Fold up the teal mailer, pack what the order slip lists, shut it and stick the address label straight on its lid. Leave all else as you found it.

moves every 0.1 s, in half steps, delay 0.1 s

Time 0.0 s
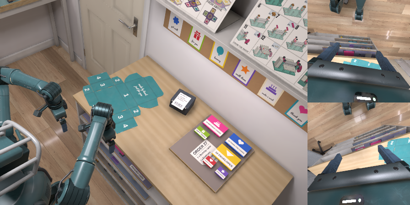C551 R479761402500600500442500581110e464722330 L424776433500600500442500581110e356738464

hold
B502502501
B509507505
B517514510
B525522514
B532528517
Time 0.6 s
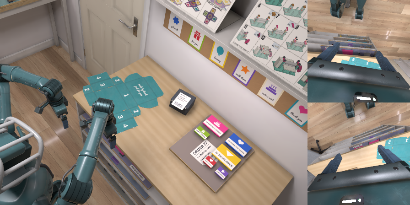C551 R480761415500600500439500579110e467722340 L423776444500600500439500580110e356738471

B537532520
B540534522
B540534522
B539534521
B535531520
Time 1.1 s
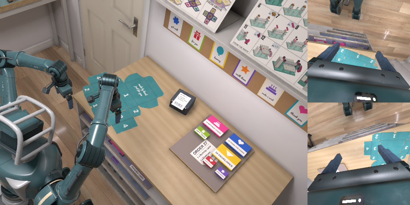C551 R481761446500600499434500575110e474722373 L422776471500600500434500575110e352738495

B530527517
B524521514
B517514509
B508506505
hold
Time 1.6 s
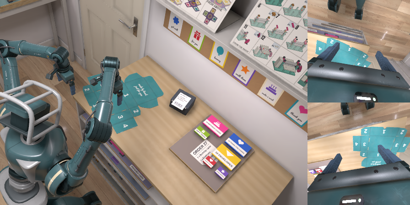C551 R480761466500600499430501572110e476722392 L420776488500600499431501572110e349738508

hold
hold
hold
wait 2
R500498500 L500498500
R500490500e500490500 L500490500e500490500
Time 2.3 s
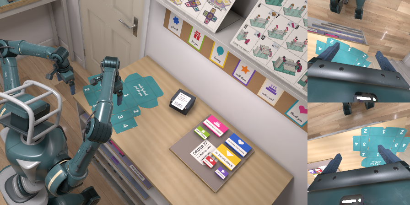C551 R480761465500600500430500572110e476722392 L420776487500600500431500572110e349738508

R500476500e500476500 L500476500e500476500
R500462500e500462500 L500462500e500462500
R500452500e499458502 L500452500e501456498
R500448500e498458503 L500448500e501456498
R500454500e499460502 L500454500e500458500
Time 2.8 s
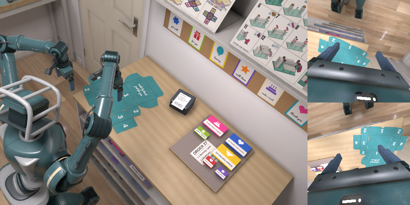C551 R480750465500600500430500572110e476713392 L420765487500600500431500572110e350728507

R500460500e500460500 L500460500e500460500
R500462500e500460500 L500462500e500460500
R500462500e500460500 L500462500e500460500
R500460500e500460500 L500460500e500460500
R500460500e500460500 L500460500e500460500
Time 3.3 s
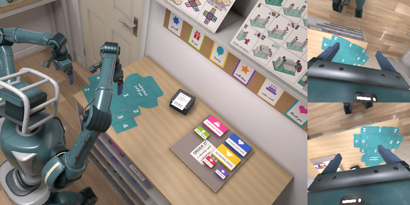C551 R480739465500600500430500572110e476702392 L420754487500600500431500572110e350717507

R500460500e500460500 L500460500e500460500
R500464500e501460498 L500464500e499460502
R500474500e502458497 L500474500e498462503
R500488500e502476497 L500488500
hold
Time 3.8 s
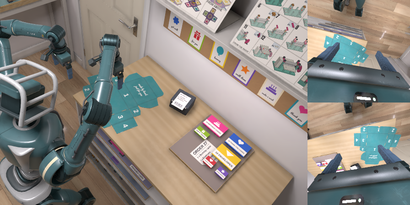C551 R480731465500600500430500572110e476692392 L420746487500600500431500572110e349708508

hold
hold
hold
R511524505503516499460e519508496 L509514518499492497460
R524554511506532499460e543518493 L522532539499482497460
R539588517507550500460e563532493 L535554563499472494460
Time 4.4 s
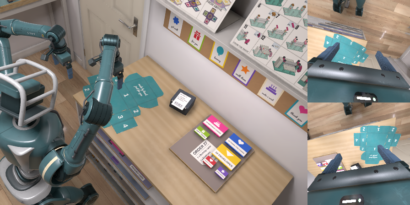C551 R481735466501600501436500577100e480694391 L421749490501600499428501569106e350710509

R548606521510562500460e561534493 L543568578500466493460
R552618524511570498460e553536497 L548576589498462492460
R552620524512572496460e547536503 L550578590498460492460
R550620522513572499460e546542510 L549578592500460490460
R553620522513572499460e547548516 L550578593501460491460
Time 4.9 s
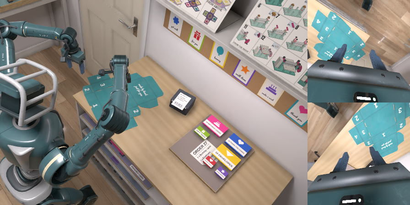C551 R495768472506599510497490599050e495704392 L435770514509600500408508538057e354717516

R553620522511572498460e545554523 L550578593501460491460e534544531
R553622522512572496460e545564526 L550580593500458490460
R552622524514572497500e543572530 L550580593500458490461
R552620524514572497500e538578533 L551578591500460490500e547544523
R553616522511570498500e534582535 L551578591500460490500e549554524
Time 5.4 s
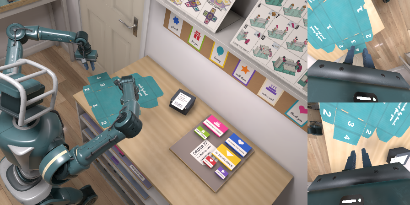C551 R508797477515598514552481583010e506722399 L446789536515599503401515506016e365728523

R547608523511566498500e523576538 L550580593500458490500
R536584518509552497500e513560526 L550578593501458491500
R525558510507536497500e509548518 L551576591501460491500
R514528505504518501500 L549572587500462490500
R506508502502506501500 L545568582500464490500
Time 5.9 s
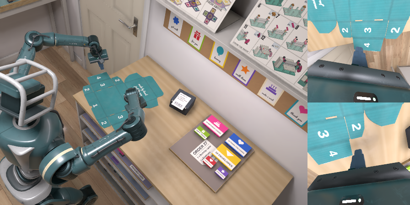C551 R517820482522597512584474549000e510737406 L459810560520598509407522469000e382742526

R500498500 L536552564500472493500
L528536541502480494500
L515516520502490497500
hold
hold
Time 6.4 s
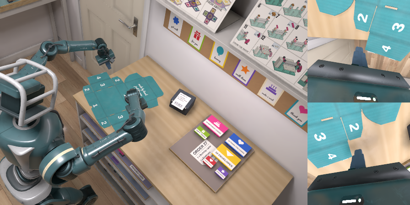C551 R518821482522597513584475548000e510737406 L466821572522597513416526452000e392751525

hold
R498524503 L502526501
R495546504 L499552502
R496554502 L500562500
R497544498e505530506 L496550499
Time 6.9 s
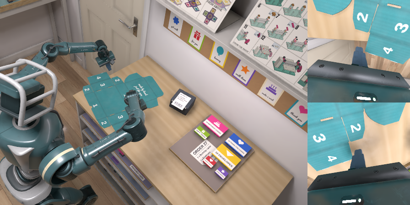C551 R517827482522597513584475548000e510741408 L466828572522597513416526452000e393755525

R481526489e509522494 L481528489
R465510481e507504490 L464510482500498500500
R449506472e504494491 L454500475
R444506469 L450500470
R442506467499500502500 L450500470e438486513
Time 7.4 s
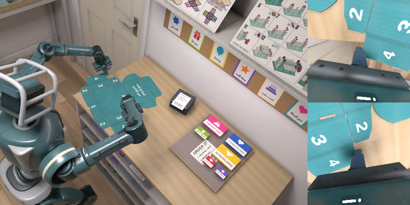C551 R510831479523596513584473548000e512742406 L458833568522597513416526452000e382752528

R445506467 L453500473e440492510
R452508472 L458500476e449494506
R462502478498500503540 L468494480e459494503
R474476489494500508540 L482468488e468488500
R481448506491500513540 L491440484499500502500
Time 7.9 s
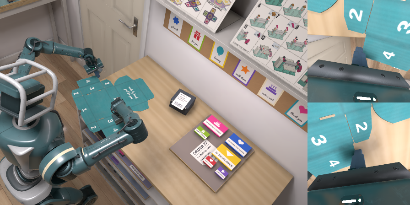C551 R498829472521597512584475548009e511738405 L447830562523597513416526452000e369750529

R471448538493500514540 L479448446
R450472562491500516540 L461472405498500503500e439486497
R437490578491500516540 L447492383
R437496581491500516540 L445498379499500502500
R439502577493500514540 L446500378498500503500
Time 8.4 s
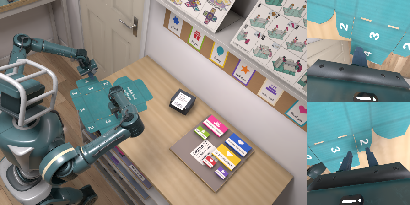C551 R488822486509599505586490549049e503741418 L439822541521597512416524452000e354746528

R442506574493500514534 L448500374
R455522554495500511500 L445502375498500503500e463514494
R475538533 L444502377
R493548514 L448510382498500503500
R499546504 L453520392
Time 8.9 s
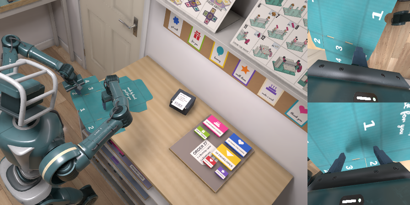C551 R476829500500600500587500550088e493752430 L423822505519597511415522452000e345748526

R502528501500500500500 L469538428
R501512498 L485550465
L497538491
hold
hold
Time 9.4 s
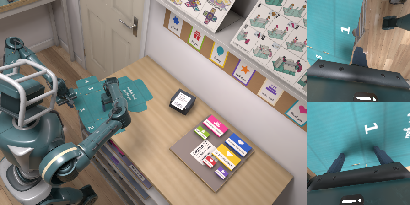C551 R476831500500600500587500550088e493753431 L419830495518598511415521452000e348752527

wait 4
L501502503
hold
hold
L502500501
hold
L503508499501500498500
L504524498502500497500
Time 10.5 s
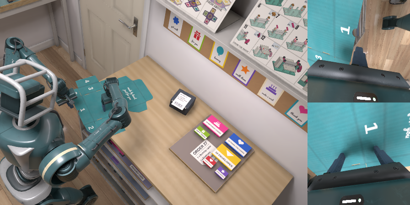C551 R476831500500600500587500550088e493753431 L419830495519598511415521452000e348752527

L508528498503500495500
L514520505e509522504
L516504509501500498500
L512490508502500494500
L510478507503500492500
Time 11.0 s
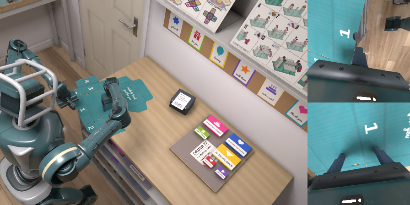C551 R476831500500600500587500550088e493753431 L422834496522597513416525452000e350755528

L512468508506500492500
L518460512505500493500
L526454515
L535456519
L545464523
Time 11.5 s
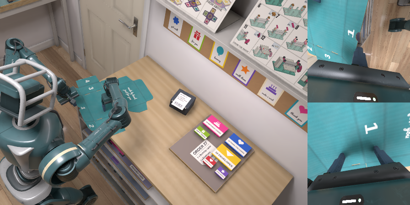C551 R476831500500600500587500549088e493753431 L425825498526595515417530453000e349752528

L550474527
L548488528e531482504
L548500528
L544512528
L539522524501500498500
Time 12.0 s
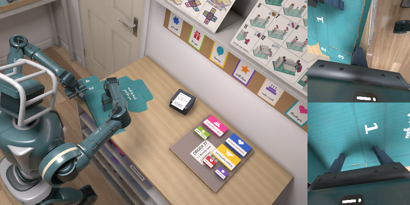C551 R476831500500600500587500549088e493753431 L437820505527595515417531453000e358748529

L534532521503500495500
L525536517503500495500
L516534511
L510534510
L509534508
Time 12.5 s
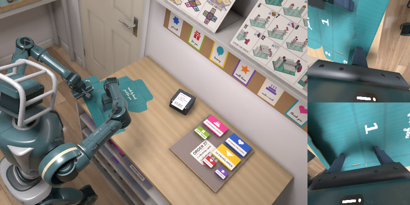C551 R476831500500600500587500549087e493753431 L443826508530594517418535454000e362751529

L507534507
L505532506499498502500
R500512500
hold
hold
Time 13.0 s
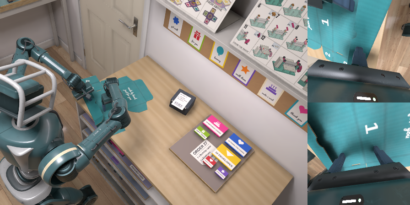C551 R476831500500600500587500549087e493753431 L444827509531593518419536454000e362752529

L504526505
hold
hold
hold
hold
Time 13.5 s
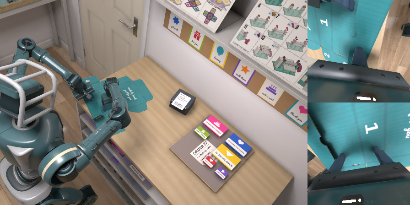C551 R476831500500600500587500549087e493753431 L444828509530594517419535453000e363752529

hold
hold
hold
hold
hold
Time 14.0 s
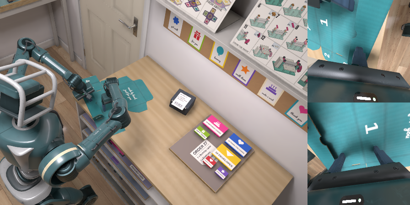C551 R476831500500600500587500549087e493753431 L444828509530594517419535453000e363752529

hold
hold
hold
hold
hold
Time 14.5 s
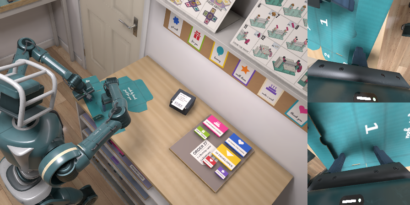C551 R476831500500600500587500549087e493753431 L444828509530594517419535453000e363752529

L501512503
L496500502499500504500
L489486498496500509500
L481474492493500514500
L475468487490498518500e501472496
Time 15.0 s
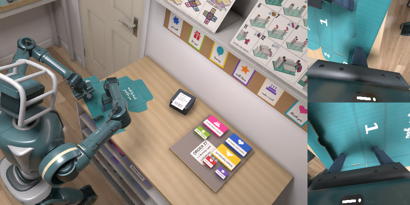C551 R476831500500600500587500549087e493753431 L443826508526595515417530453000e362750529

L470470484488498521500
L466478482487500523500
L463486479489500519500
L457496485485500511500
L445506496474502502500
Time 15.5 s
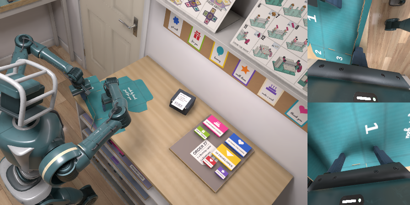C551 R476831500500600500587500549087e493753431 L434819503509599505414511450000e360747528

L450508502476502496500
L473506503488500496500
L494502501496500499500
L502502501
L502502501
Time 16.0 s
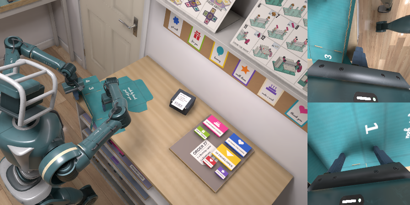C551 R476831500500600500587500549087e493753431 L426820503511599492414506450000e349750527

hold
hold
L500504500
hold
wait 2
L477506516489502498540
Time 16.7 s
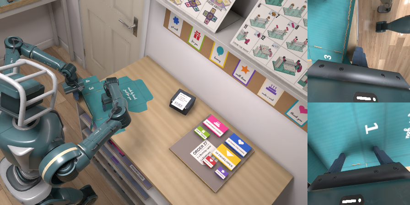C551 R476831500500600500587500549087e493753431 L426821503511599492414506450000e349750527

L453514533480502494540
L438518547474502492540
L443518555474502492540
L469518563478502492540
L496516565483502496540
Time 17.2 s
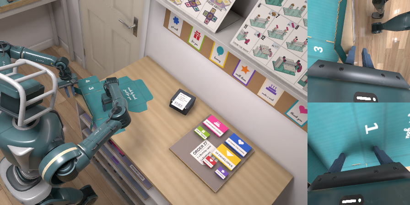C551 R476831500500600500587500549087e493753431 L413825516517595472413502451034e331757521

L530510552491502499536e539490517
L552504534
L563500512
L563500493502498501494
L558502472
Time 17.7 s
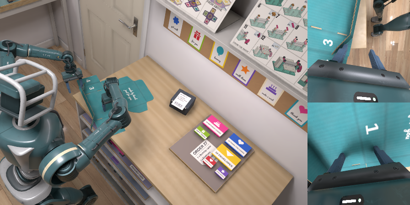C551 R476831500500600500587500549087e493753431 L425826523518593469413500451064e344755527

L547502460500500500460
L533500452500500500460
L524500451500500500460
L516502460500500500462
L512502472e513494502
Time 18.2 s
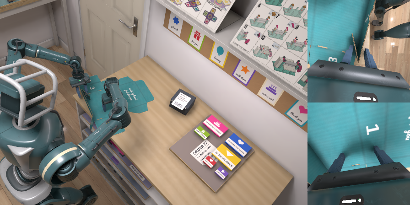C551 R476831500500600500587500549087e493753431 L434826512517594469413500451025e352754528

Le504492501
R498508499 L502500494
R501480496503502502500 L497500498
R496444488508502503482e521454476
R480412472512502504500e531430458
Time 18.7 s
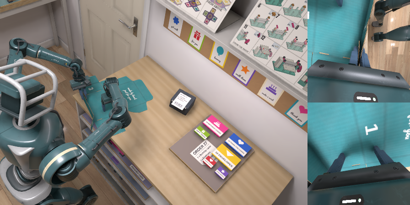C551 R476828500499600501587500550087e495749428 L435826509518594469413500450008e352753528

R457406456513500506500e533424445
R429436437514500507500
R405472423514500507500
R394492417513500506500
R394500417510500507500
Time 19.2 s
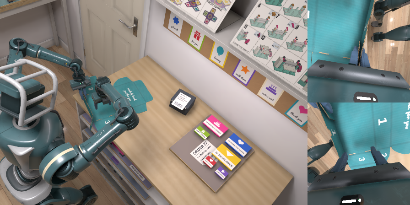C551 R456812482493599515587498549070e502733416 L435826509517593469413500451008e352753528

R401514422510500507500
R416532432510500507500
R449548458
R485556480502500501500e493514517
R511544474507500505500
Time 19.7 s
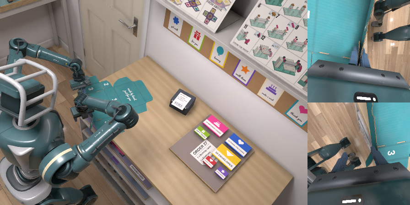C551 R439819468490597522587498549070e499731418 L435826509517593469413500451008e352753528

R527526458512500508500
R543514455513500509500 L501500498
R557518464509500511500
R562516494e540514442
R559508524501502503500e518506471
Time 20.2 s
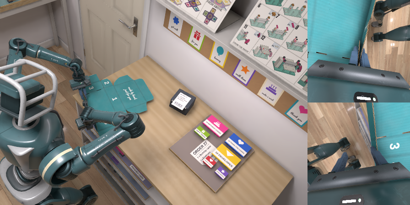C551 R450824460482593532587500550068e511734403 L435825509518593469413500450008e352753528

R548506547e503506499
R532508559497502501487e494512520
R508504566
R488500567500500500460
R471500563502498501460
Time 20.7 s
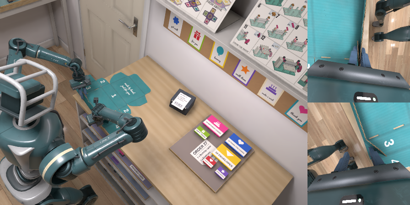C551 R457825471484594530588500548052e509736408 L434826511518594471414501448010e351753528

R465500558502496501460 L502502489497506501500
R473500540502498501462 L501500498
R480498525
R489498512
hold
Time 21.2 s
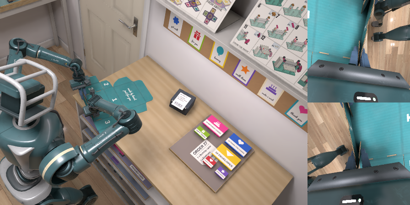C551 R449825482482594530587500549008e504739416 L435826510518593469413500450008e352753528

hold
hold
R508498496 L507500493500500500500
R520496489502496501500 L517498485500498500500
R536496479502490501500 L531498473500494500500
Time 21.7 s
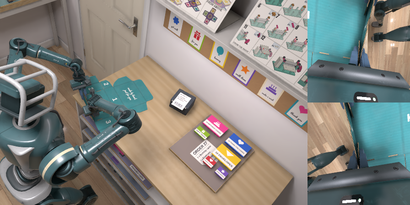C551 R452825481482594530586500550007e505739414 L437825508518594470414500448008e354753529

R550498469500488500500e535502449 L541500462500490500500
R563500461500484500500e539504437 L552502453500488500500
R574498456500482500500e541508426 L559502446500486500500
R578498454500482500500e540514421 L563500444501484498500
R578498454502482501500e533518423 L563500444501484498500
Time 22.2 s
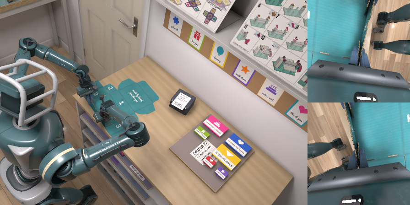C551 R469825471478594528579500561007e515741397 L450825496522594472422500438008e368751529

R570500458502484501500 L557502449500486500500
R558498465502486501500 L550498459500490500500
R543496473510490507500 L536484469508492506500
R531492480519492518500 L529466476519496515500
R520488482533494533500 L527438475533498530500e597424450
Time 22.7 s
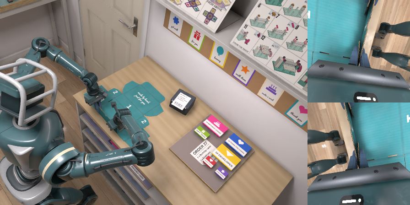C551 R483824463467588535572500569007e521747378 L463820485516597483428500430008e386745526

R514482483545496543500 L530414474544500542500e623408420
R512482482549498548500 L537406465550500547500e633414392
R512486482548498547500 L541412458549500546500
R511492488537498535500 L536436462537500535500
R506498492522498520500 L525460474522502520500
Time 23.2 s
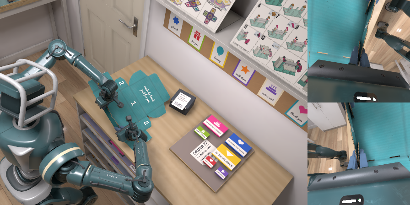C551 R488820458441551562573500569007e520769352 L471801476479595522429500430008e418727499

R496502502503496502500 L505490496502502501500
R487508508484496484500 L487520515481502485500
R479514517464496468500 L469554534462502467500
R474518521450496453500e518402597 L460584543448502452500
R474524521439496444500e506380640 L462610542439500441500
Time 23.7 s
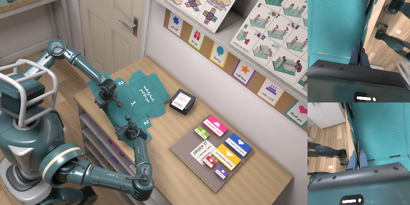C551 R485822461456577545572501569007e523759363 L465813482502600497428500430008e404733514

R475516519435496439500 L470616530434502437500
R474462523435498436500 L476568517431502435500
R468404532437498437500 L481508514433502435500
R459384542440498442500 L482480512438502438500
R454400546446498448500e366426648 L484484513445502445500
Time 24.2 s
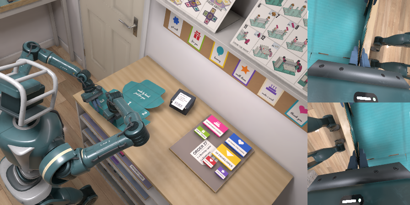C551 R479809467505600494572501569007e506727406 L459822488549570449428499430008e360764530

R459428542461498461500 L489492512458502459500
R468458529477500477500 L493498507475502476500
R491492506497500498500 L501504498498502496500
R511520488516498516500 L508508491517502514500
R529550472533498533500 L514514483534502531500e555440516
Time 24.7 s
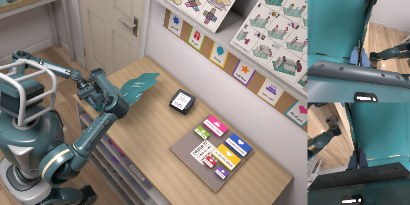C551 R475801472520596479572499569007e493722418 L458820490559553439428499430008e352772528

R535572463544498545500 L516518480544502542500e586414516
R533590467552498551500 L518524481550502547500e606408508
R524592473551498550500 L516524484550502547500e619418492
R511574484540500537500 L512520489539500534500e601438484
R505552493526500525538 L507516493527500524538
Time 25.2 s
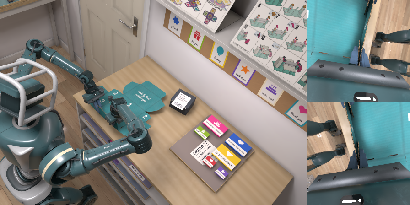C551 R483822463481596521573500569007e518740387 L462825486529590469428500430008e378750528

R501526503513498514500 L506508499512500511500
R502512504 L505504503
R507502505 L504502508
R511500502 L500500510
R519500494 L494500515
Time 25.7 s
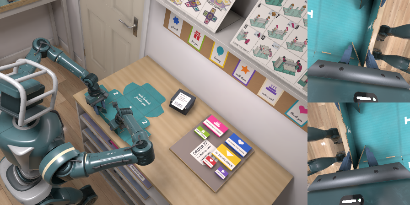C551 R485825464475593526572500569045e520745384 L462826487525593474428500430046e383749527

R525500485 L485500521
R527500475 L476500527
R527500468 L468500529
R529500464 L464500531
R532498464499496497500 L466498532503504499460
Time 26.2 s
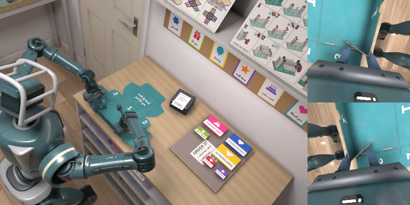C551 R492825457475593526572500569045e522746375 L456826494525593474428500430046e374750529

R533490467500474493500e499494473 L472486541508526496460
R539480476499448487460e499492487 L483474554515554493460
R553478490499426480460e499498512 L519474571520578489500
R567484505500412476460e499502533 L558482581524592487500
R575490518498406474500e498502549 L585492571526596487500
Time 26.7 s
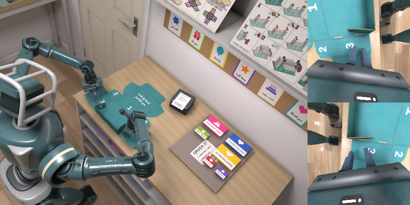C551 R506821453479597512520493598018e521745374 L460821512519595476402516485001e374751529

R578492527498404474500e495500557 L597500550526598487500
R579492530498402474500 L609508522526598487500
R579496530500404476500 L615518499525596485500
R578504535501414477500 L597528489522580486500
R572514540499430480500 L570536490517558490500
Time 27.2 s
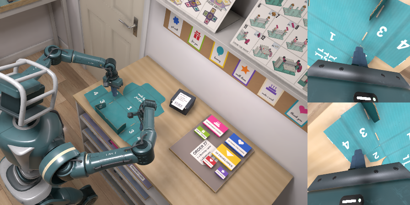C551 R528820462496600500440497580000e520747388 L486825515514598483426522563000e402757521

R558522540499458487500 L539546496509532494500
R543528537 L516548499
R524520521 L503532499
hold
hold
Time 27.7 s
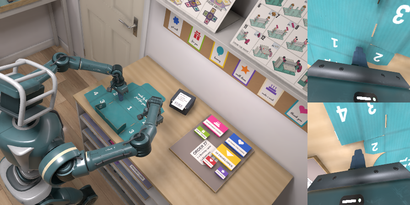C551 R535824468500600500431500572000e518752397 L490831515515598485432521570000e408762517

R502502501
hold
L501516498500500500500
R502502501
R503502502
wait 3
R494528501500498500500
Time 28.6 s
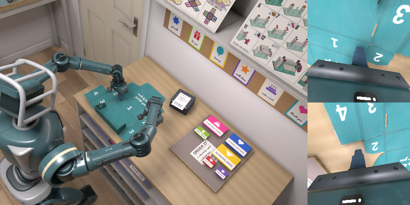C551 R535824468500600500431500572000e518752397 L490831515515598485432521570000e408762517

R487548501
R485540504
R488512511e496498509
R492494512e495488514
R496484509502500501500e498486503
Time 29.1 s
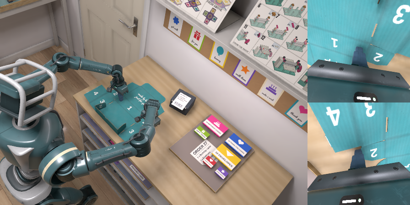C551 R532830469500600500430500572000e517754399 L490831515515598485432521570000e408761517

R492480512509500508500e504494488
R488482514519500518500
R482490519532498532500
R476496527540498540500
R468498536538500536500
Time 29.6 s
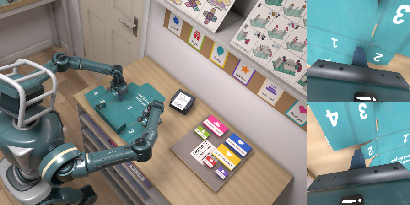C551 R530826471482596520433473569000e520757390 L489831515514598486432520570000e408761517

R459496545526500525500
R460486543509500508500
R464474541493500495500
R463486540485500487500
R459498545486498485500
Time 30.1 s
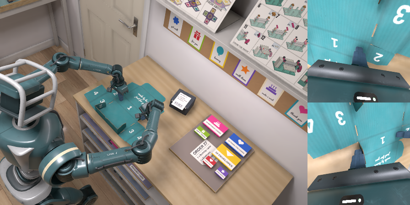C551 R519822482476594525435466567000e518757396 L490831515515598485432521570000e408761517

R467514538490500490500
R473528532493500495500
R482538522
R489540512 L499510497501500503500
R497526505 L492488504505500506500
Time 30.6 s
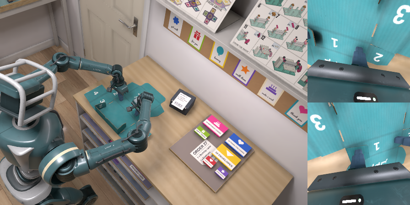C551 R512829489481596519433473569000e514759406 L490831515514598486432520570000e408761517

L477464516509500508500
L452464542512498511500e471460517
L429482565513498514500e460466523
R502508501 L421500569514500515500
L427510564513500514500
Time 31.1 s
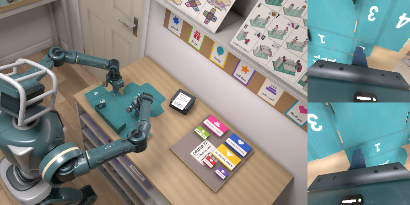C551 R512829489481596520433472569000e514759406 L476825527504600497430505572000e400754521

L456528540
L483542517502500504500
L503534499
L512512489
L512494489
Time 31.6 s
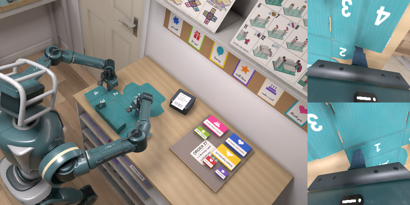C551 R512829489481596519433473569000e514759406 L470832532500600500430499572000e398756523

L510486490498500499500
L514480487491500492500
L516480484481500482500
L523488477467500467500
L528496470458500459500
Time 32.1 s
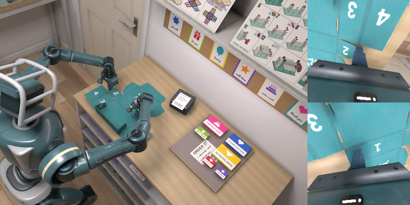C551 R513829489481596519433473569000e514759406 L472827530512599488431516571000e393757525

L535498463462500464500
L542496456474502475500
L545488456491500492500
L539478461505500503500
L538480463514500512500
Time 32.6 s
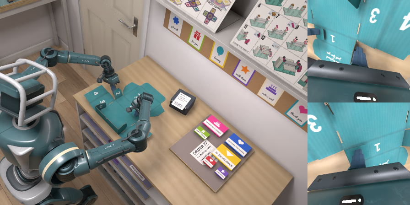C551 R513829489481596520433473569000e514759406 L482824520527592472436539566000e393761525

R498508499500500500500e502504501 L538494463516498516500e560472473
Re500496500 L535514466512498511500e553484473
L529528472505500506500
L520536482
R498504499 L514536487500500500500
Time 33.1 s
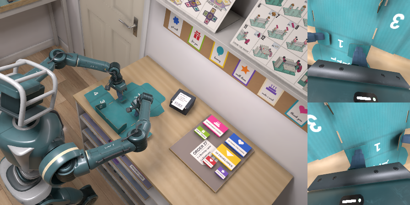C551 R513829489481596520433473569000e514758406 L490828511519596480433527569000e406759519

R501488496 L506526495
R507472490
R517462485
R522462479
R525470474497500498500
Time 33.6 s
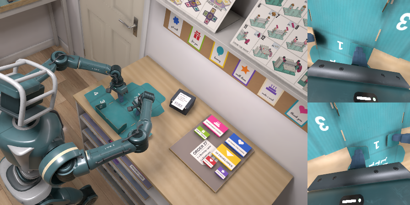C551 R515822486481596520433473569000e516755402 L490830511519596480433528569000e406760518

R530478470493500495500
R533486467491500492500
R534488468488500489540 L500506500
R529478472490500490540 L498492503
R523466477495500494540 L493476507
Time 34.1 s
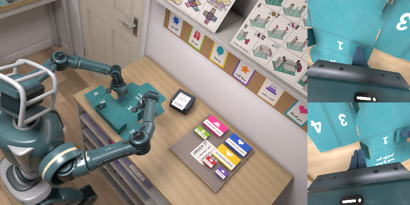C551 R524816477489599512431484571014e517750398 L490828512519596480433528569000e406760519

R518462481495500497540 L485462514
R513466485497500498540 L478462521
R508480491498500499540 L473470528503500502500
R505494496500500500540 L471476531505500506500
R500500500500500500540 L468484532508500510500
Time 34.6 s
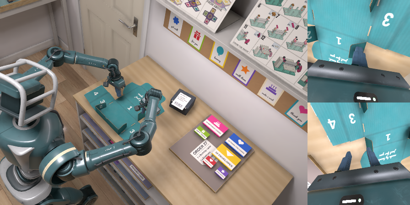C551 R527810475490599510431486571055e517747396 L485821517518597482432525569000e400755521

R500502500500500500535 L467488533512500511500
L471478528510500510500
L477464523505500506500
R500500500 L482460519502500504500
L484468516502500504500
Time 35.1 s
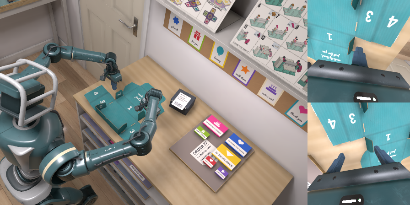C551 R527810475490599510431486571090e517747396 L478813524511599489431515571000e397750523

L492482509
hold
L500500500
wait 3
L498498499
R498500499
hold
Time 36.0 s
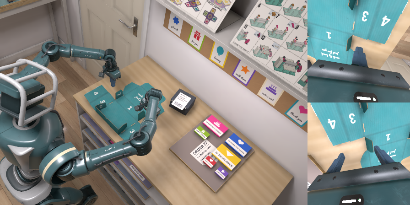C551 R526810475490599510431486571090e517747396 L476811526510599490431514571000e396749523

hold
hold
R473502503505502486500 L534502504507500505500
R445504509510502471500e498462482 L566504507512498511500
R426508509516502460500 L577522505513498514500
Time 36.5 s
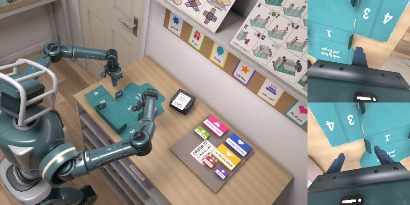C551 R521811475501599514430491571090e517743394 L483811526506600494430509571000e405749518

R417512511516502455500 L570540507514498512500
R427540511513500467500 L547556506510500507500
R447570507507500486500 L520558502
R471580504 L506542502
R486564503 L502518501
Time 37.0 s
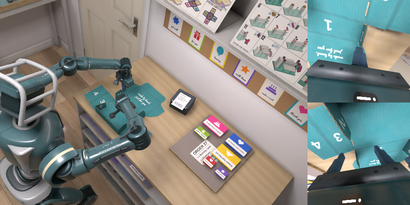C551 R505825478523594523429500571090e515741399 L493824527500600500429500571000e421758507

R496554499
R497546501 L498500499
R500530500 L495500497
L491500492
R498522499 L488494489503500499500
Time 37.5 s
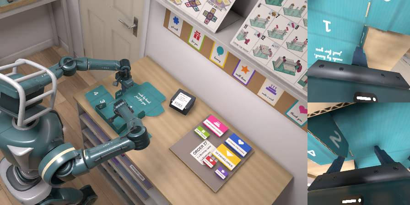C551 R504830477524594524429500571090e515745401 L492823526501600501429500571000e419757508

L487486486504500498500
L484480484506500495500
L481478482507500493500
R501522498 L475478476510500490500e454458529
L470480470514500487500e447454527
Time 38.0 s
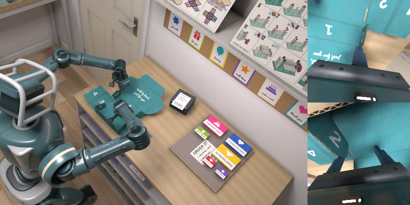C551 R504830478524594524429500570090e515745401 L487816522510599510429500571000e409749516

L466486465514500487500e445456523
L465494463511500488500e453466519
L463502465512500486500e460476516
R501522498499502502460 L463508465515500486500e463476511
R502510497499502502460 L468512468514500487500e473484508
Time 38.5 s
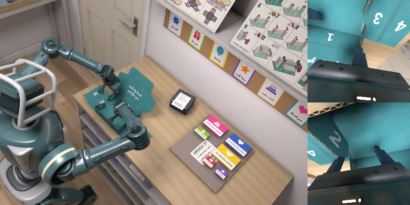C551 R504830478524594524429500570089e515745401 L479814513522595522429500571000e397739520

R503494495498502503460 L477516474510500490500e482490505
R511482491499502502460 L484516484e491498503
R519470484500500500460 L488514489501500498500
R523478477500500500460
R522492479500500500460
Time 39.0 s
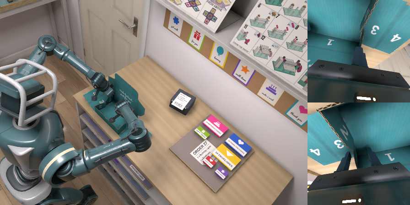C551 R508825473523594523429500571035e516743396 L475816509527592527429500571000e394738521

R514500487500500500460 L498506499
hold
hold
R501502498
hold
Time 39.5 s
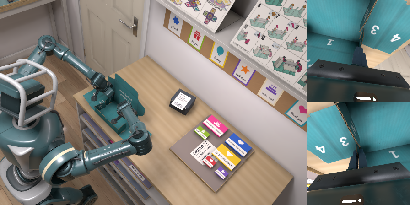C551 R509825473523594524429500570002e517743394 L474816509527592526429501571000e394738521

hold
hold
L497504501
L483490500492502502500
L462472503481502499500
L439470518469504496500
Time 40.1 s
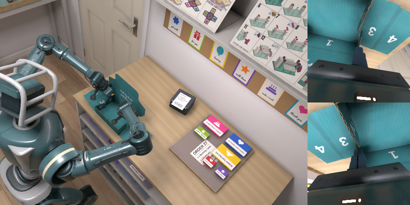C551 R509825472523594523429500570001e517743394 L469812509528594518430508571000e388738523

L419488536462506496500
L410506550459508496500
L411518555459508496500
L423534556459506496500
L435550552462506496500
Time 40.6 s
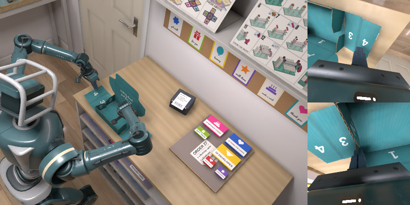C551 R509825472523594523429500571001e517743394 L448815521532593484435534568000e357750529

L454554541469506496500
L472546530478504497500e490524500
L489528516488502499500e502510501
hold
hold
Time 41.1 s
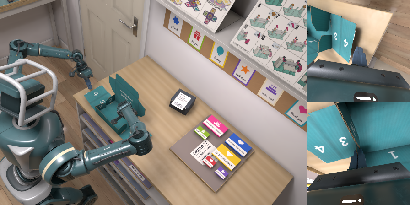C551 R509825472523594523429500571001e517742394 L441824528534588467438547562000e352756529

hold
L500500500
L500502500
R500502500501500503500 L502518497497500498500
R501502498504500505500 L506538492495500497500
R501502498505500506500 L506534492495500497500
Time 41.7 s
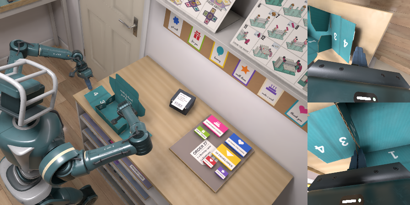C551 R509825472522595524429499571001e518743393 L442827528534587466438548562000e353758529

R501502498505500506500
L507502493
R500502500502500501500 L515498486
R500502500500500500500 L516484484498502496500
R499502502498500499500 L514466487493500493500
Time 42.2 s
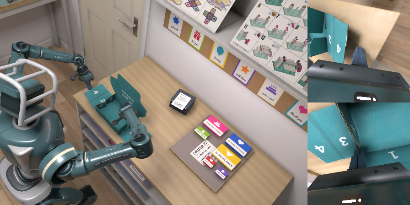C551 R509825472520594527429494571001e518744391 L444830525536586464439550561000e354759529

R497502501495500497500 L514454487490500490500
R497502501493500495500 L518450481487500486540
R499502502495500497500 L525456474487500486540
R499502502497500498500 L532466468488500489540
L538492463490500490540e518504502
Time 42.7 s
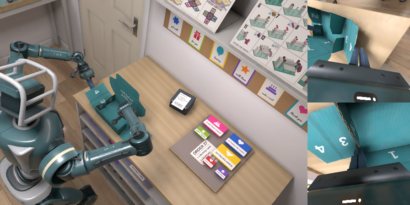C551 R509825472523595523430499571001e517743394 L449818520544578456445562556015e353759529

L539518461490500490534e525510503
L538530463491500492500
L537526465493500493500
L530508470
L524492475
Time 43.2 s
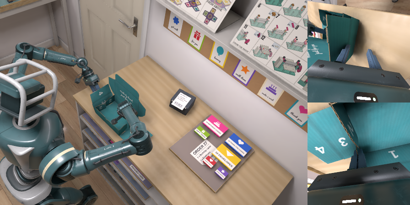C551 R509825472523595523430500571001e517743394 L459822510550571450450570550054e360762530

L524478475
L528468473502500501500
L533468469507500505500
L535476466512500511500
L533490469519500518500e562450494
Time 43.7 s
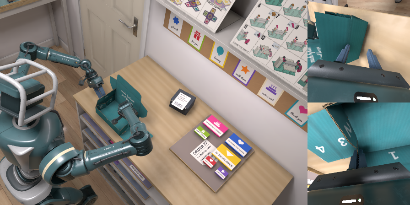C551 R510825472523594523431499572005e517743393 L466816504547574453447567552052e367757530

Re495492511 L529502472525500524500e577444487
L525510478532500532500e587438480
L519518484537500538496e598438470
L515526489539500539500e601446463
L512532496538500536500
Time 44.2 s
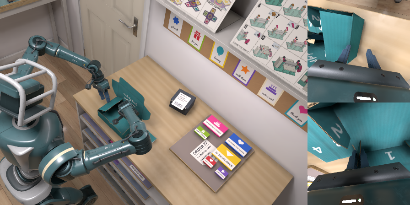C551 R510825472524595522431501572002e517741395 L470817499521595478433530568045e388741524

L496534509535500534494
L490546515530498528491
L484562520521498522500
L479578524513498516494
R501504506499500502500 L503504507500500500500
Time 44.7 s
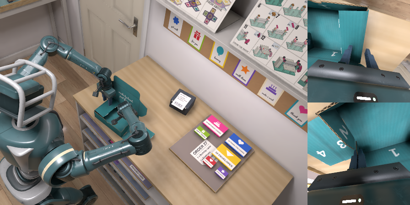C551 R509826471524594523430500571001e517742394 L471817498506600496430507572036e399736518

R503504507 L500504507499500502503
L504506505502500501500
hold
hold
hold
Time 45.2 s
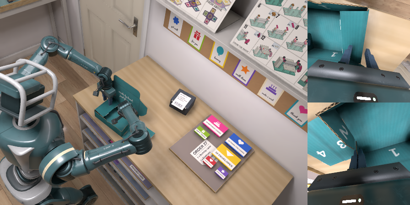C551 R510826473523594523430500571001e517742394 L471817499506600495430508571039e399737518

hold
hold
hold
hold
hold
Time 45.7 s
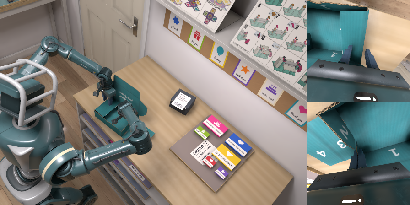C551 R510826473523594523430500571001e517742394 L471817499505600495430507571039e399736518

L499508497503492502497
L499514494504482505500
L500522493505480506500
L499524497505484506500
L501516498504490505500e517496490
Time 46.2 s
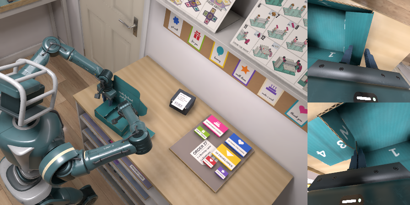C551 R510826473523594523430500571001e517742394 L471820498502600499423503563036e402736517

hold
hold
hold
L496514502502502501500
L491526503503502502500
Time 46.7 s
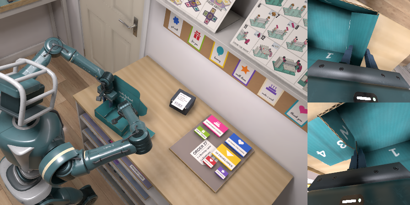C551 R510826473523594523430500571001e517742394 L471822498501600500421500561036e404736516

L486532503
L486528503499500502496
L488524504
L489518502500500500467
L492512502
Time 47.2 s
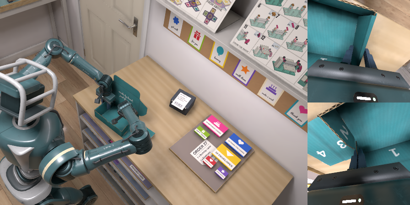C551 R509826473523594523429500571001e517742395 L468828498501600500421501562026e403738517

hold
R507504497498502499500
hold
hold
hold
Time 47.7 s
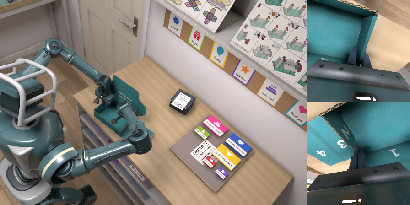C551 R509826472523595523429500571001e517742395 L467828498501600500421501562006e402738518

hold
R503502499500502500519 L501508503501500503500
R501498498 L503504507501502503500
R494468491 L504504512501506503500
R487434484 L506504516499508502500
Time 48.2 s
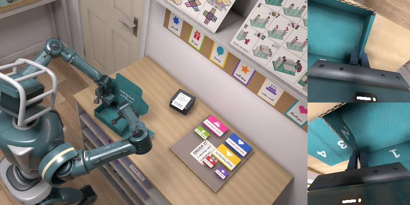C551 R509825472523595523430500571018e517740393 L468828499500600501422499563006e402739517

R492418465502498508500 L507504517499510502500
R505424447502498518480 L508504520499512502500
R536462427504496532500 L509504518499512502500
R562504414509494543500 L509504516499510502500
R580530409511494551500 L508506513
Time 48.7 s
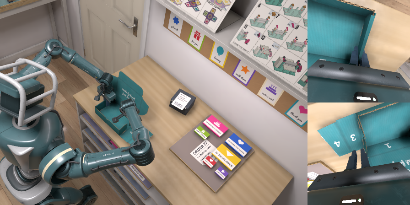C551 R512809458507596526429486570004e521741368 L469828504500600501429500570006e402741518

R581536415511494551500e501560403 L504508508499504502500
R567554432511492544500e498556440 L502510504498502499500
R550572452511494537500e501556474 L501510503495500497500
R522576479506496523500 L501510503493500495500
R498564503503498509500 L501510503493500495500
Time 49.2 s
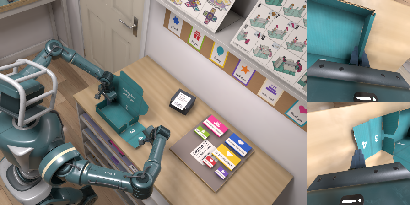C551 R530823440467588535439452563000e521756354 L470828505502600499430502572006e401742519

R484538520
R482510522502500501500
R486482517505500503500
R488464514507500507500 L501510503501500503500
R487454515510500510500 L502510501504500505500
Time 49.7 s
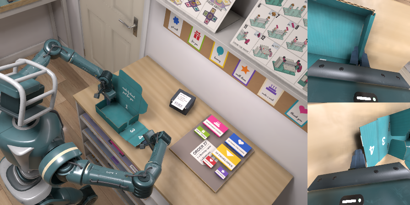C551 R525826444463585538441447561000e522758356 L470828505504600498430504572006e400742519

R482452522514500512540 L502510501505500506500
R475458529513500514540 L502510501504500505500
R469470534511500512540 L502510501502500504500
R464498538510500510540e503502517
R463522540509500508537
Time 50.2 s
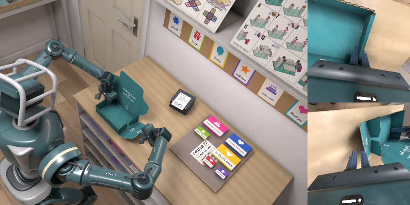C551 R518817452454576547447435554026e522758356 L470828505500600501430499572006e403741518

R464530538509500508500
R468522536507500507500
R473506532
R476490527
R476476527498500499500
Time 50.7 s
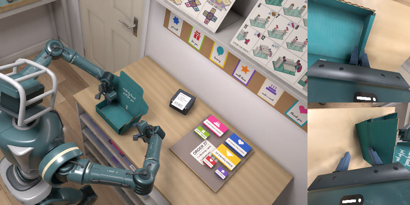C551 R510821460451571550450430551054e523760362 L470828505500600501430499572006e403741518

R474468531497500498500
R470472533493500493500
R467480533488500489500e500460546 L500508500
R471494531479500481500
R479506524472500473495
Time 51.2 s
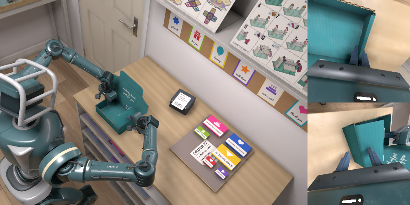C551 R503815467456578545446437556053e522752372 L470828505500600501430499572006e403742518

R484512516467500467500
R492518509462500464488
R501530503458500462500
R503536499460500463500
R503528499475500476500
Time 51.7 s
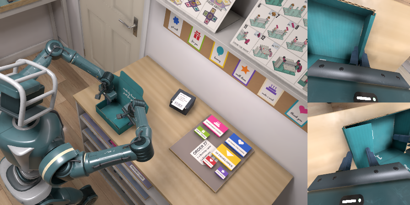C551 R500818470484597516432478570041e516738393 L470828505500600501430499572006e403742518

R503530499
R503530499
Re498502511
hold
hold
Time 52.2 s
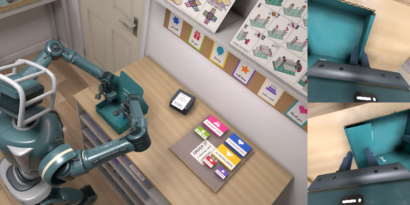C551 R500818470491599510431486571041e515736395 L470828505500600501430499572006e403742518

R505524496
R507518493499500502500
R510516490501500503500
R512514486
R516514484499502502500
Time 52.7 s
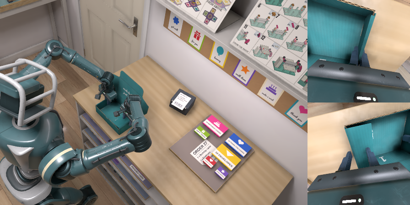C551 R501818469489599512431484570043e516736393 L470828505501600501430500572006e403741518

R516512484501502503500
R511504488502500504500
R506496495502500504500
R499494502501500503500
R493496507
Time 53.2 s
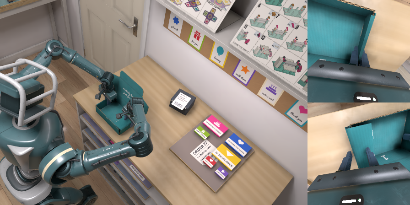C551 R503817467486598514432480570041e517737389 L470828505500600501430499572006e403741518

R488500514
R488504514
R493504510
hold
hold
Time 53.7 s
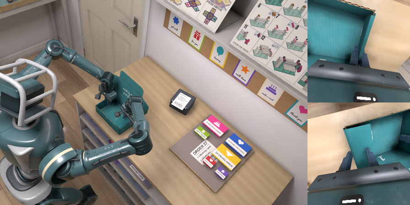C551 R500817469486598514432480570041e516737391 L470828505500600501430499572006e403741518

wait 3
R503502502
hold
R502502501
hold
hold
R501508503495500494495
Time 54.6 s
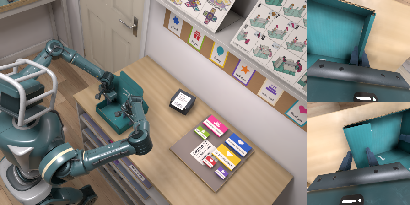C551 R501817470485598514432480570041e517737391 L470828505500600501430499572006e403741518

R501514503487500486500
R501520503483500483500
R502524501483500486500
R503518499490500490500
hold
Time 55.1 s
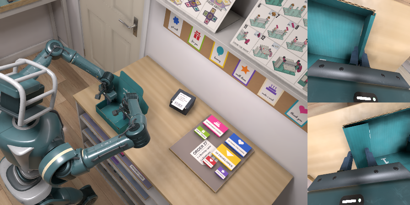C551 R501821470497600503430496571037e513736400 L470828505500600501430499572006e403741518

hold
hold
R504516498497500498500
R507526493493500495500
R511532491
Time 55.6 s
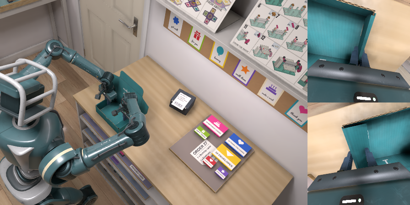C551 R501823469499600501430499571037e512737401 L470828505500600501430499572006e403741518

R511530491498500499495
R508526491
R507518493500500500466
R505510496
hold
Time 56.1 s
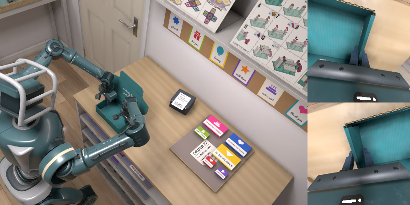C551 R503828467499600500430499571020e513739401 L470828505501600501430500572006e403741518

hold
hold
hold
R503512499 L500516500
R504518498 L503522499499498502500
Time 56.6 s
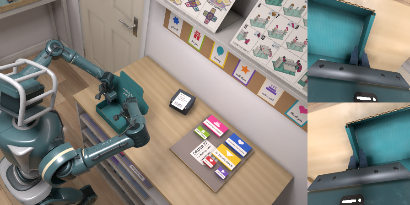C551 R504828467500600500430500571006e514739401 L470828505500600501430499572006e403741518

R504526498e506520499 L504530498
R504534498e508528498 L503538499
R504540498 L503544499
R504544498 L503550499
R504546498 L503550499
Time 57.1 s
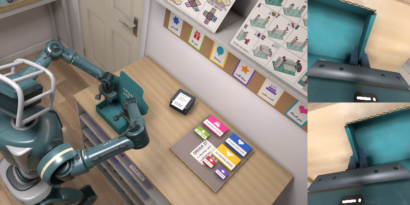C551 R504830467501600501430500571007e515742400 L471830505501600501430500572007e404743518

R502542497496500502500 L501540498
L501534498
hold
hold
hold
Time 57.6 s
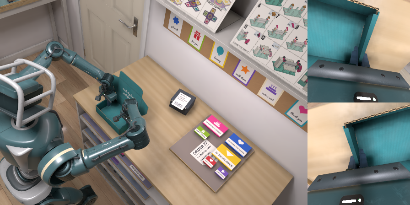C551 R504831467501600501430500571006e515742401 L471831505501600501430500571006e404744518

hold
R501518498 L500518500
R500506500496500502510 L499506502501500503510
R500502500 L497502501
hold
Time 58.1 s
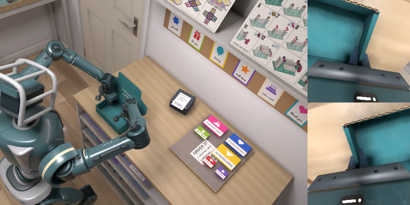C551 R504831467501600500430501571015e515742400 L470831505500600501430499571016e403743518

hold
hold
hold
hold
R500484500 L494484488e497484498
R501466498 L486466481e488466496
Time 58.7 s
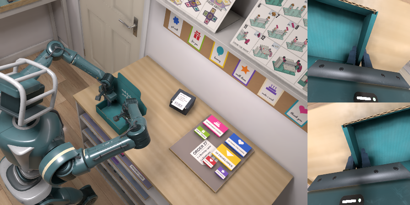C551 R504830467500600499430501571016e514742400 L470830504500600501430499571016e403742518

R501450498 L489450488
R498444499 L495444497
R500446500 L499446502
R502452497 L497452501
R507468493 L494470505
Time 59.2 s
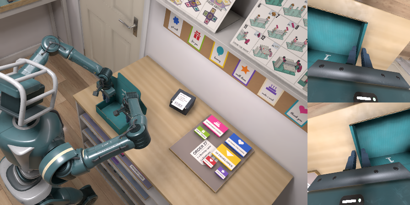C551 R504816467500600499430500571016e514735397 L468816503500600501430499571016e399734517

R510488490 L490488510
R510504490 L490502510
R508512491 L492512509
R505520496e502504501 L497522505
R503526499e501508506 L499526502
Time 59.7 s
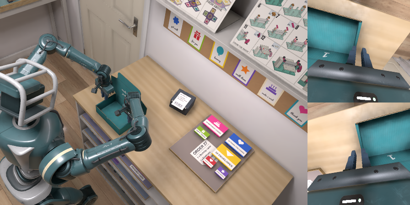C551 R506815464500600500430500571016e515735394 L466815505500600501430499571016e397734519

R502526501e501510506 L499526502
R501522498e501506503 L498524503
R501498496e499494494 L493498503
R499470487497506501524e497480483 L487472501499494504524
R493456468500534500500e497466466 L466456496501466503500
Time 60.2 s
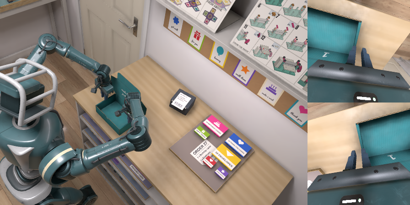C551 R506813464500600499431500572017e515733393 L465814505500600501429499570017e395732519

R484458450500566500500 L445456491501436498500
R481472436500582500500 L430470493501420498500e438456501
R481478433499584502500 L425480492500418500500e436464502
R480480430499584502500e505488433 L424480491500416500500e427484511
R480480430500584500500e503496432 L424478491500416500500e424494511
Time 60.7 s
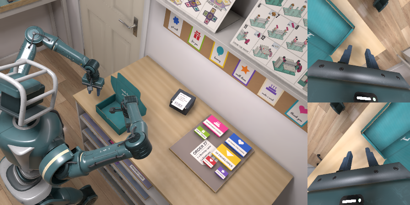C551 R502805447499600500493500600040e515725377 L447805503500600501400500509040e378724520

R482484434500582500500e503502432 L428480492499420502500e426506512
R483484440499574502500e503508439 L434484493499428502500
R487488455499556502500 L450488495500446500500
R492492470497538501500 L467492494500464500500e464506502
R496496485498518499500 L484496499500482500500e482512505
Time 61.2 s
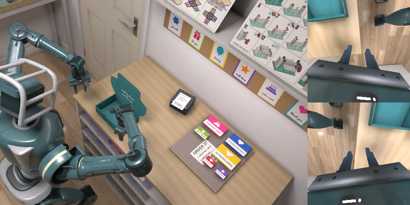C551 R498801433499600500550500587040e515726363 L432801501499600500411500454040e363724521

hold
R500500500500500500500
R502502501
hold
hold
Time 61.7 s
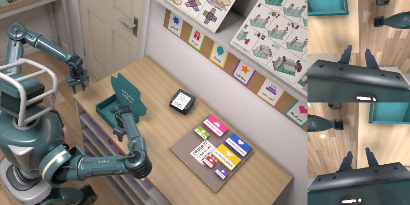C551 R498801433500600500551500586040e515726362 L431800501499600500412499452040e362725522

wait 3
B500499501
B499497504
B498494509
L500500500 B496490514
B495487518
B494484522
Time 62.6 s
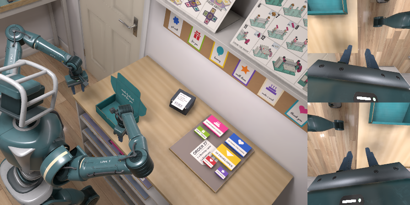C551 R498801433500600500549500587040e518726363 L430800499499600500414499449040e359725516

B494481527
B493478532
B492476535
B491473538
B490470542
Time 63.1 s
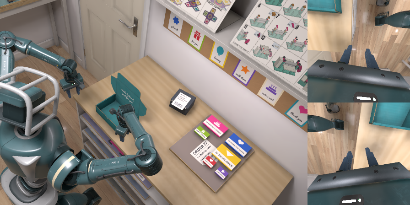C551 R499801434500600500539500592040e528726367 L424800492499600500420499440040e351725500

B489468546
B489466548
B489465550
B488463553
B488462555
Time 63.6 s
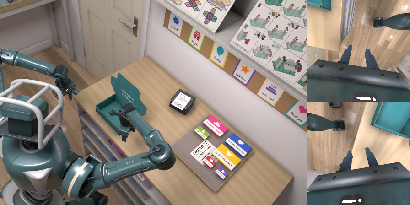C551 R501801435500600500522500598040e541726374 L417800479499600500432500427040e344725473

B488461556
R500500500 B487460557
B487459558
B487459558
B487459557
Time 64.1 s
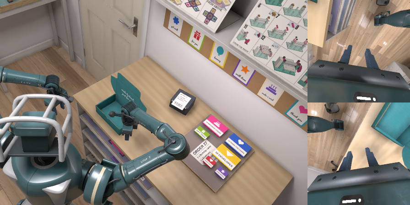C551 R503801436500600500500500600040e555726386 L411800462499600500449500414040e341725440

B487460557
B488461556
B488462555
B488463552
B488464551
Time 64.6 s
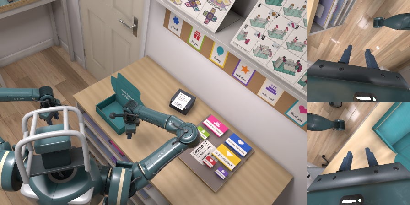C551 R505801439500600500480500598040e566726400 L409800444499600500468500405040e345725409

B489466548
B490468545
B491470542
B491472540
B491475536
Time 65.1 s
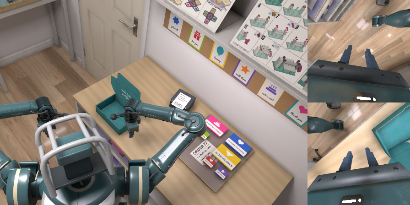C551 R506801441500600500462500592040e572726413 L411800429499600500487500401040e353725385

B492478532
B493481528
B495484523
B496487518
B497490514
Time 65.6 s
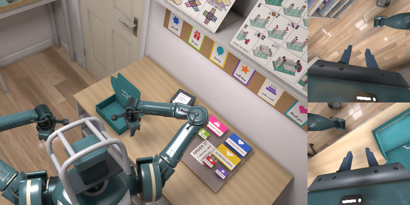C551 R506801442500600500453500588040e575726420 L413800421499600500496500400040e360725371

B497494510
B498497505
hold
hold
R503500499500504500540
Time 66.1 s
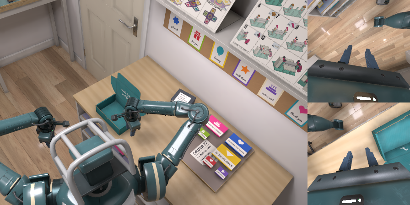C551 R506801442500600500451500587040e576726422 L413800419499600499498499400040e361725369

R513502495500520500540e517518497
R526506491500540500540e531526490
R541512487500564500540e542530481
R551512482500582500540e554536471
R556512478500590500533e558542465
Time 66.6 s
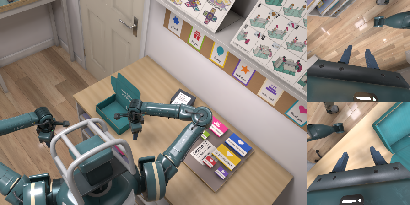C551 R512802440500600500485500599076e585732418 L413800419499600499498499400040e361725369

R558512479500592500500e556546461
R557512484498592499500e553544459
R562512484498588499500e552554453
R580512482500566500500
R602512483500540500500
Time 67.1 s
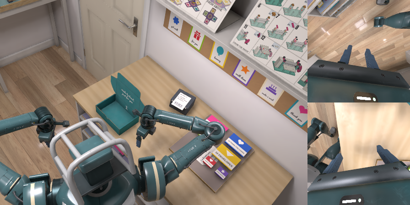C551 R529806435500600500562500578104e600747404 L413801419500600499498499400040e361725369

R621510486500518500500
R632510489
R635510491
R637510492
R638508493e504538406
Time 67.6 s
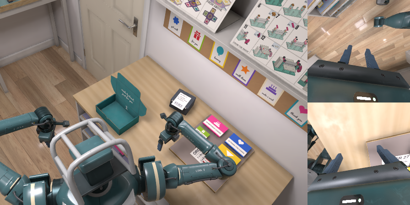C551 R566808432499600500572501570104e611771374 L413800419500600499498499400040e361725369

R638508493e502498419
R638508493e502478431
R640506494e500480444
R640506494e498490464
R637506495e498500479
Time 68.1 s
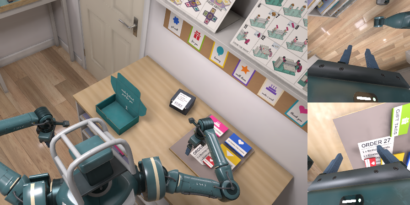C551 R599810430499600500572501570104e611769356 L413801419499600499498499400040e361725369

R637506495e499500494
R636508497e501496506
R620508498e503494517
R602504497e504490519
R570502500e502496518
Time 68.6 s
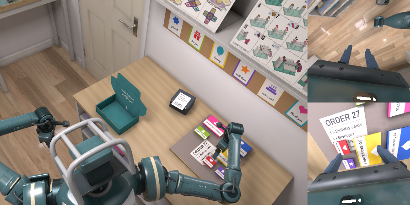C551 R633812428499600499572501570104e611768358 L414801419499600499498499400040e361725369

R541500504e501496513
R518500505
hold
hold
hold
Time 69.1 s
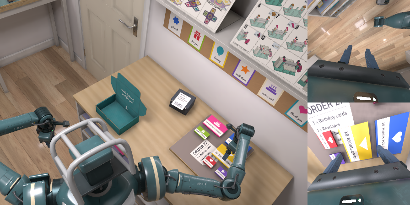C551 R641813428500600500571500570104e611768359 L413800419499600499498499400040e361725369

hold
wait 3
R494526501
R489552502501500498500
R491562499
R497554498500500500494e497512493
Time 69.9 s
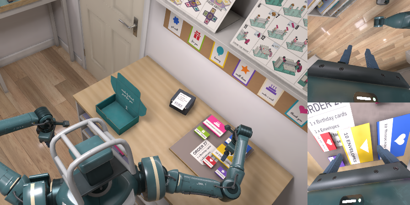C551 R639820428501600500571500570104e611768358 L413800419499600499498499400040e361725369

R500534500e498510499
R502512501502500501494
R500500500
R500498500500502500494
hold
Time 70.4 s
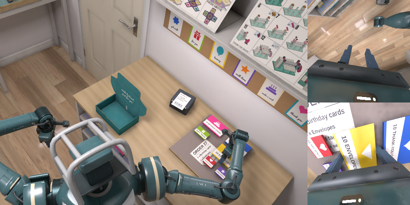C551 R639825428500600500571500570095e611770358 L413800419499600499498499400040e361725369

R498494499500500500494
R497466501
R487438501
R446436504
R405452505e497506483
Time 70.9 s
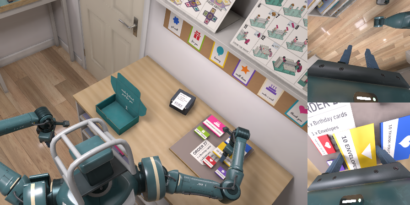C551 R637817428500600501572499570094e611768357 L414800419499600499498499400040e361725369

R376472507e496512488
R368488508e499504494
R363496508e501500506
R361496508e502500521
R362494510e504492532
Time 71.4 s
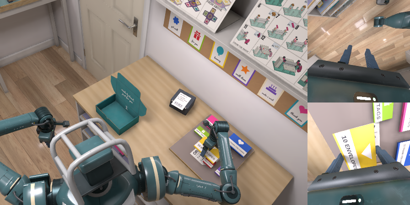C551 R603811430501600501571499570094e611769357 L413801419499600499498499400040e361725369

R362494510e505488549
R361494508e503482566
R361494508e500478580
R361496508
R362494510
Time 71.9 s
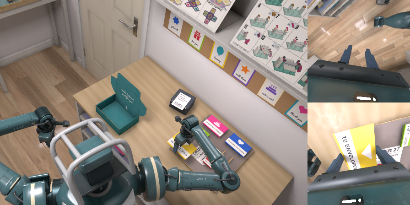C551 R563809432501600501571499570094e611764375 L414800419499600499498499400040e361725369

R361494511499498502500
R361494516
R367498530e436452638
R374500552
R386502574
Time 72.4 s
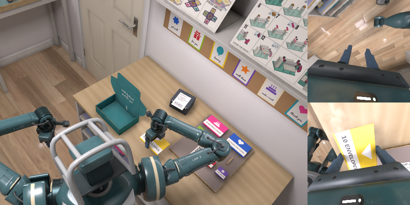C551 R531808437501600500571499571094e597752410 L414800419499600500498500400040e361725369

R397504589
R405504599
R409506605e399486576
R407506606e393488567
R409506605
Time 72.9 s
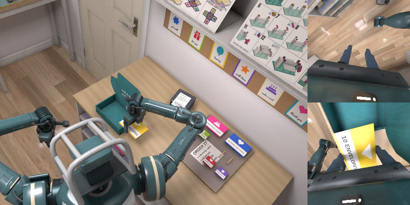C551 R503810464500600499571500571094e571748433 L414800419499600500498500400040e361725369

R414506601
R423504590
R443502568
R464502545
R483500525
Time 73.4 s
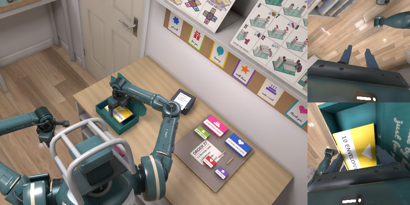C551 R486811482500600500571500571094e547750442 L413801419499600499498499400040e361725369

hold
hold
hold
hold
R502532501500502500500
R504562501
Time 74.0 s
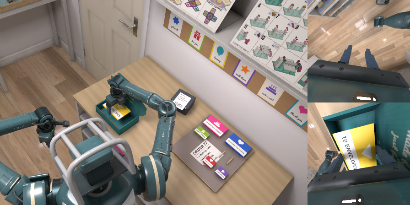C551 R484811484500600500571500571094e546751442 L413800419499600499498499400040e361725369

R504574501500502500500
R502564501500502500500
R500554500
R502542501500500500510
R503526499500500500509
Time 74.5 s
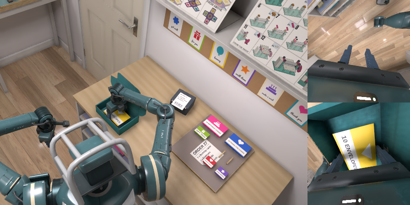C551 R485828484500600500572500569095e545759442 L413800419499600499498499400040e361725369

hold
R500500500
R500494500
R498466499
R498432499
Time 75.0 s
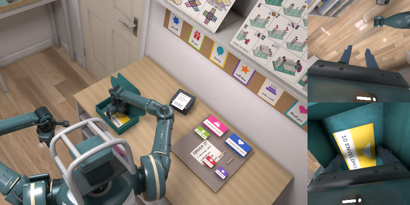C551 R485828484500600500572500569103e546759442 L413801419499600499498499400040e361725369

R499398497
R507386486500500500505e518440491
R537416453
R568462418
R588492400
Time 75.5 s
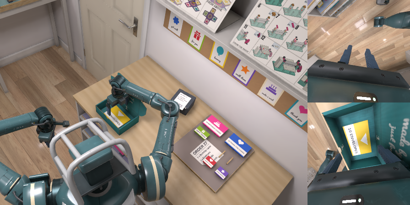C551 R490807478500600501572499569108e558747438 L413801419500600499498499400040e361725369

R591500395
R590502394
R591502395e605504429
R592504398
R597504402
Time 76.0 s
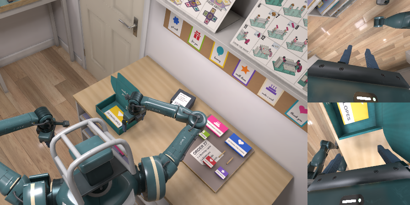C551 R514806451500600501572499569108e587748421 L413800419500600499498499400040e361725369

R609504430
R624506461
R630508502
R630510534
R628510550498498499500
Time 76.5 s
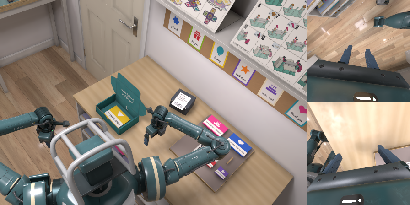C551 R545807441500600501572500569108e606758394 L414800419500600500498499400040e361725369

R628510554
R628510554
R628510557
R630510555
R630510555
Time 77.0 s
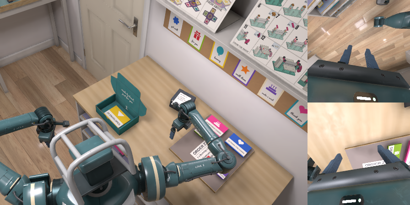C551 R581809456499600500572501570108e609760387 L413800419499600500498500400040e361725369

R628510557501498498500
R628510557
R628510557
R625508555e477484557 Le498500499
R612508548e469480566
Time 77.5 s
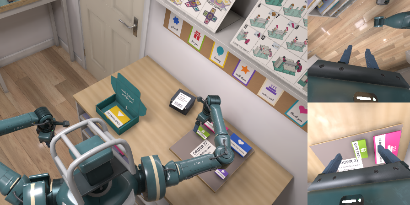C551 R611811470499600499571501570108e605758397 L414800419499600500498500400040e361725369

R597504543
R567506529
R541504518
R520502509
hold
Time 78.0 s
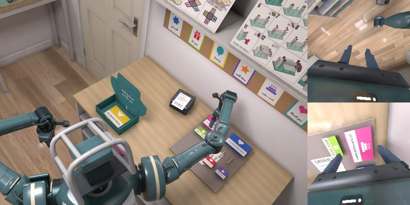C551 R630812478499600500571501570108e598756410 L414800419499600500498500400040e361725369

hold
hold
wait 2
R501500498
hold
hold
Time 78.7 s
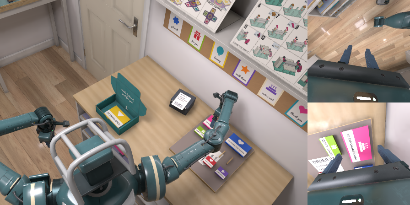C551 R630812478500600500571500571108e598756410 L413800419499600499498499400040e361725369

hold
R499528497
R501554496
R501564496
R500554500502500501494
R500534500
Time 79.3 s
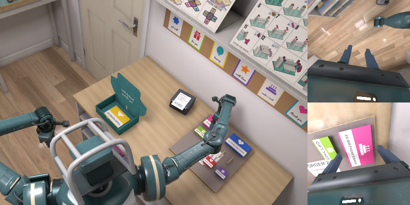C551 R630824477500600500571500571105e598760409 L414800419499600499498499400040e361725369

R500512500500500500494
R499500502500500500494
R500498500500500500494
R500500500500502500494
R500500500500502500494
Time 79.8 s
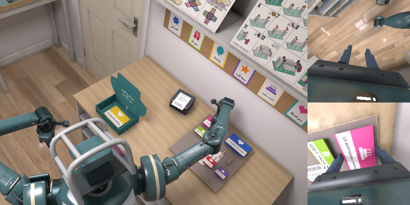C551 R630826477500600500571500570090e598760410 L413800419499600499498499400040e361725369

R500500500500500500494
hold
R500500500500500500494
R500494500
R498466499
R491440496
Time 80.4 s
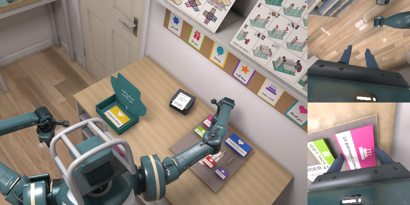C551 R630825477500600500571500570089e599759409 L414800419499600499498499400040e361725369

R465442483
R439460472
R423472467
R402482459
R383490451
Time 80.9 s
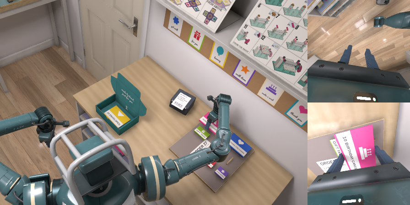C551 R613812470501600501571499570089e606758394 L414800419499600499498499400040e361725369

R377494446
R375494445
R375496445
R374496447
R374496447
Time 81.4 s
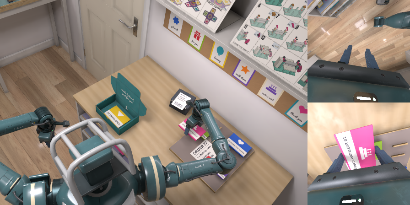C551 R584811457501600501571499570089e609760386 L413800419499600499498499400040e361725369

R372496446
R373494444
R373494444
R373496449e478480560 Le498500499
R370496456e464468580
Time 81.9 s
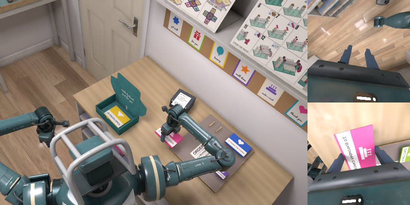C551 R551809442500600501571499570089e606758394 L414800419499600499498499400040e361725369

R372496482497502501500
R373500512
R383504553
R396506584
R405506599
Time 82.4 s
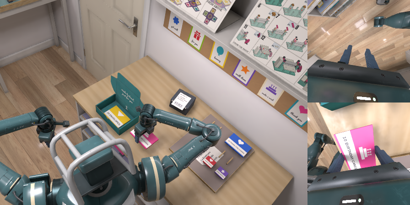C551 R517809448501600500572500569089e587750422 L413800419499600499498499400040e361725369

R409506605
R409506605e394492565
R410506603
R415506599
R425506587
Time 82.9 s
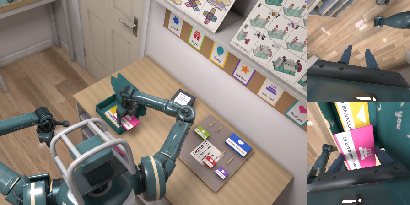C551 R493811474501600499572500569089e559749438 L413800419499600500498500400040e361725369

R446504565
R466502539
R485502519
hold
hold
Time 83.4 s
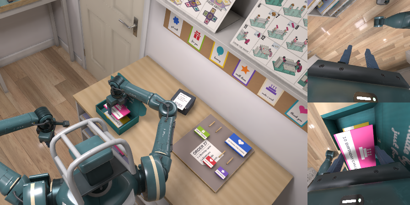C551 R485811484500600500572500569089e547750442 L413800419499600500498499400040e361725369

R499506502
R501530503
R502554501
R502564501
R501558503
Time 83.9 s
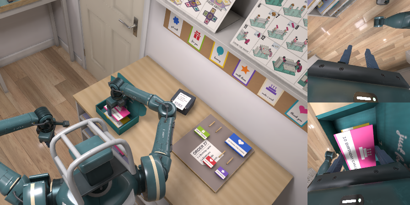C551 R485819484500600500572500569089e546755442 L413800419499600499498499400040e361725369

R500548500
R500540500502500501510
R500524500502500501508
hold
hold
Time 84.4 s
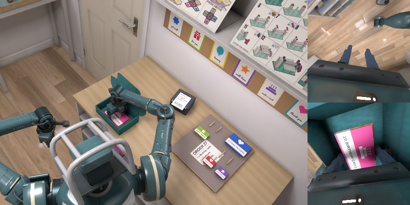C551 R485829484500600500572500569097e546759442 L413800419499600499498499400040e361725369

R500494500
R500466500
R499432497500500500494
R503400492
R514388480500500500494e524440490
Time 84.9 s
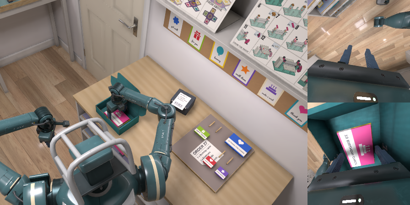C551 R485820484500600501572500569091e548753442 L413800419499600499498499400040e361725369

R544424447
R573472415498500499494
R590498397
R591502395498500499494
R590502394
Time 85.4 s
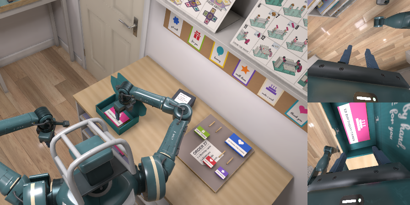C551 R501806465500600501572500569075e572747432 L414800419499600499498499400040e361725369

R591502395498500499497
R595504398e600512416
R599504406
R611506433
R626508468
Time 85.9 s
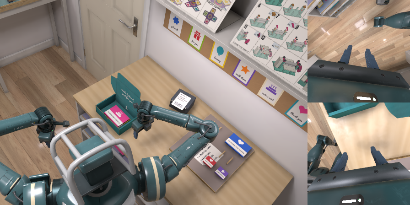C551 R526806440500600501572499569070e599752408 L413800419500600499498499400040e361725369

R632510506497498501500
R633512533
R631514546
R631512549
R631512549
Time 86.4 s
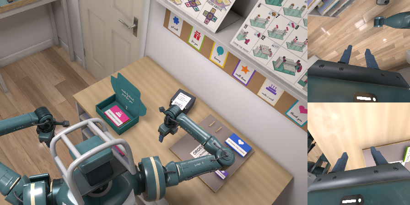C551 R560809445499600500571501570070e609760386 L413800419500600499498499400040e361725369

R632512552501498498500
R632512552
R631512549
R622510545
R605510541
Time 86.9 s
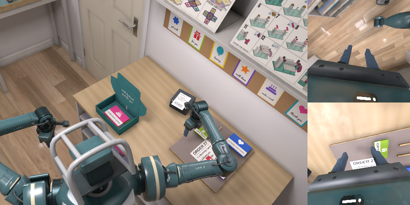C551 R594811458499600500571501571070e609760385 L413800419499600500498500400040e361725369

R576508531
R550506520
R525502510
hold
hold
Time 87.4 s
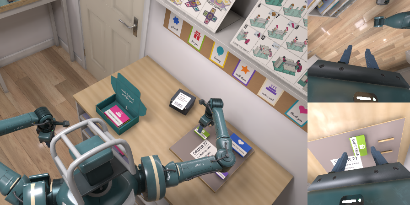C551 R608812464499600500571500571070e608760388 L413800419499600500498499400040e361725369

hold
R501528498
R501554498499502497500
R501564498
R500554500500500500494
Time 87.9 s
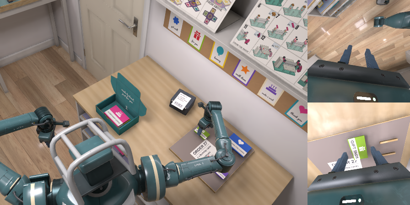C551 R609821464501600500571499570070e608760389 L414800419499600499498499400040e361725369

R500534500
R500512500502500501494
hold
R500498500500500500494
hold
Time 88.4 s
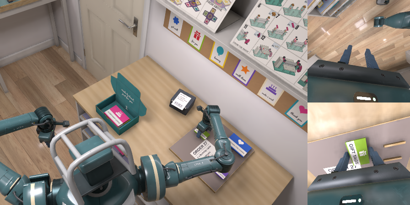C551 R609826463500600500571500570053e608761389 L413800419499600499498499400040e361725369

R499500502500500500494
hold
R500494500
R498468499
R489440495500500500494
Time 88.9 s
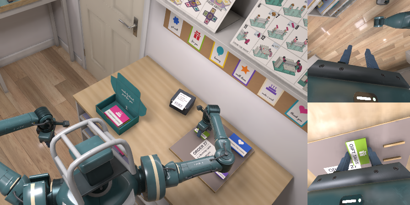C551 R608823464500600500571500570051e608760388 L414800419499600499498499400040e361725369

R452436482
R413450467
R387470459
R376484454
R373492451
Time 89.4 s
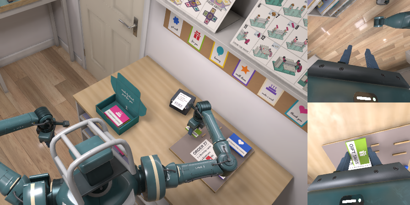C551 R586812455501600501571499570051e610760383 L413800419499600499498499400040e361725369

R373494451
R373496451
R373494451
R373494451
R373494456497502501500e474488569
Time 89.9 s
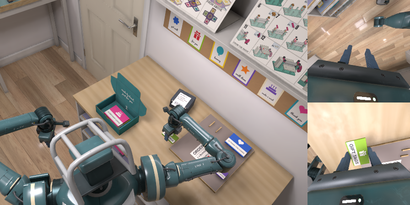C551 R550809441501600501571499570051e608759391 L414800419499600499498499400040e361725369

R369496468e460480594 Le500494500
R370496488e442478608
R378498525e423476615
R388500561e411482611
R398504585e406490598
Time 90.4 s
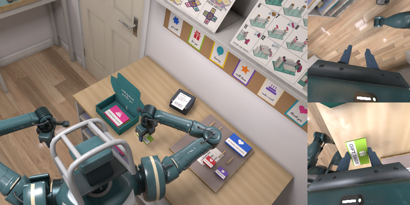C551 R518809446501600499572500570051e591754419 L413800419499600500498500400040e361725369

R404506597502500501500e403494584
R409506600e400494572
R408506602
R408506602
R411506601
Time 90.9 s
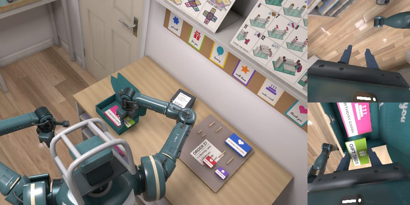C551 R495810469501600499572500569051e563753437 L413800419499600500498500400040e361725369

R418506594
R426506583
R445504562
R467502541
R487502523
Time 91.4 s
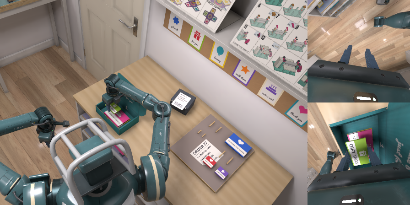C551 R478811487501600500572499569051e538755443 L413800419499600500498499400040e361725369

hold
R502500501
hold
R500504500
R501526503
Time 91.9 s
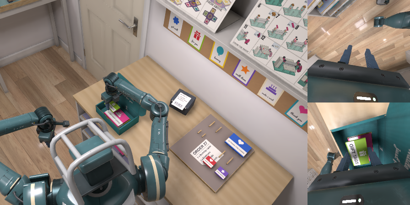C551 R478812488501600500572499570051e538755443 L413800419499600500498499400040e361725369

R501550503
R502556501
R502548501
R502542501
R500536500500500500510
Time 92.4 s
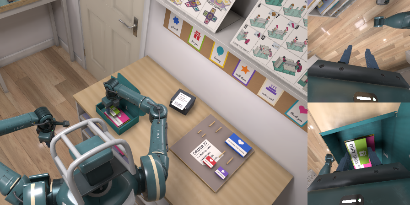C551 R478824489501600500572499570051e537761443 L413800419499600499498499400040e361725369

R500522500500500500508
hold
hold
R500494500
R498466499
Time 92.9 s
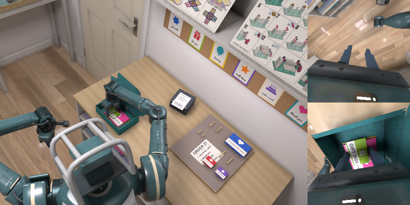C551 R478826489501600500572499570059e537762443 L413800419499600499498499400040e361725369

R501434496500500500509
R510406485
R523402470
R553436441
R579480414e615478475
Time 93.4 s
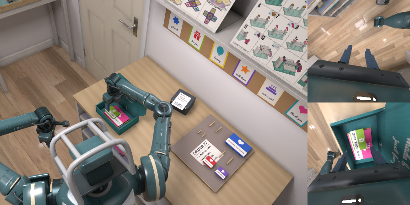C551 R483806482501600501572499570068e547752442 L413801419500600499498499400040e361725369

R593500401e628490462
R595502398
R595502398
R594502399
R594502399
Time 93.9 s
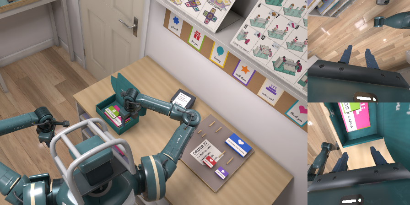C551 R508806456501600501572499570068e579752429 L413800419500600499498499400040e361725369

R594502399
R600504404
R606506413
R616506427
R624508440
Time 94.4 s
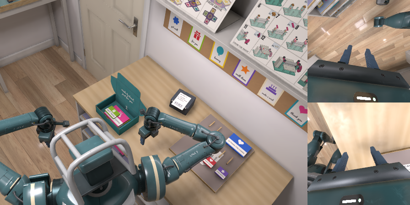C551 R539807431500600501572499569068e604757400 L413800419500600499498499400040e361725369

R628510452
R632510457e534534339
R634510461e515538345
R634510461e497534360
R632510460500498500500e485524371
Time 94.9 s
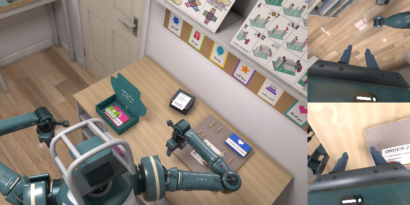C551 R574809420500600501572499570068e611766359 L414800419499600500498500400040e361725369

R633510458e478506388
R634508461e477488404
R635510462e477488431
R634510461e480496445
R632510460e484498463
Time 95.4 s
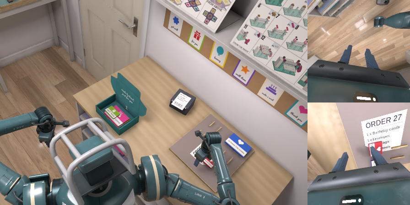C551 R605811411500600501571500570068e606766336 L413801419499600499498499400040e361725369

R620508464e490500479
R601506470e496500492
R571504481
R544504489
R521502495
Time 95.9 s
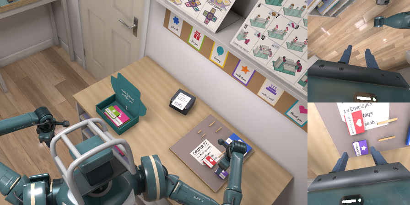C551 R628813404500600500571500570068e604766332 L414800419499600500498500400040e361725369

hold
hold
hold
R499526502
R499552502
R499562502e499518502
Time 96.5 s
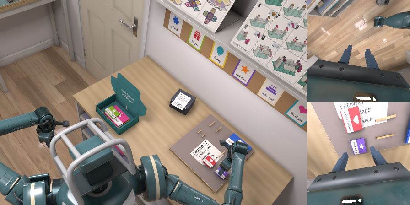C551 R629816404501600500571499570068e604766332 L413800419499600499498499400040e361725369

R502554501500500500494
R500532500
R500510500500500500494
R500500500500500500494
R500500500500500500494
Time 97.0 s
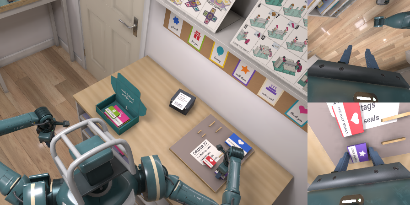C551 R629825404500600500571500570056e604768333 L413800419499600499498499400040e361725369

R500500500500500500494
R500500500500500500494
R500500500500500500494
hold
R500500500500500500494
R500494500
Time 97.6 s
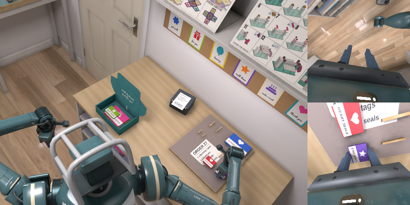C551 R629825404500600500571500570049e604768333 L413800419499600499498499400040e361725369

R497466501
R488440504
R449438514e502492504
R409452527e505498511
R383470536e508502520
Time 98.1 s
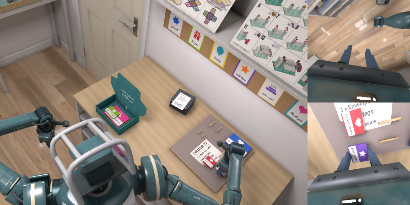C551 R621814406501600500571499570049e605766333 L414800419499600500498499400040e361725369

R375486537e513500531
R372494538e517498546
R372496538e521496561
R371494540e523492579
R371494540e523488594
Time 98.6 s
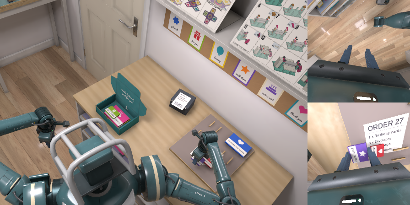C551 R585811417501600500571499570049e609765346 L413800419499600499498499400040e361725369

R371496540499502502500e519486617
R371494540
R371494540
R370494541
R370494544
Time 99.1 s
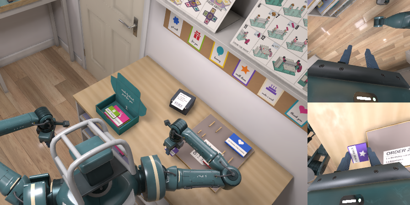C551 R554809426501600500572499570049e610760383 L414800419499600500498499400040e361725369

R374496549e443478653
R382498562e428476643
R390500575e417482627
R398504588e410486610
R404506597
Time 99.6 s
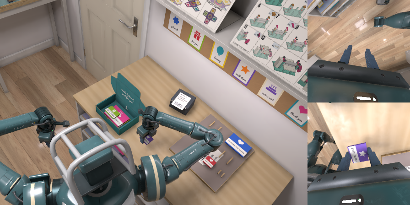C551 R522809441501600499572500570049e590755420 L413800419499600500498499400040e361725369

R410506603
R411506601
R416506597
R424506589
R445506569
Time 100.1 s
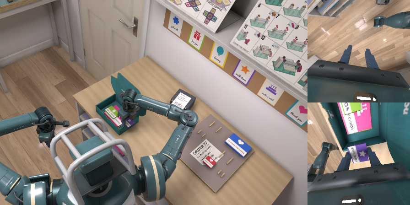C551 R498811467501600499572500570049e564755437 L413800419499600500498500400040e361725369

R465502547
R486500524
hold
hold
hold
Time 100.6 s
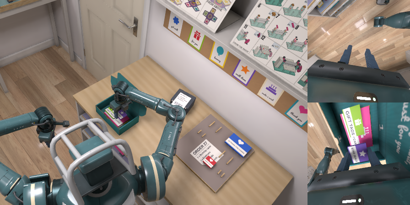C551 R491811475500600500572500570049e557756440 L413800419499600500498499400040e361725369

hold
hold
R502526501
R501552503
R502558504
R502550501
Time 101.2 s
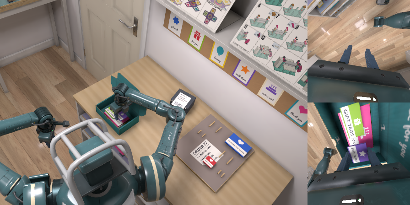C551 R491819475500600500572500570049e557760440 L413800419499600499498499400040e361725369

R502542501
R500536500500500500510
R499520502500500500508
hold
R500500500
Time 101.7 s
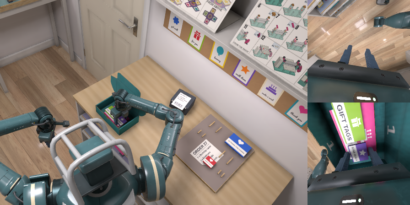C551 R491827475500600500572500570057e557763440 L413800419499600499498499400040e361725369

R500494500
R500470500
R499440497500500500494
R500410493500498500500e507456497
R504400483500490500494e508448496
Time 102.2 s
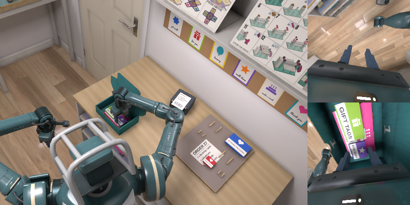C551 R491815475500600500571500570051e558758440 L413800419499600499498499400040e361725369

R512426465500462500500
R523462445500434500495
R528480434500418500500
R530486431500416500500
R529488430498416499500
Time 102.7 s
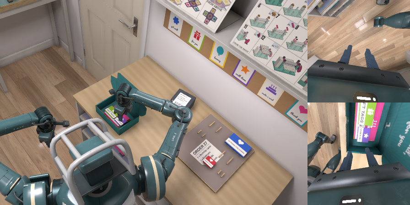C551 R496804462500600501529499596039e568753435 L414800419499600499498499400040e361725369

R529488430498416499500
R528488434498422499500
R525490442500432500500e535492478
R518494456500448500500e523494484
R512496472498466499500
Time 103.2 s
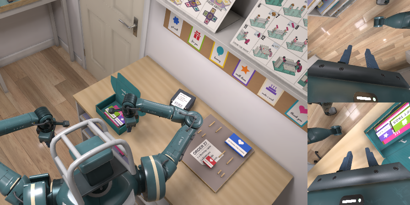C551 R504800445500600501461499592039e578752430 L413800419499600500498499400040e361725369

R506498487498484499500
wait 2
R500500500
hold
B500502498
B502504494
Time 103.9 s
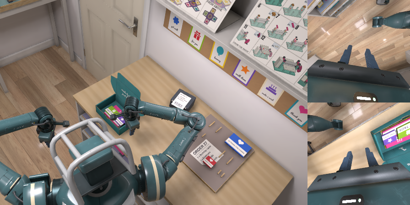C551 R505800443500600500451500587039e578752429 L413800419499600499498499400040e361725369

B503508488
B504511483
B505515478
B507517474
B508520470
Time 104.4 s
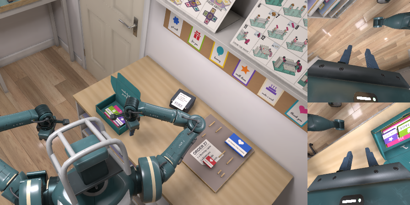C551 R505800442500600500457500590039e577752423 L412800424499600500492500400040e357725378

B509523466
B511526461
B512528457
B512530454
B513532452
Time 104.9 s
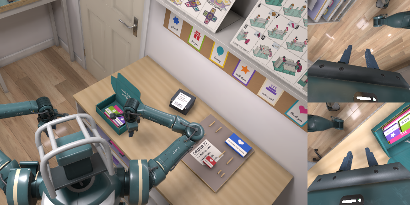C551 R505800440500600500470500595039e574752411 L411801435499600500478499402040e349725399

B514534449
B515535447
B515537445
B516538443
B516538442
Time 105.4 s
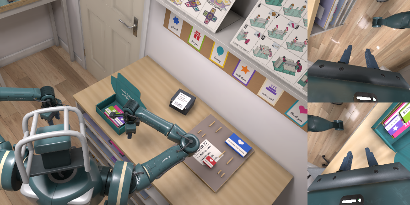C551 R504800438500600500489500599039e566752395 L411800451499600500460499409040e343725428

B517538441
B517539440
B517539440
B516539442
B516538442
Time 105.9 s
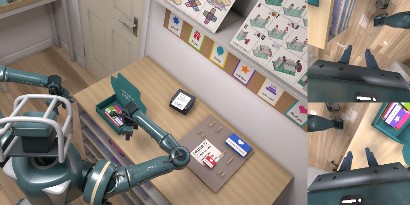C551 R503800435500600500513500599039e554752380 L416800471499600500439499421040e344725462

B516537444
B515536445
B514534448
B514533450
B513531453
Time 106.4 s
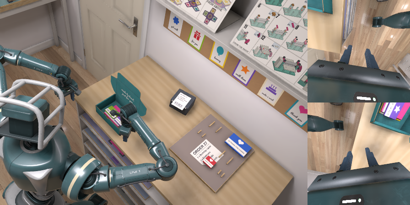C551 R502800433501600500531500595039e540752369 L422800484499600500425499434040e351725491

B512529456
B511527460
B510525463
B508522467
B507519471
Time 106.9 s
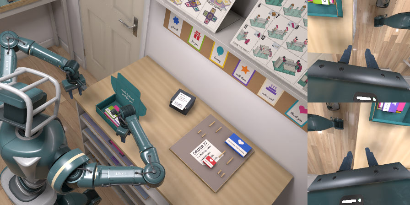C551 R500800432501600500546500589039e529752363 L430801495499600500415499447040e360725511

B506516476
B505513481
B504509486
B503506491
B501503495
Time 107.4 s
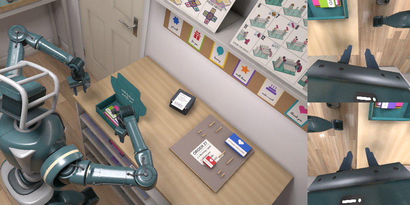C551 R500800431501600500552500585039e524752360 L434801499499600500412499452040e365725520

hold
hold
hold
hold
hold
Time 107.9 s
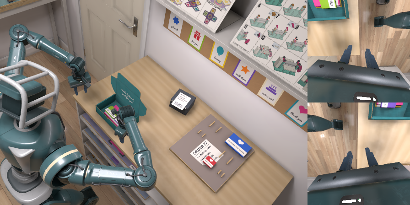C551 R500800431501600500552500585039e524752360 L434800499499600500412499453040e365725520

R518492520507502507500 L519494518491496492500
R540486544516504516500 L543486537483492483500
R557478566523506526500 L562478555473488476500
R566472577528508529500 L572472564469486474500
R571464580527510528500 L579464569469484474500e514528512
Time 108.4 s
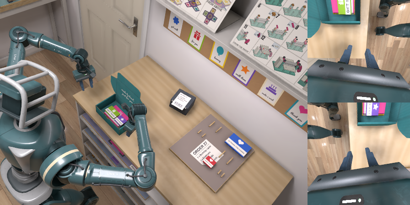C551 R510796444484598515556496583039e524755361 L446796510515597483416504445040e363731523

R573458582522514528500 L580458567471482478500e532516507
R566450580517518524500 L574452561477480484500e542506502
R558448571511520520500 L568448557482480490500
R543456554507516515500 L553456544487484494500
R530468538506512509500 L536470529491488496500
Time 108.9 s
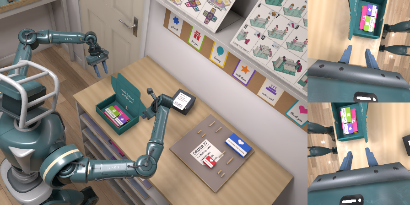C551 R527783464467589532569499572039e524754376 L466783526532589468428501431040e374734524

R515482520502508504500 L519484515495494497500
hold
L500500500
hold
R502504501500500500486 L501504498500500500486
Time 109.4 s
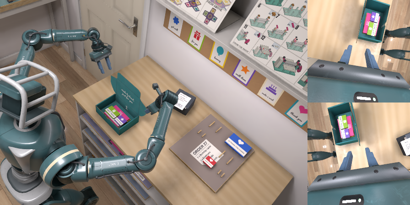C551 R529781466468588534571499570039e523753378 L467782527534588467429501430040e376734523

R496522509499500502500 L512522496499500502500
R489544519 L525542493
R484558523499502502500 L528554488499500502500
R480558522 L522556481
R479550520 L519552479
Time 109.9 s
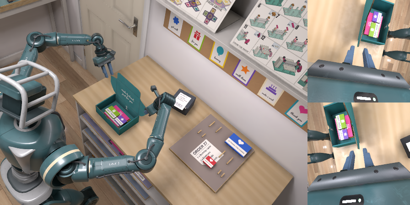C551 R525792470467588533572501570025e523758381 L472793524532588466429499430026e381738524

R483542517500500500474 L515546481500500500474
R490526510e501504506 L510526490
hold
hold
hold
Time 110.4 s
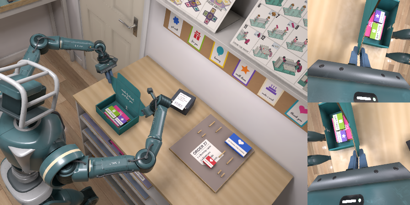C551 R523798472467588533571501570002e523759382 L474799522532588466429499430002e383740524

hold
R501500498500502500500 L500500500500498500500
R498500496500512500500 L497500498500486500500
R493500493500530500500 L493500493500470500500e472478498
R484500489500554500500 L487502484502446501500
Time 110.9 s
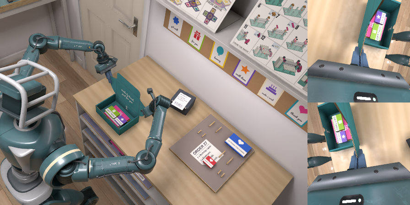C551 R522798472470588536578501562001e523759378 L474799521536588470437500423001e380738524

R476500486501572498500 L485502475502428501500
R472502488502574497500 L488502472502424497500
R471502492504570498500 L493504471503428495500e494416462
R473504493504566498500 L495504472503434495500e521398444
R475504497507558497500 L498504474503442495500e538404434
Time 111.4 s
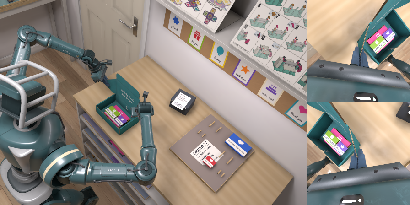C551 R515798468504587550600497498001e524756367 L471799513550587503501503400001e375719517

R478504500507550497500 L499504480505450493500e541430441
R479504502507546497500 L501504481505454493500e537456457
R479504502507546497500 L501504481503454492500e534476472
R477506501509548497500e500508532 L502506480504452491500e531498490
R477510501513550495500e499514540 L503508478505448486500e532522510
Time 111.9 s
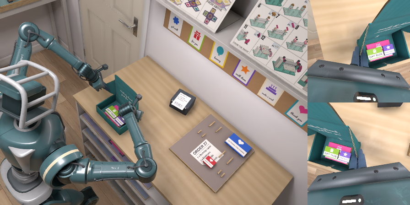C551 R510799469527582550591496459001e524755372 L470800508550583525539504408001e384708507

R475510505516552494500e496512551 L503510478505446482500e538540522
R475514505522552493500e493514556 L503514478509448477500e547554527
R477520501528546488500 L501518477513454470500e557568527
R481524496532532481500 L496522481521466466500e563564514
R484528491533516474500 L493526485527484465500e565552501
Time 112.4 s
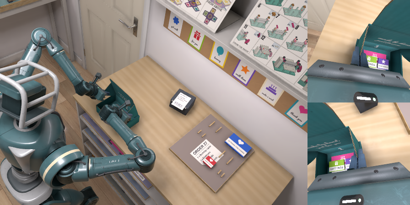C551 R503804469558562553566503425001e522761384 L470805501553563557574497433001e397722512

R489526488527504472500 L492524490528498470500
R491520492518496478500e498500511 L492518494522504481500
R492518497512494482500e490428539 L492514497521506488500
R495516497509494484513e472370568 L494512498517506490500
R502508494505496489500e474392552 L496508499511504495500
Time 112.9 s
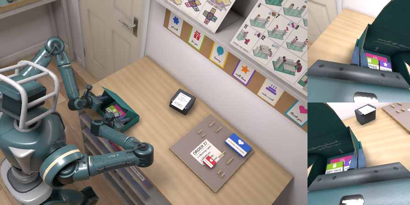C551 R501808467565542563569502427003e519752393 L468809500564542564571498430001e407732511

Re484452523 L498504499
hold
R498502499496500502500
R484502484483498515500
R469504464467494531500
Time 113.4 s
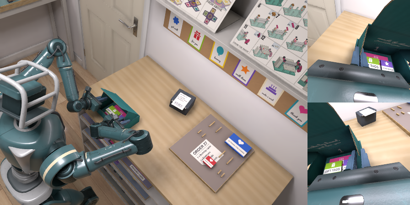C551 R500809465564546562569500428014e518744395 L468809500565541564571499429001e408732511

R480494455462474537500
R502484455464452538540
R512476465473446532540e500452342
R512472479482452526540e482452388
R511474488484458520500e477452428
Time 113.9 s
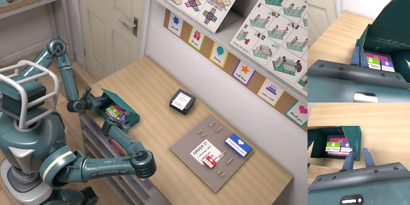C551 R500804455520578559591507460042e519732362 L468809500564541564571499430001e408732511

R512472489483458517500e478462451
R513456495479456505500e488484472
R512438504478452492500e500504493
R507430507475448487500e509516511
R509420511468438483500e509506540
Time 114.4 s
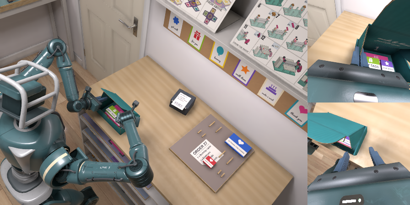C551 R503789455499589545600501500060e517729356 L468809500564541564571499430001e408732511

R509408518463426479500
R497416544460424480500
R479444573461432483500
R463478596464442485500
R455500607469450486500
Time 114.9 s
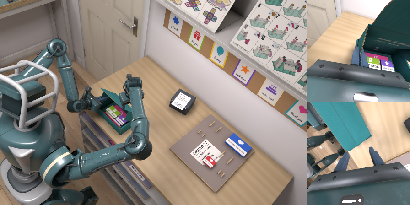C551 R500774469496599513583496555060e512722387 L468809500564541564571499430001e408732511

R453520579478464490500
R456532535487480494500
R466532501496490495500
R476526486503496492500
R483524483511500488500e504484476
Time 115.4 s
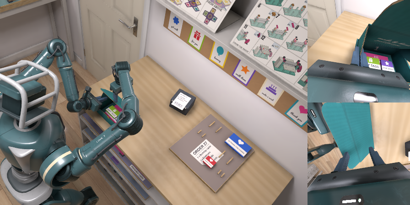C551 R489780478502600502571498571060e505723404 L468809500564541564571499430001e408732511

R486528485516502484500
R491532489521502480500
R495534494524500475500
R500532500527500472500
R504526505528500470500
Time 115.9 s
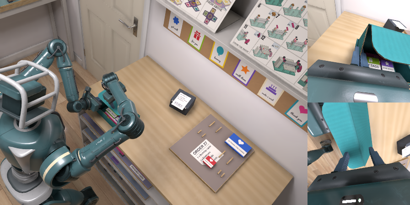C551 R487788476522595521568470567060e505718397 L468809500565541565571499430001e408732511

R509520508528500470500
R512516511527500472460
R514518512523500477460
R517522514518500481460e489496516
R514520515512500486460
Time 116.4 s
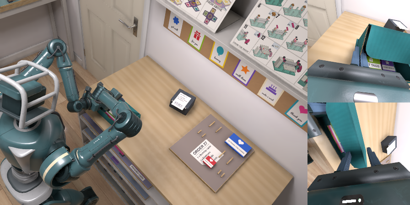C551 R490793479542581542557441557039e502715398 L468809500564541565571500430001e408732511

R511512512505500493461
R507506507
hold
hold
L500498500498500499500
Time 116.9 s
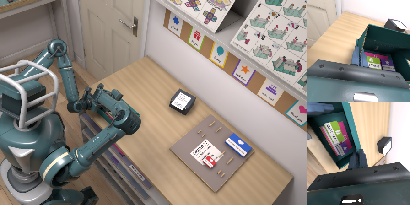C551 R492794481544578544555438556005e502715400 L468809500564541565571500430001e409732511

hold
L500498500
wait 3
L498496499
hold
hold
R501508498
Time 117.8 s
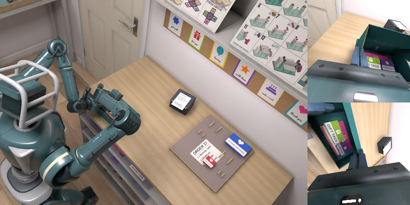C551 R492794480544578544555438556005e502715400 L468809500564540565572500430001e409732511

hold
L500498500498500499513
hold
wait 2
R503504499501502503500 L495504494494500505500
L479506478481498521500
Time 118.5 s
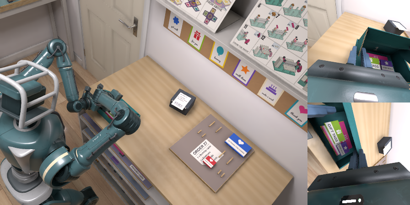C551 R491795480545578544555438556005e501715400 L468809500564541565572499430014e408732511

L463502472467502533500e443458512
L454490490455516534500e374444532
L453482509445526530486e326448538
L464480521447522527500e343464520
L479482527453516526500e386490511
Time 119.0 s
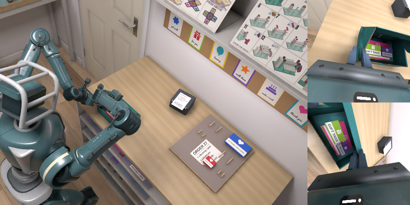C551 R491795480545578543555438555005e502715400 L457807498554576536564491424010e377720517

R501504498502500501500 L490486529456512528500e423520517
R499506497505498496500 L498490535457504534500e470540523
R497510493508496491500 L502496536459496542500e512550525
R495514489511494491510 L504498532462494544500e538548522
R490524483512496489507 L503500527468494539500e548534511
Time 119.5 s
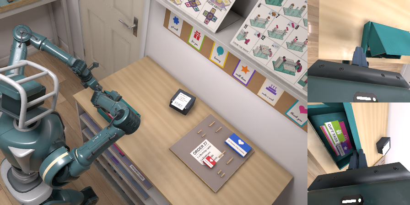C551 R491796479547574548551433553005e501715400 L456803508529596501567481428000e371730522

R484536481511500491517 L504500519476496527500
R482542480505500496500 L503500509488498514500
R482542480497500505513
R484540481488500511500 L500500500
R484534484481500516513e502506504
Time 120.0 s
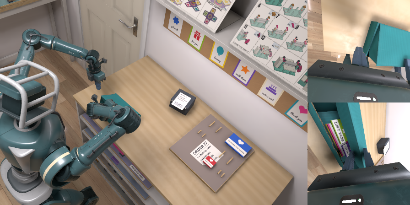C551 R486805475548571552549429551032e502720404 L457803511512598488571483432000e377732523

R486528485478500521500
R486522485475502526514
R484522484470500530500
R486518485466500532507
R487518486463500535500
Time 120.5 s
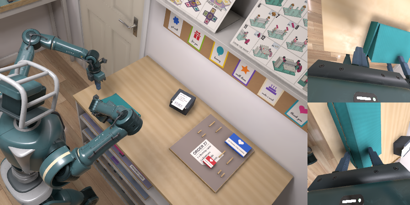C551 R482812470531589532562455565059e505722402 L457803511512599488571483432000e376732523

R490516490463500535500
R493514493466500535500
R495512497472500530500
R498512499481498521500
R498512499488498511500
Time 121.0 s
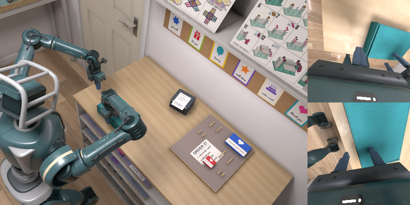C551 R481815469503600504569495572060e509732404 L457803511512599488571483432000e376732523

R498510499495500504500
R500494500
R504460498
R523436501505498496472e499466473
R564438513516496487500e504466459
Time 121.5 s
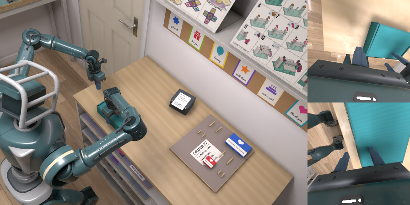C551 R481811468500600501569500572060e509729402 L457803511512599488571483432000e376732523

R603456523526494479500e514480451
R625480530531492476500e522500450
R633494533533492474500e523510455
R634502534534492472500e523520460
R634500534534492472500e521524466
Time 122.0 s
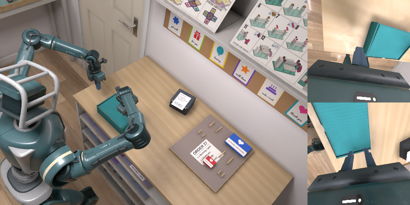C551 R511803476518595526561468572032e515729389 L457803511512599488571483432000e376732523

R634502534534492472500e520530470
R636502535535492473500e520534475
R634502534535492473500
R631500532534492472500
R619502528530492474500
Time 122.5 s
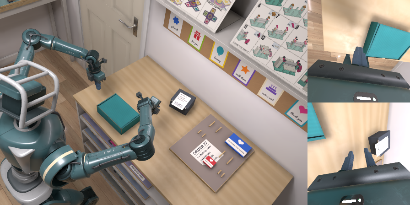C551 R550803486538573557542431560032e520739383 L457803511512599488571483432000e376732523

R600500528526492479500
R568500520519496486500
R538500512511498491500
R515500506
hold
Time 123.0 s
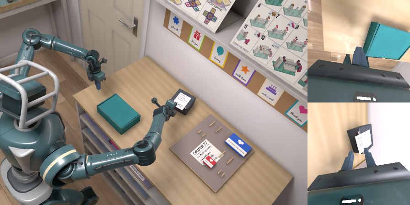C551 R566804490543559568531419550032e521746384 L457803511512599488571483432000e376732523

hold
hold
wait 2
L500502500
hold
hold
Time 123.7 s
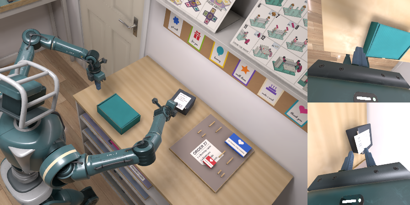C551 R566804490543559569531419550032e521746384 L457803511512599488571483432000e377732523

hold
R504514508512500494508
R509528518524500487500e512582486
R513536524527500485500e510614485 Le500500500
R521528526525502485500e498606499
R522520532518500488500e490582518
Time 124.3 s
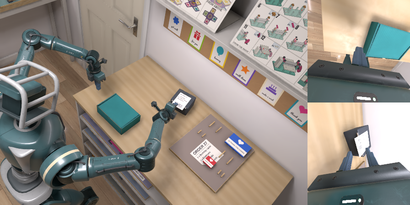C551 R568809494547544576524410537040e523765383 L457803511512599488571483432000e377732523

R523510538e486546534
R522500532502500497460
R511494520
hold
R500500500
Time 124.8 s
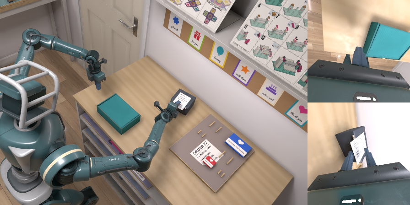C551 R572811501549537579520407532025e520771390 L457803511512599488571483432000e377732523

hold
hold
hold
hold
R500496500
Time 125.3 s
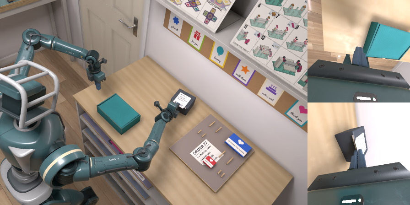C551 R572810501549537579520407531000e520771390 L457803511512599488571483432000e377732523

R501480503498500503500
R501460503495500504500
R498448499493500503500
R495446494492500504500
R490438483490500508500
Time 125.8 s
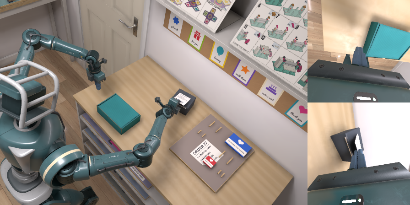C551 R572799501548543577523410536000e521759390 L457803511512599488571483432000e377732523

R475438476490500508500e501424477
R452446467490502508500e503438461
R428466460491504506500e505460450
R404486456495506504500
R388500452499508502500
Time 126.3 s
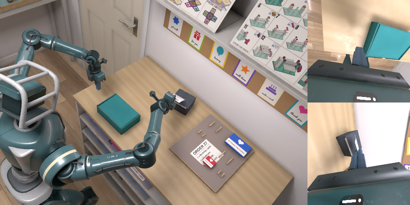C551 R557790492547551572528414542000e522746379 L457803511512599488571483432000e377732523

R380502452500508500500
R379504450500508500500e502500472
R379504450500508500500e500496486
R380504452499510502500e500496500
R378504452499508502500e498498518
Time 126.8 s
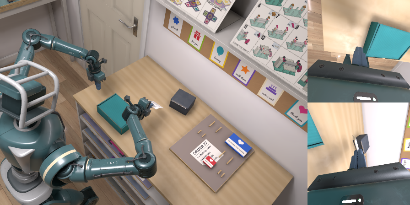C551 R522790476553552567532414540000e523746372 L457803511512599488571483432000e377732523

R377506459499508502500e494496540
R374510474499508502500e489494573
R378512501500510500500e481496608
R387516534500508500500e462504636
R405518553499508502500
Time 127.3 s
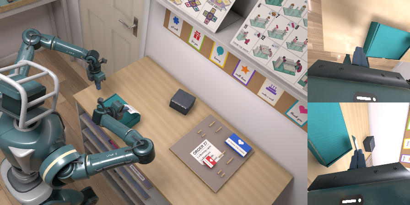C551 R491794476558552563535415539000e518745393 L457803511512599488571483432000e377732523

R430514549
R456508533
R480504515502502501500
hold
R501500503500500500500
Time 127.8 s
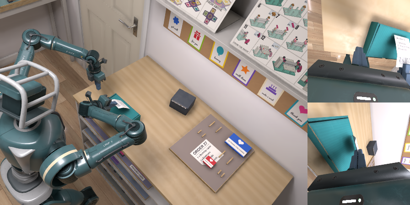C551 R483795481559553561537415537000e512747408 L457803511512599488571483432000e377732523

R502500501
R500506500 L509500497
R499522497500498500500 L531502487501500503500
R498536496 L555504473504500505500
R496540492500498500500 L578506461505500506500
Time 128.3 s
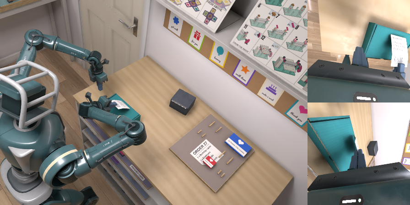C551 R483799481559553561537415538000e512749408 L463804508511599489572485432000e384732521

R489540488 L591506456507500505500
R487538486 L597506455507500505500
R486538488e494516513 L597508455505500506500
R490538490e488498518 L593514453507500507500
R493530493e490492515 L574524459507500505500
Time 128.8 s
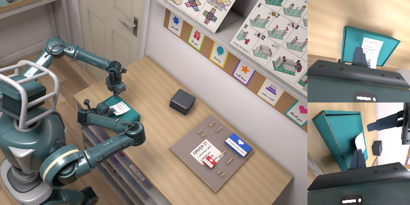C551 R480810478558553562536415538000e510753412 L488806496504600495572493431000e413734509

R496514495e495496507 L541536472
R498504499e499498502 L514544487
L502538497
R500500500 L500526500
L500516500
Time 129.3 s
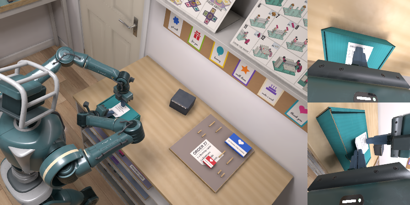C551 R480812478558553562536415538000e509753413 L494815492504600496572495431000e420740505

R500500500500500500512 L500510500
L500510500
hold
hold
R495496494
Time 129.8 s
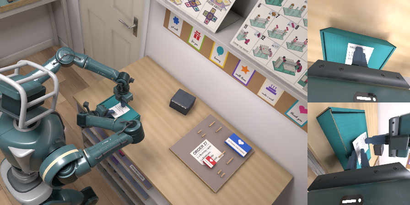C551 R479812478558553562536415538012e509753413 L494816492504600496572495431000e420740505

R481484478e494478505
R488474458495500504538e500452490 L500504500
R525472442486500513500e528444439 L500494500
R565472433478500521500 L491486492
R588472425472500527500 L472484471
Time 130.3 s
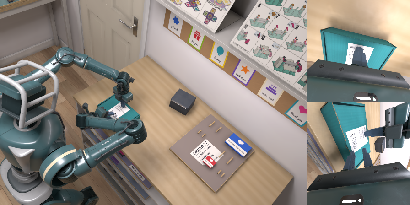C551 R484806466553563557543422546032e515743400 L493814491504600496572495431000e419739505

R594470424471500528500 L462492459e479468505
R593470425471500528500 L470506470
R583474433475500526500 L486518485
R563482451482500519500 L495520497
R539490468488500511500e496498449 L500516500
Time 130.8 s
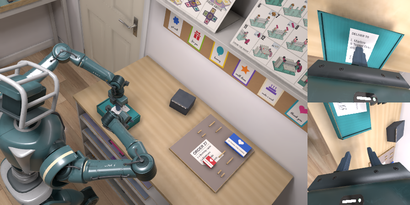C551 R507798447535585539559448562050e521739361 L487816485504600496572494431000e416735506

R517496485494500505500e496494481
L500506500
L500496500
R502500501 L493486493
L473482472
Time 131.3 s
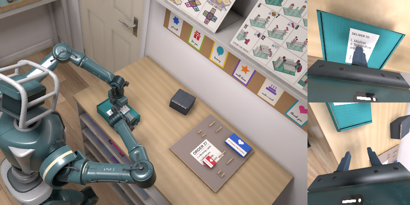C551 R508798446534586537560450563050e521738358 L487815484504600496572495431000e416734506

L461492461
L472508471
L486518485
L496520495
L499516497
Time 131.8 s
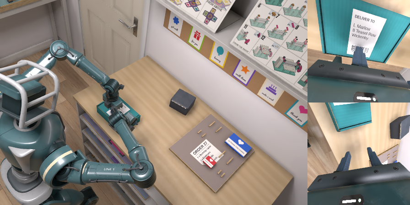C551 R508798446534586537559450563050e521738358 L481816478504600496572494431000e414732507

L500510500
L499496502499500502540
L493464507499500502540
L476436525500500500540
L443438555499500497540
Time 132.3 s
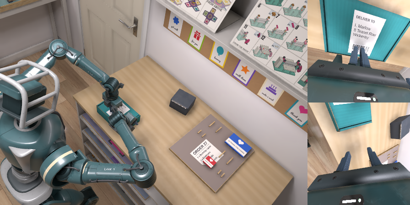C551 R508798446534586537559450563050e521738358 L478809480504600496572495431017e410728508

L419456583497500498533
L408466595497500498500
L409470593497500498500
L410472588497500498500e385504530
L420476581e400506518
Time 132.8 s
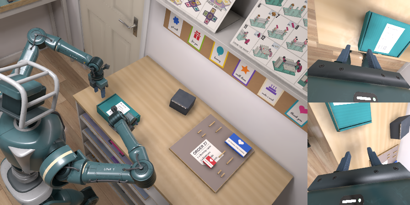C551 R508798446534586537559450563050e521738358 L455799504507600494572491432050e379727520

L439482560498500499500e427508511
L463488540
L483494517
L497498505
hold
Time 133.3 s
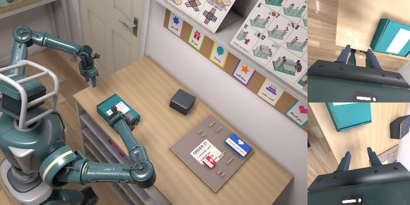C551 R508798446534586537559450563050e521738358 L446796513508599493572489432050e368728522

hold
hold
hold
hold
hold
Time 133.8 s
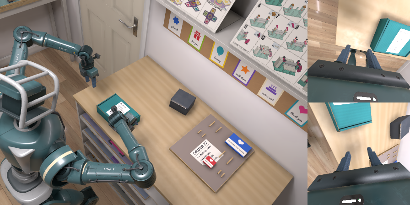C551 R508798446534586537559450563050e521738358 L446796513508599493572490432050e368728522

hold
hold
hold
hold
hold
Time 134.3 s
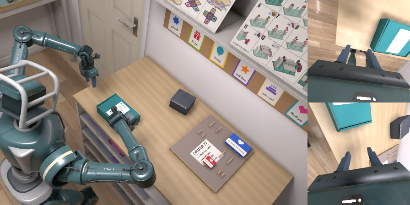C551 R508798446534586537559450563050e521738358 L446796513508599493572490432050e368728522

done
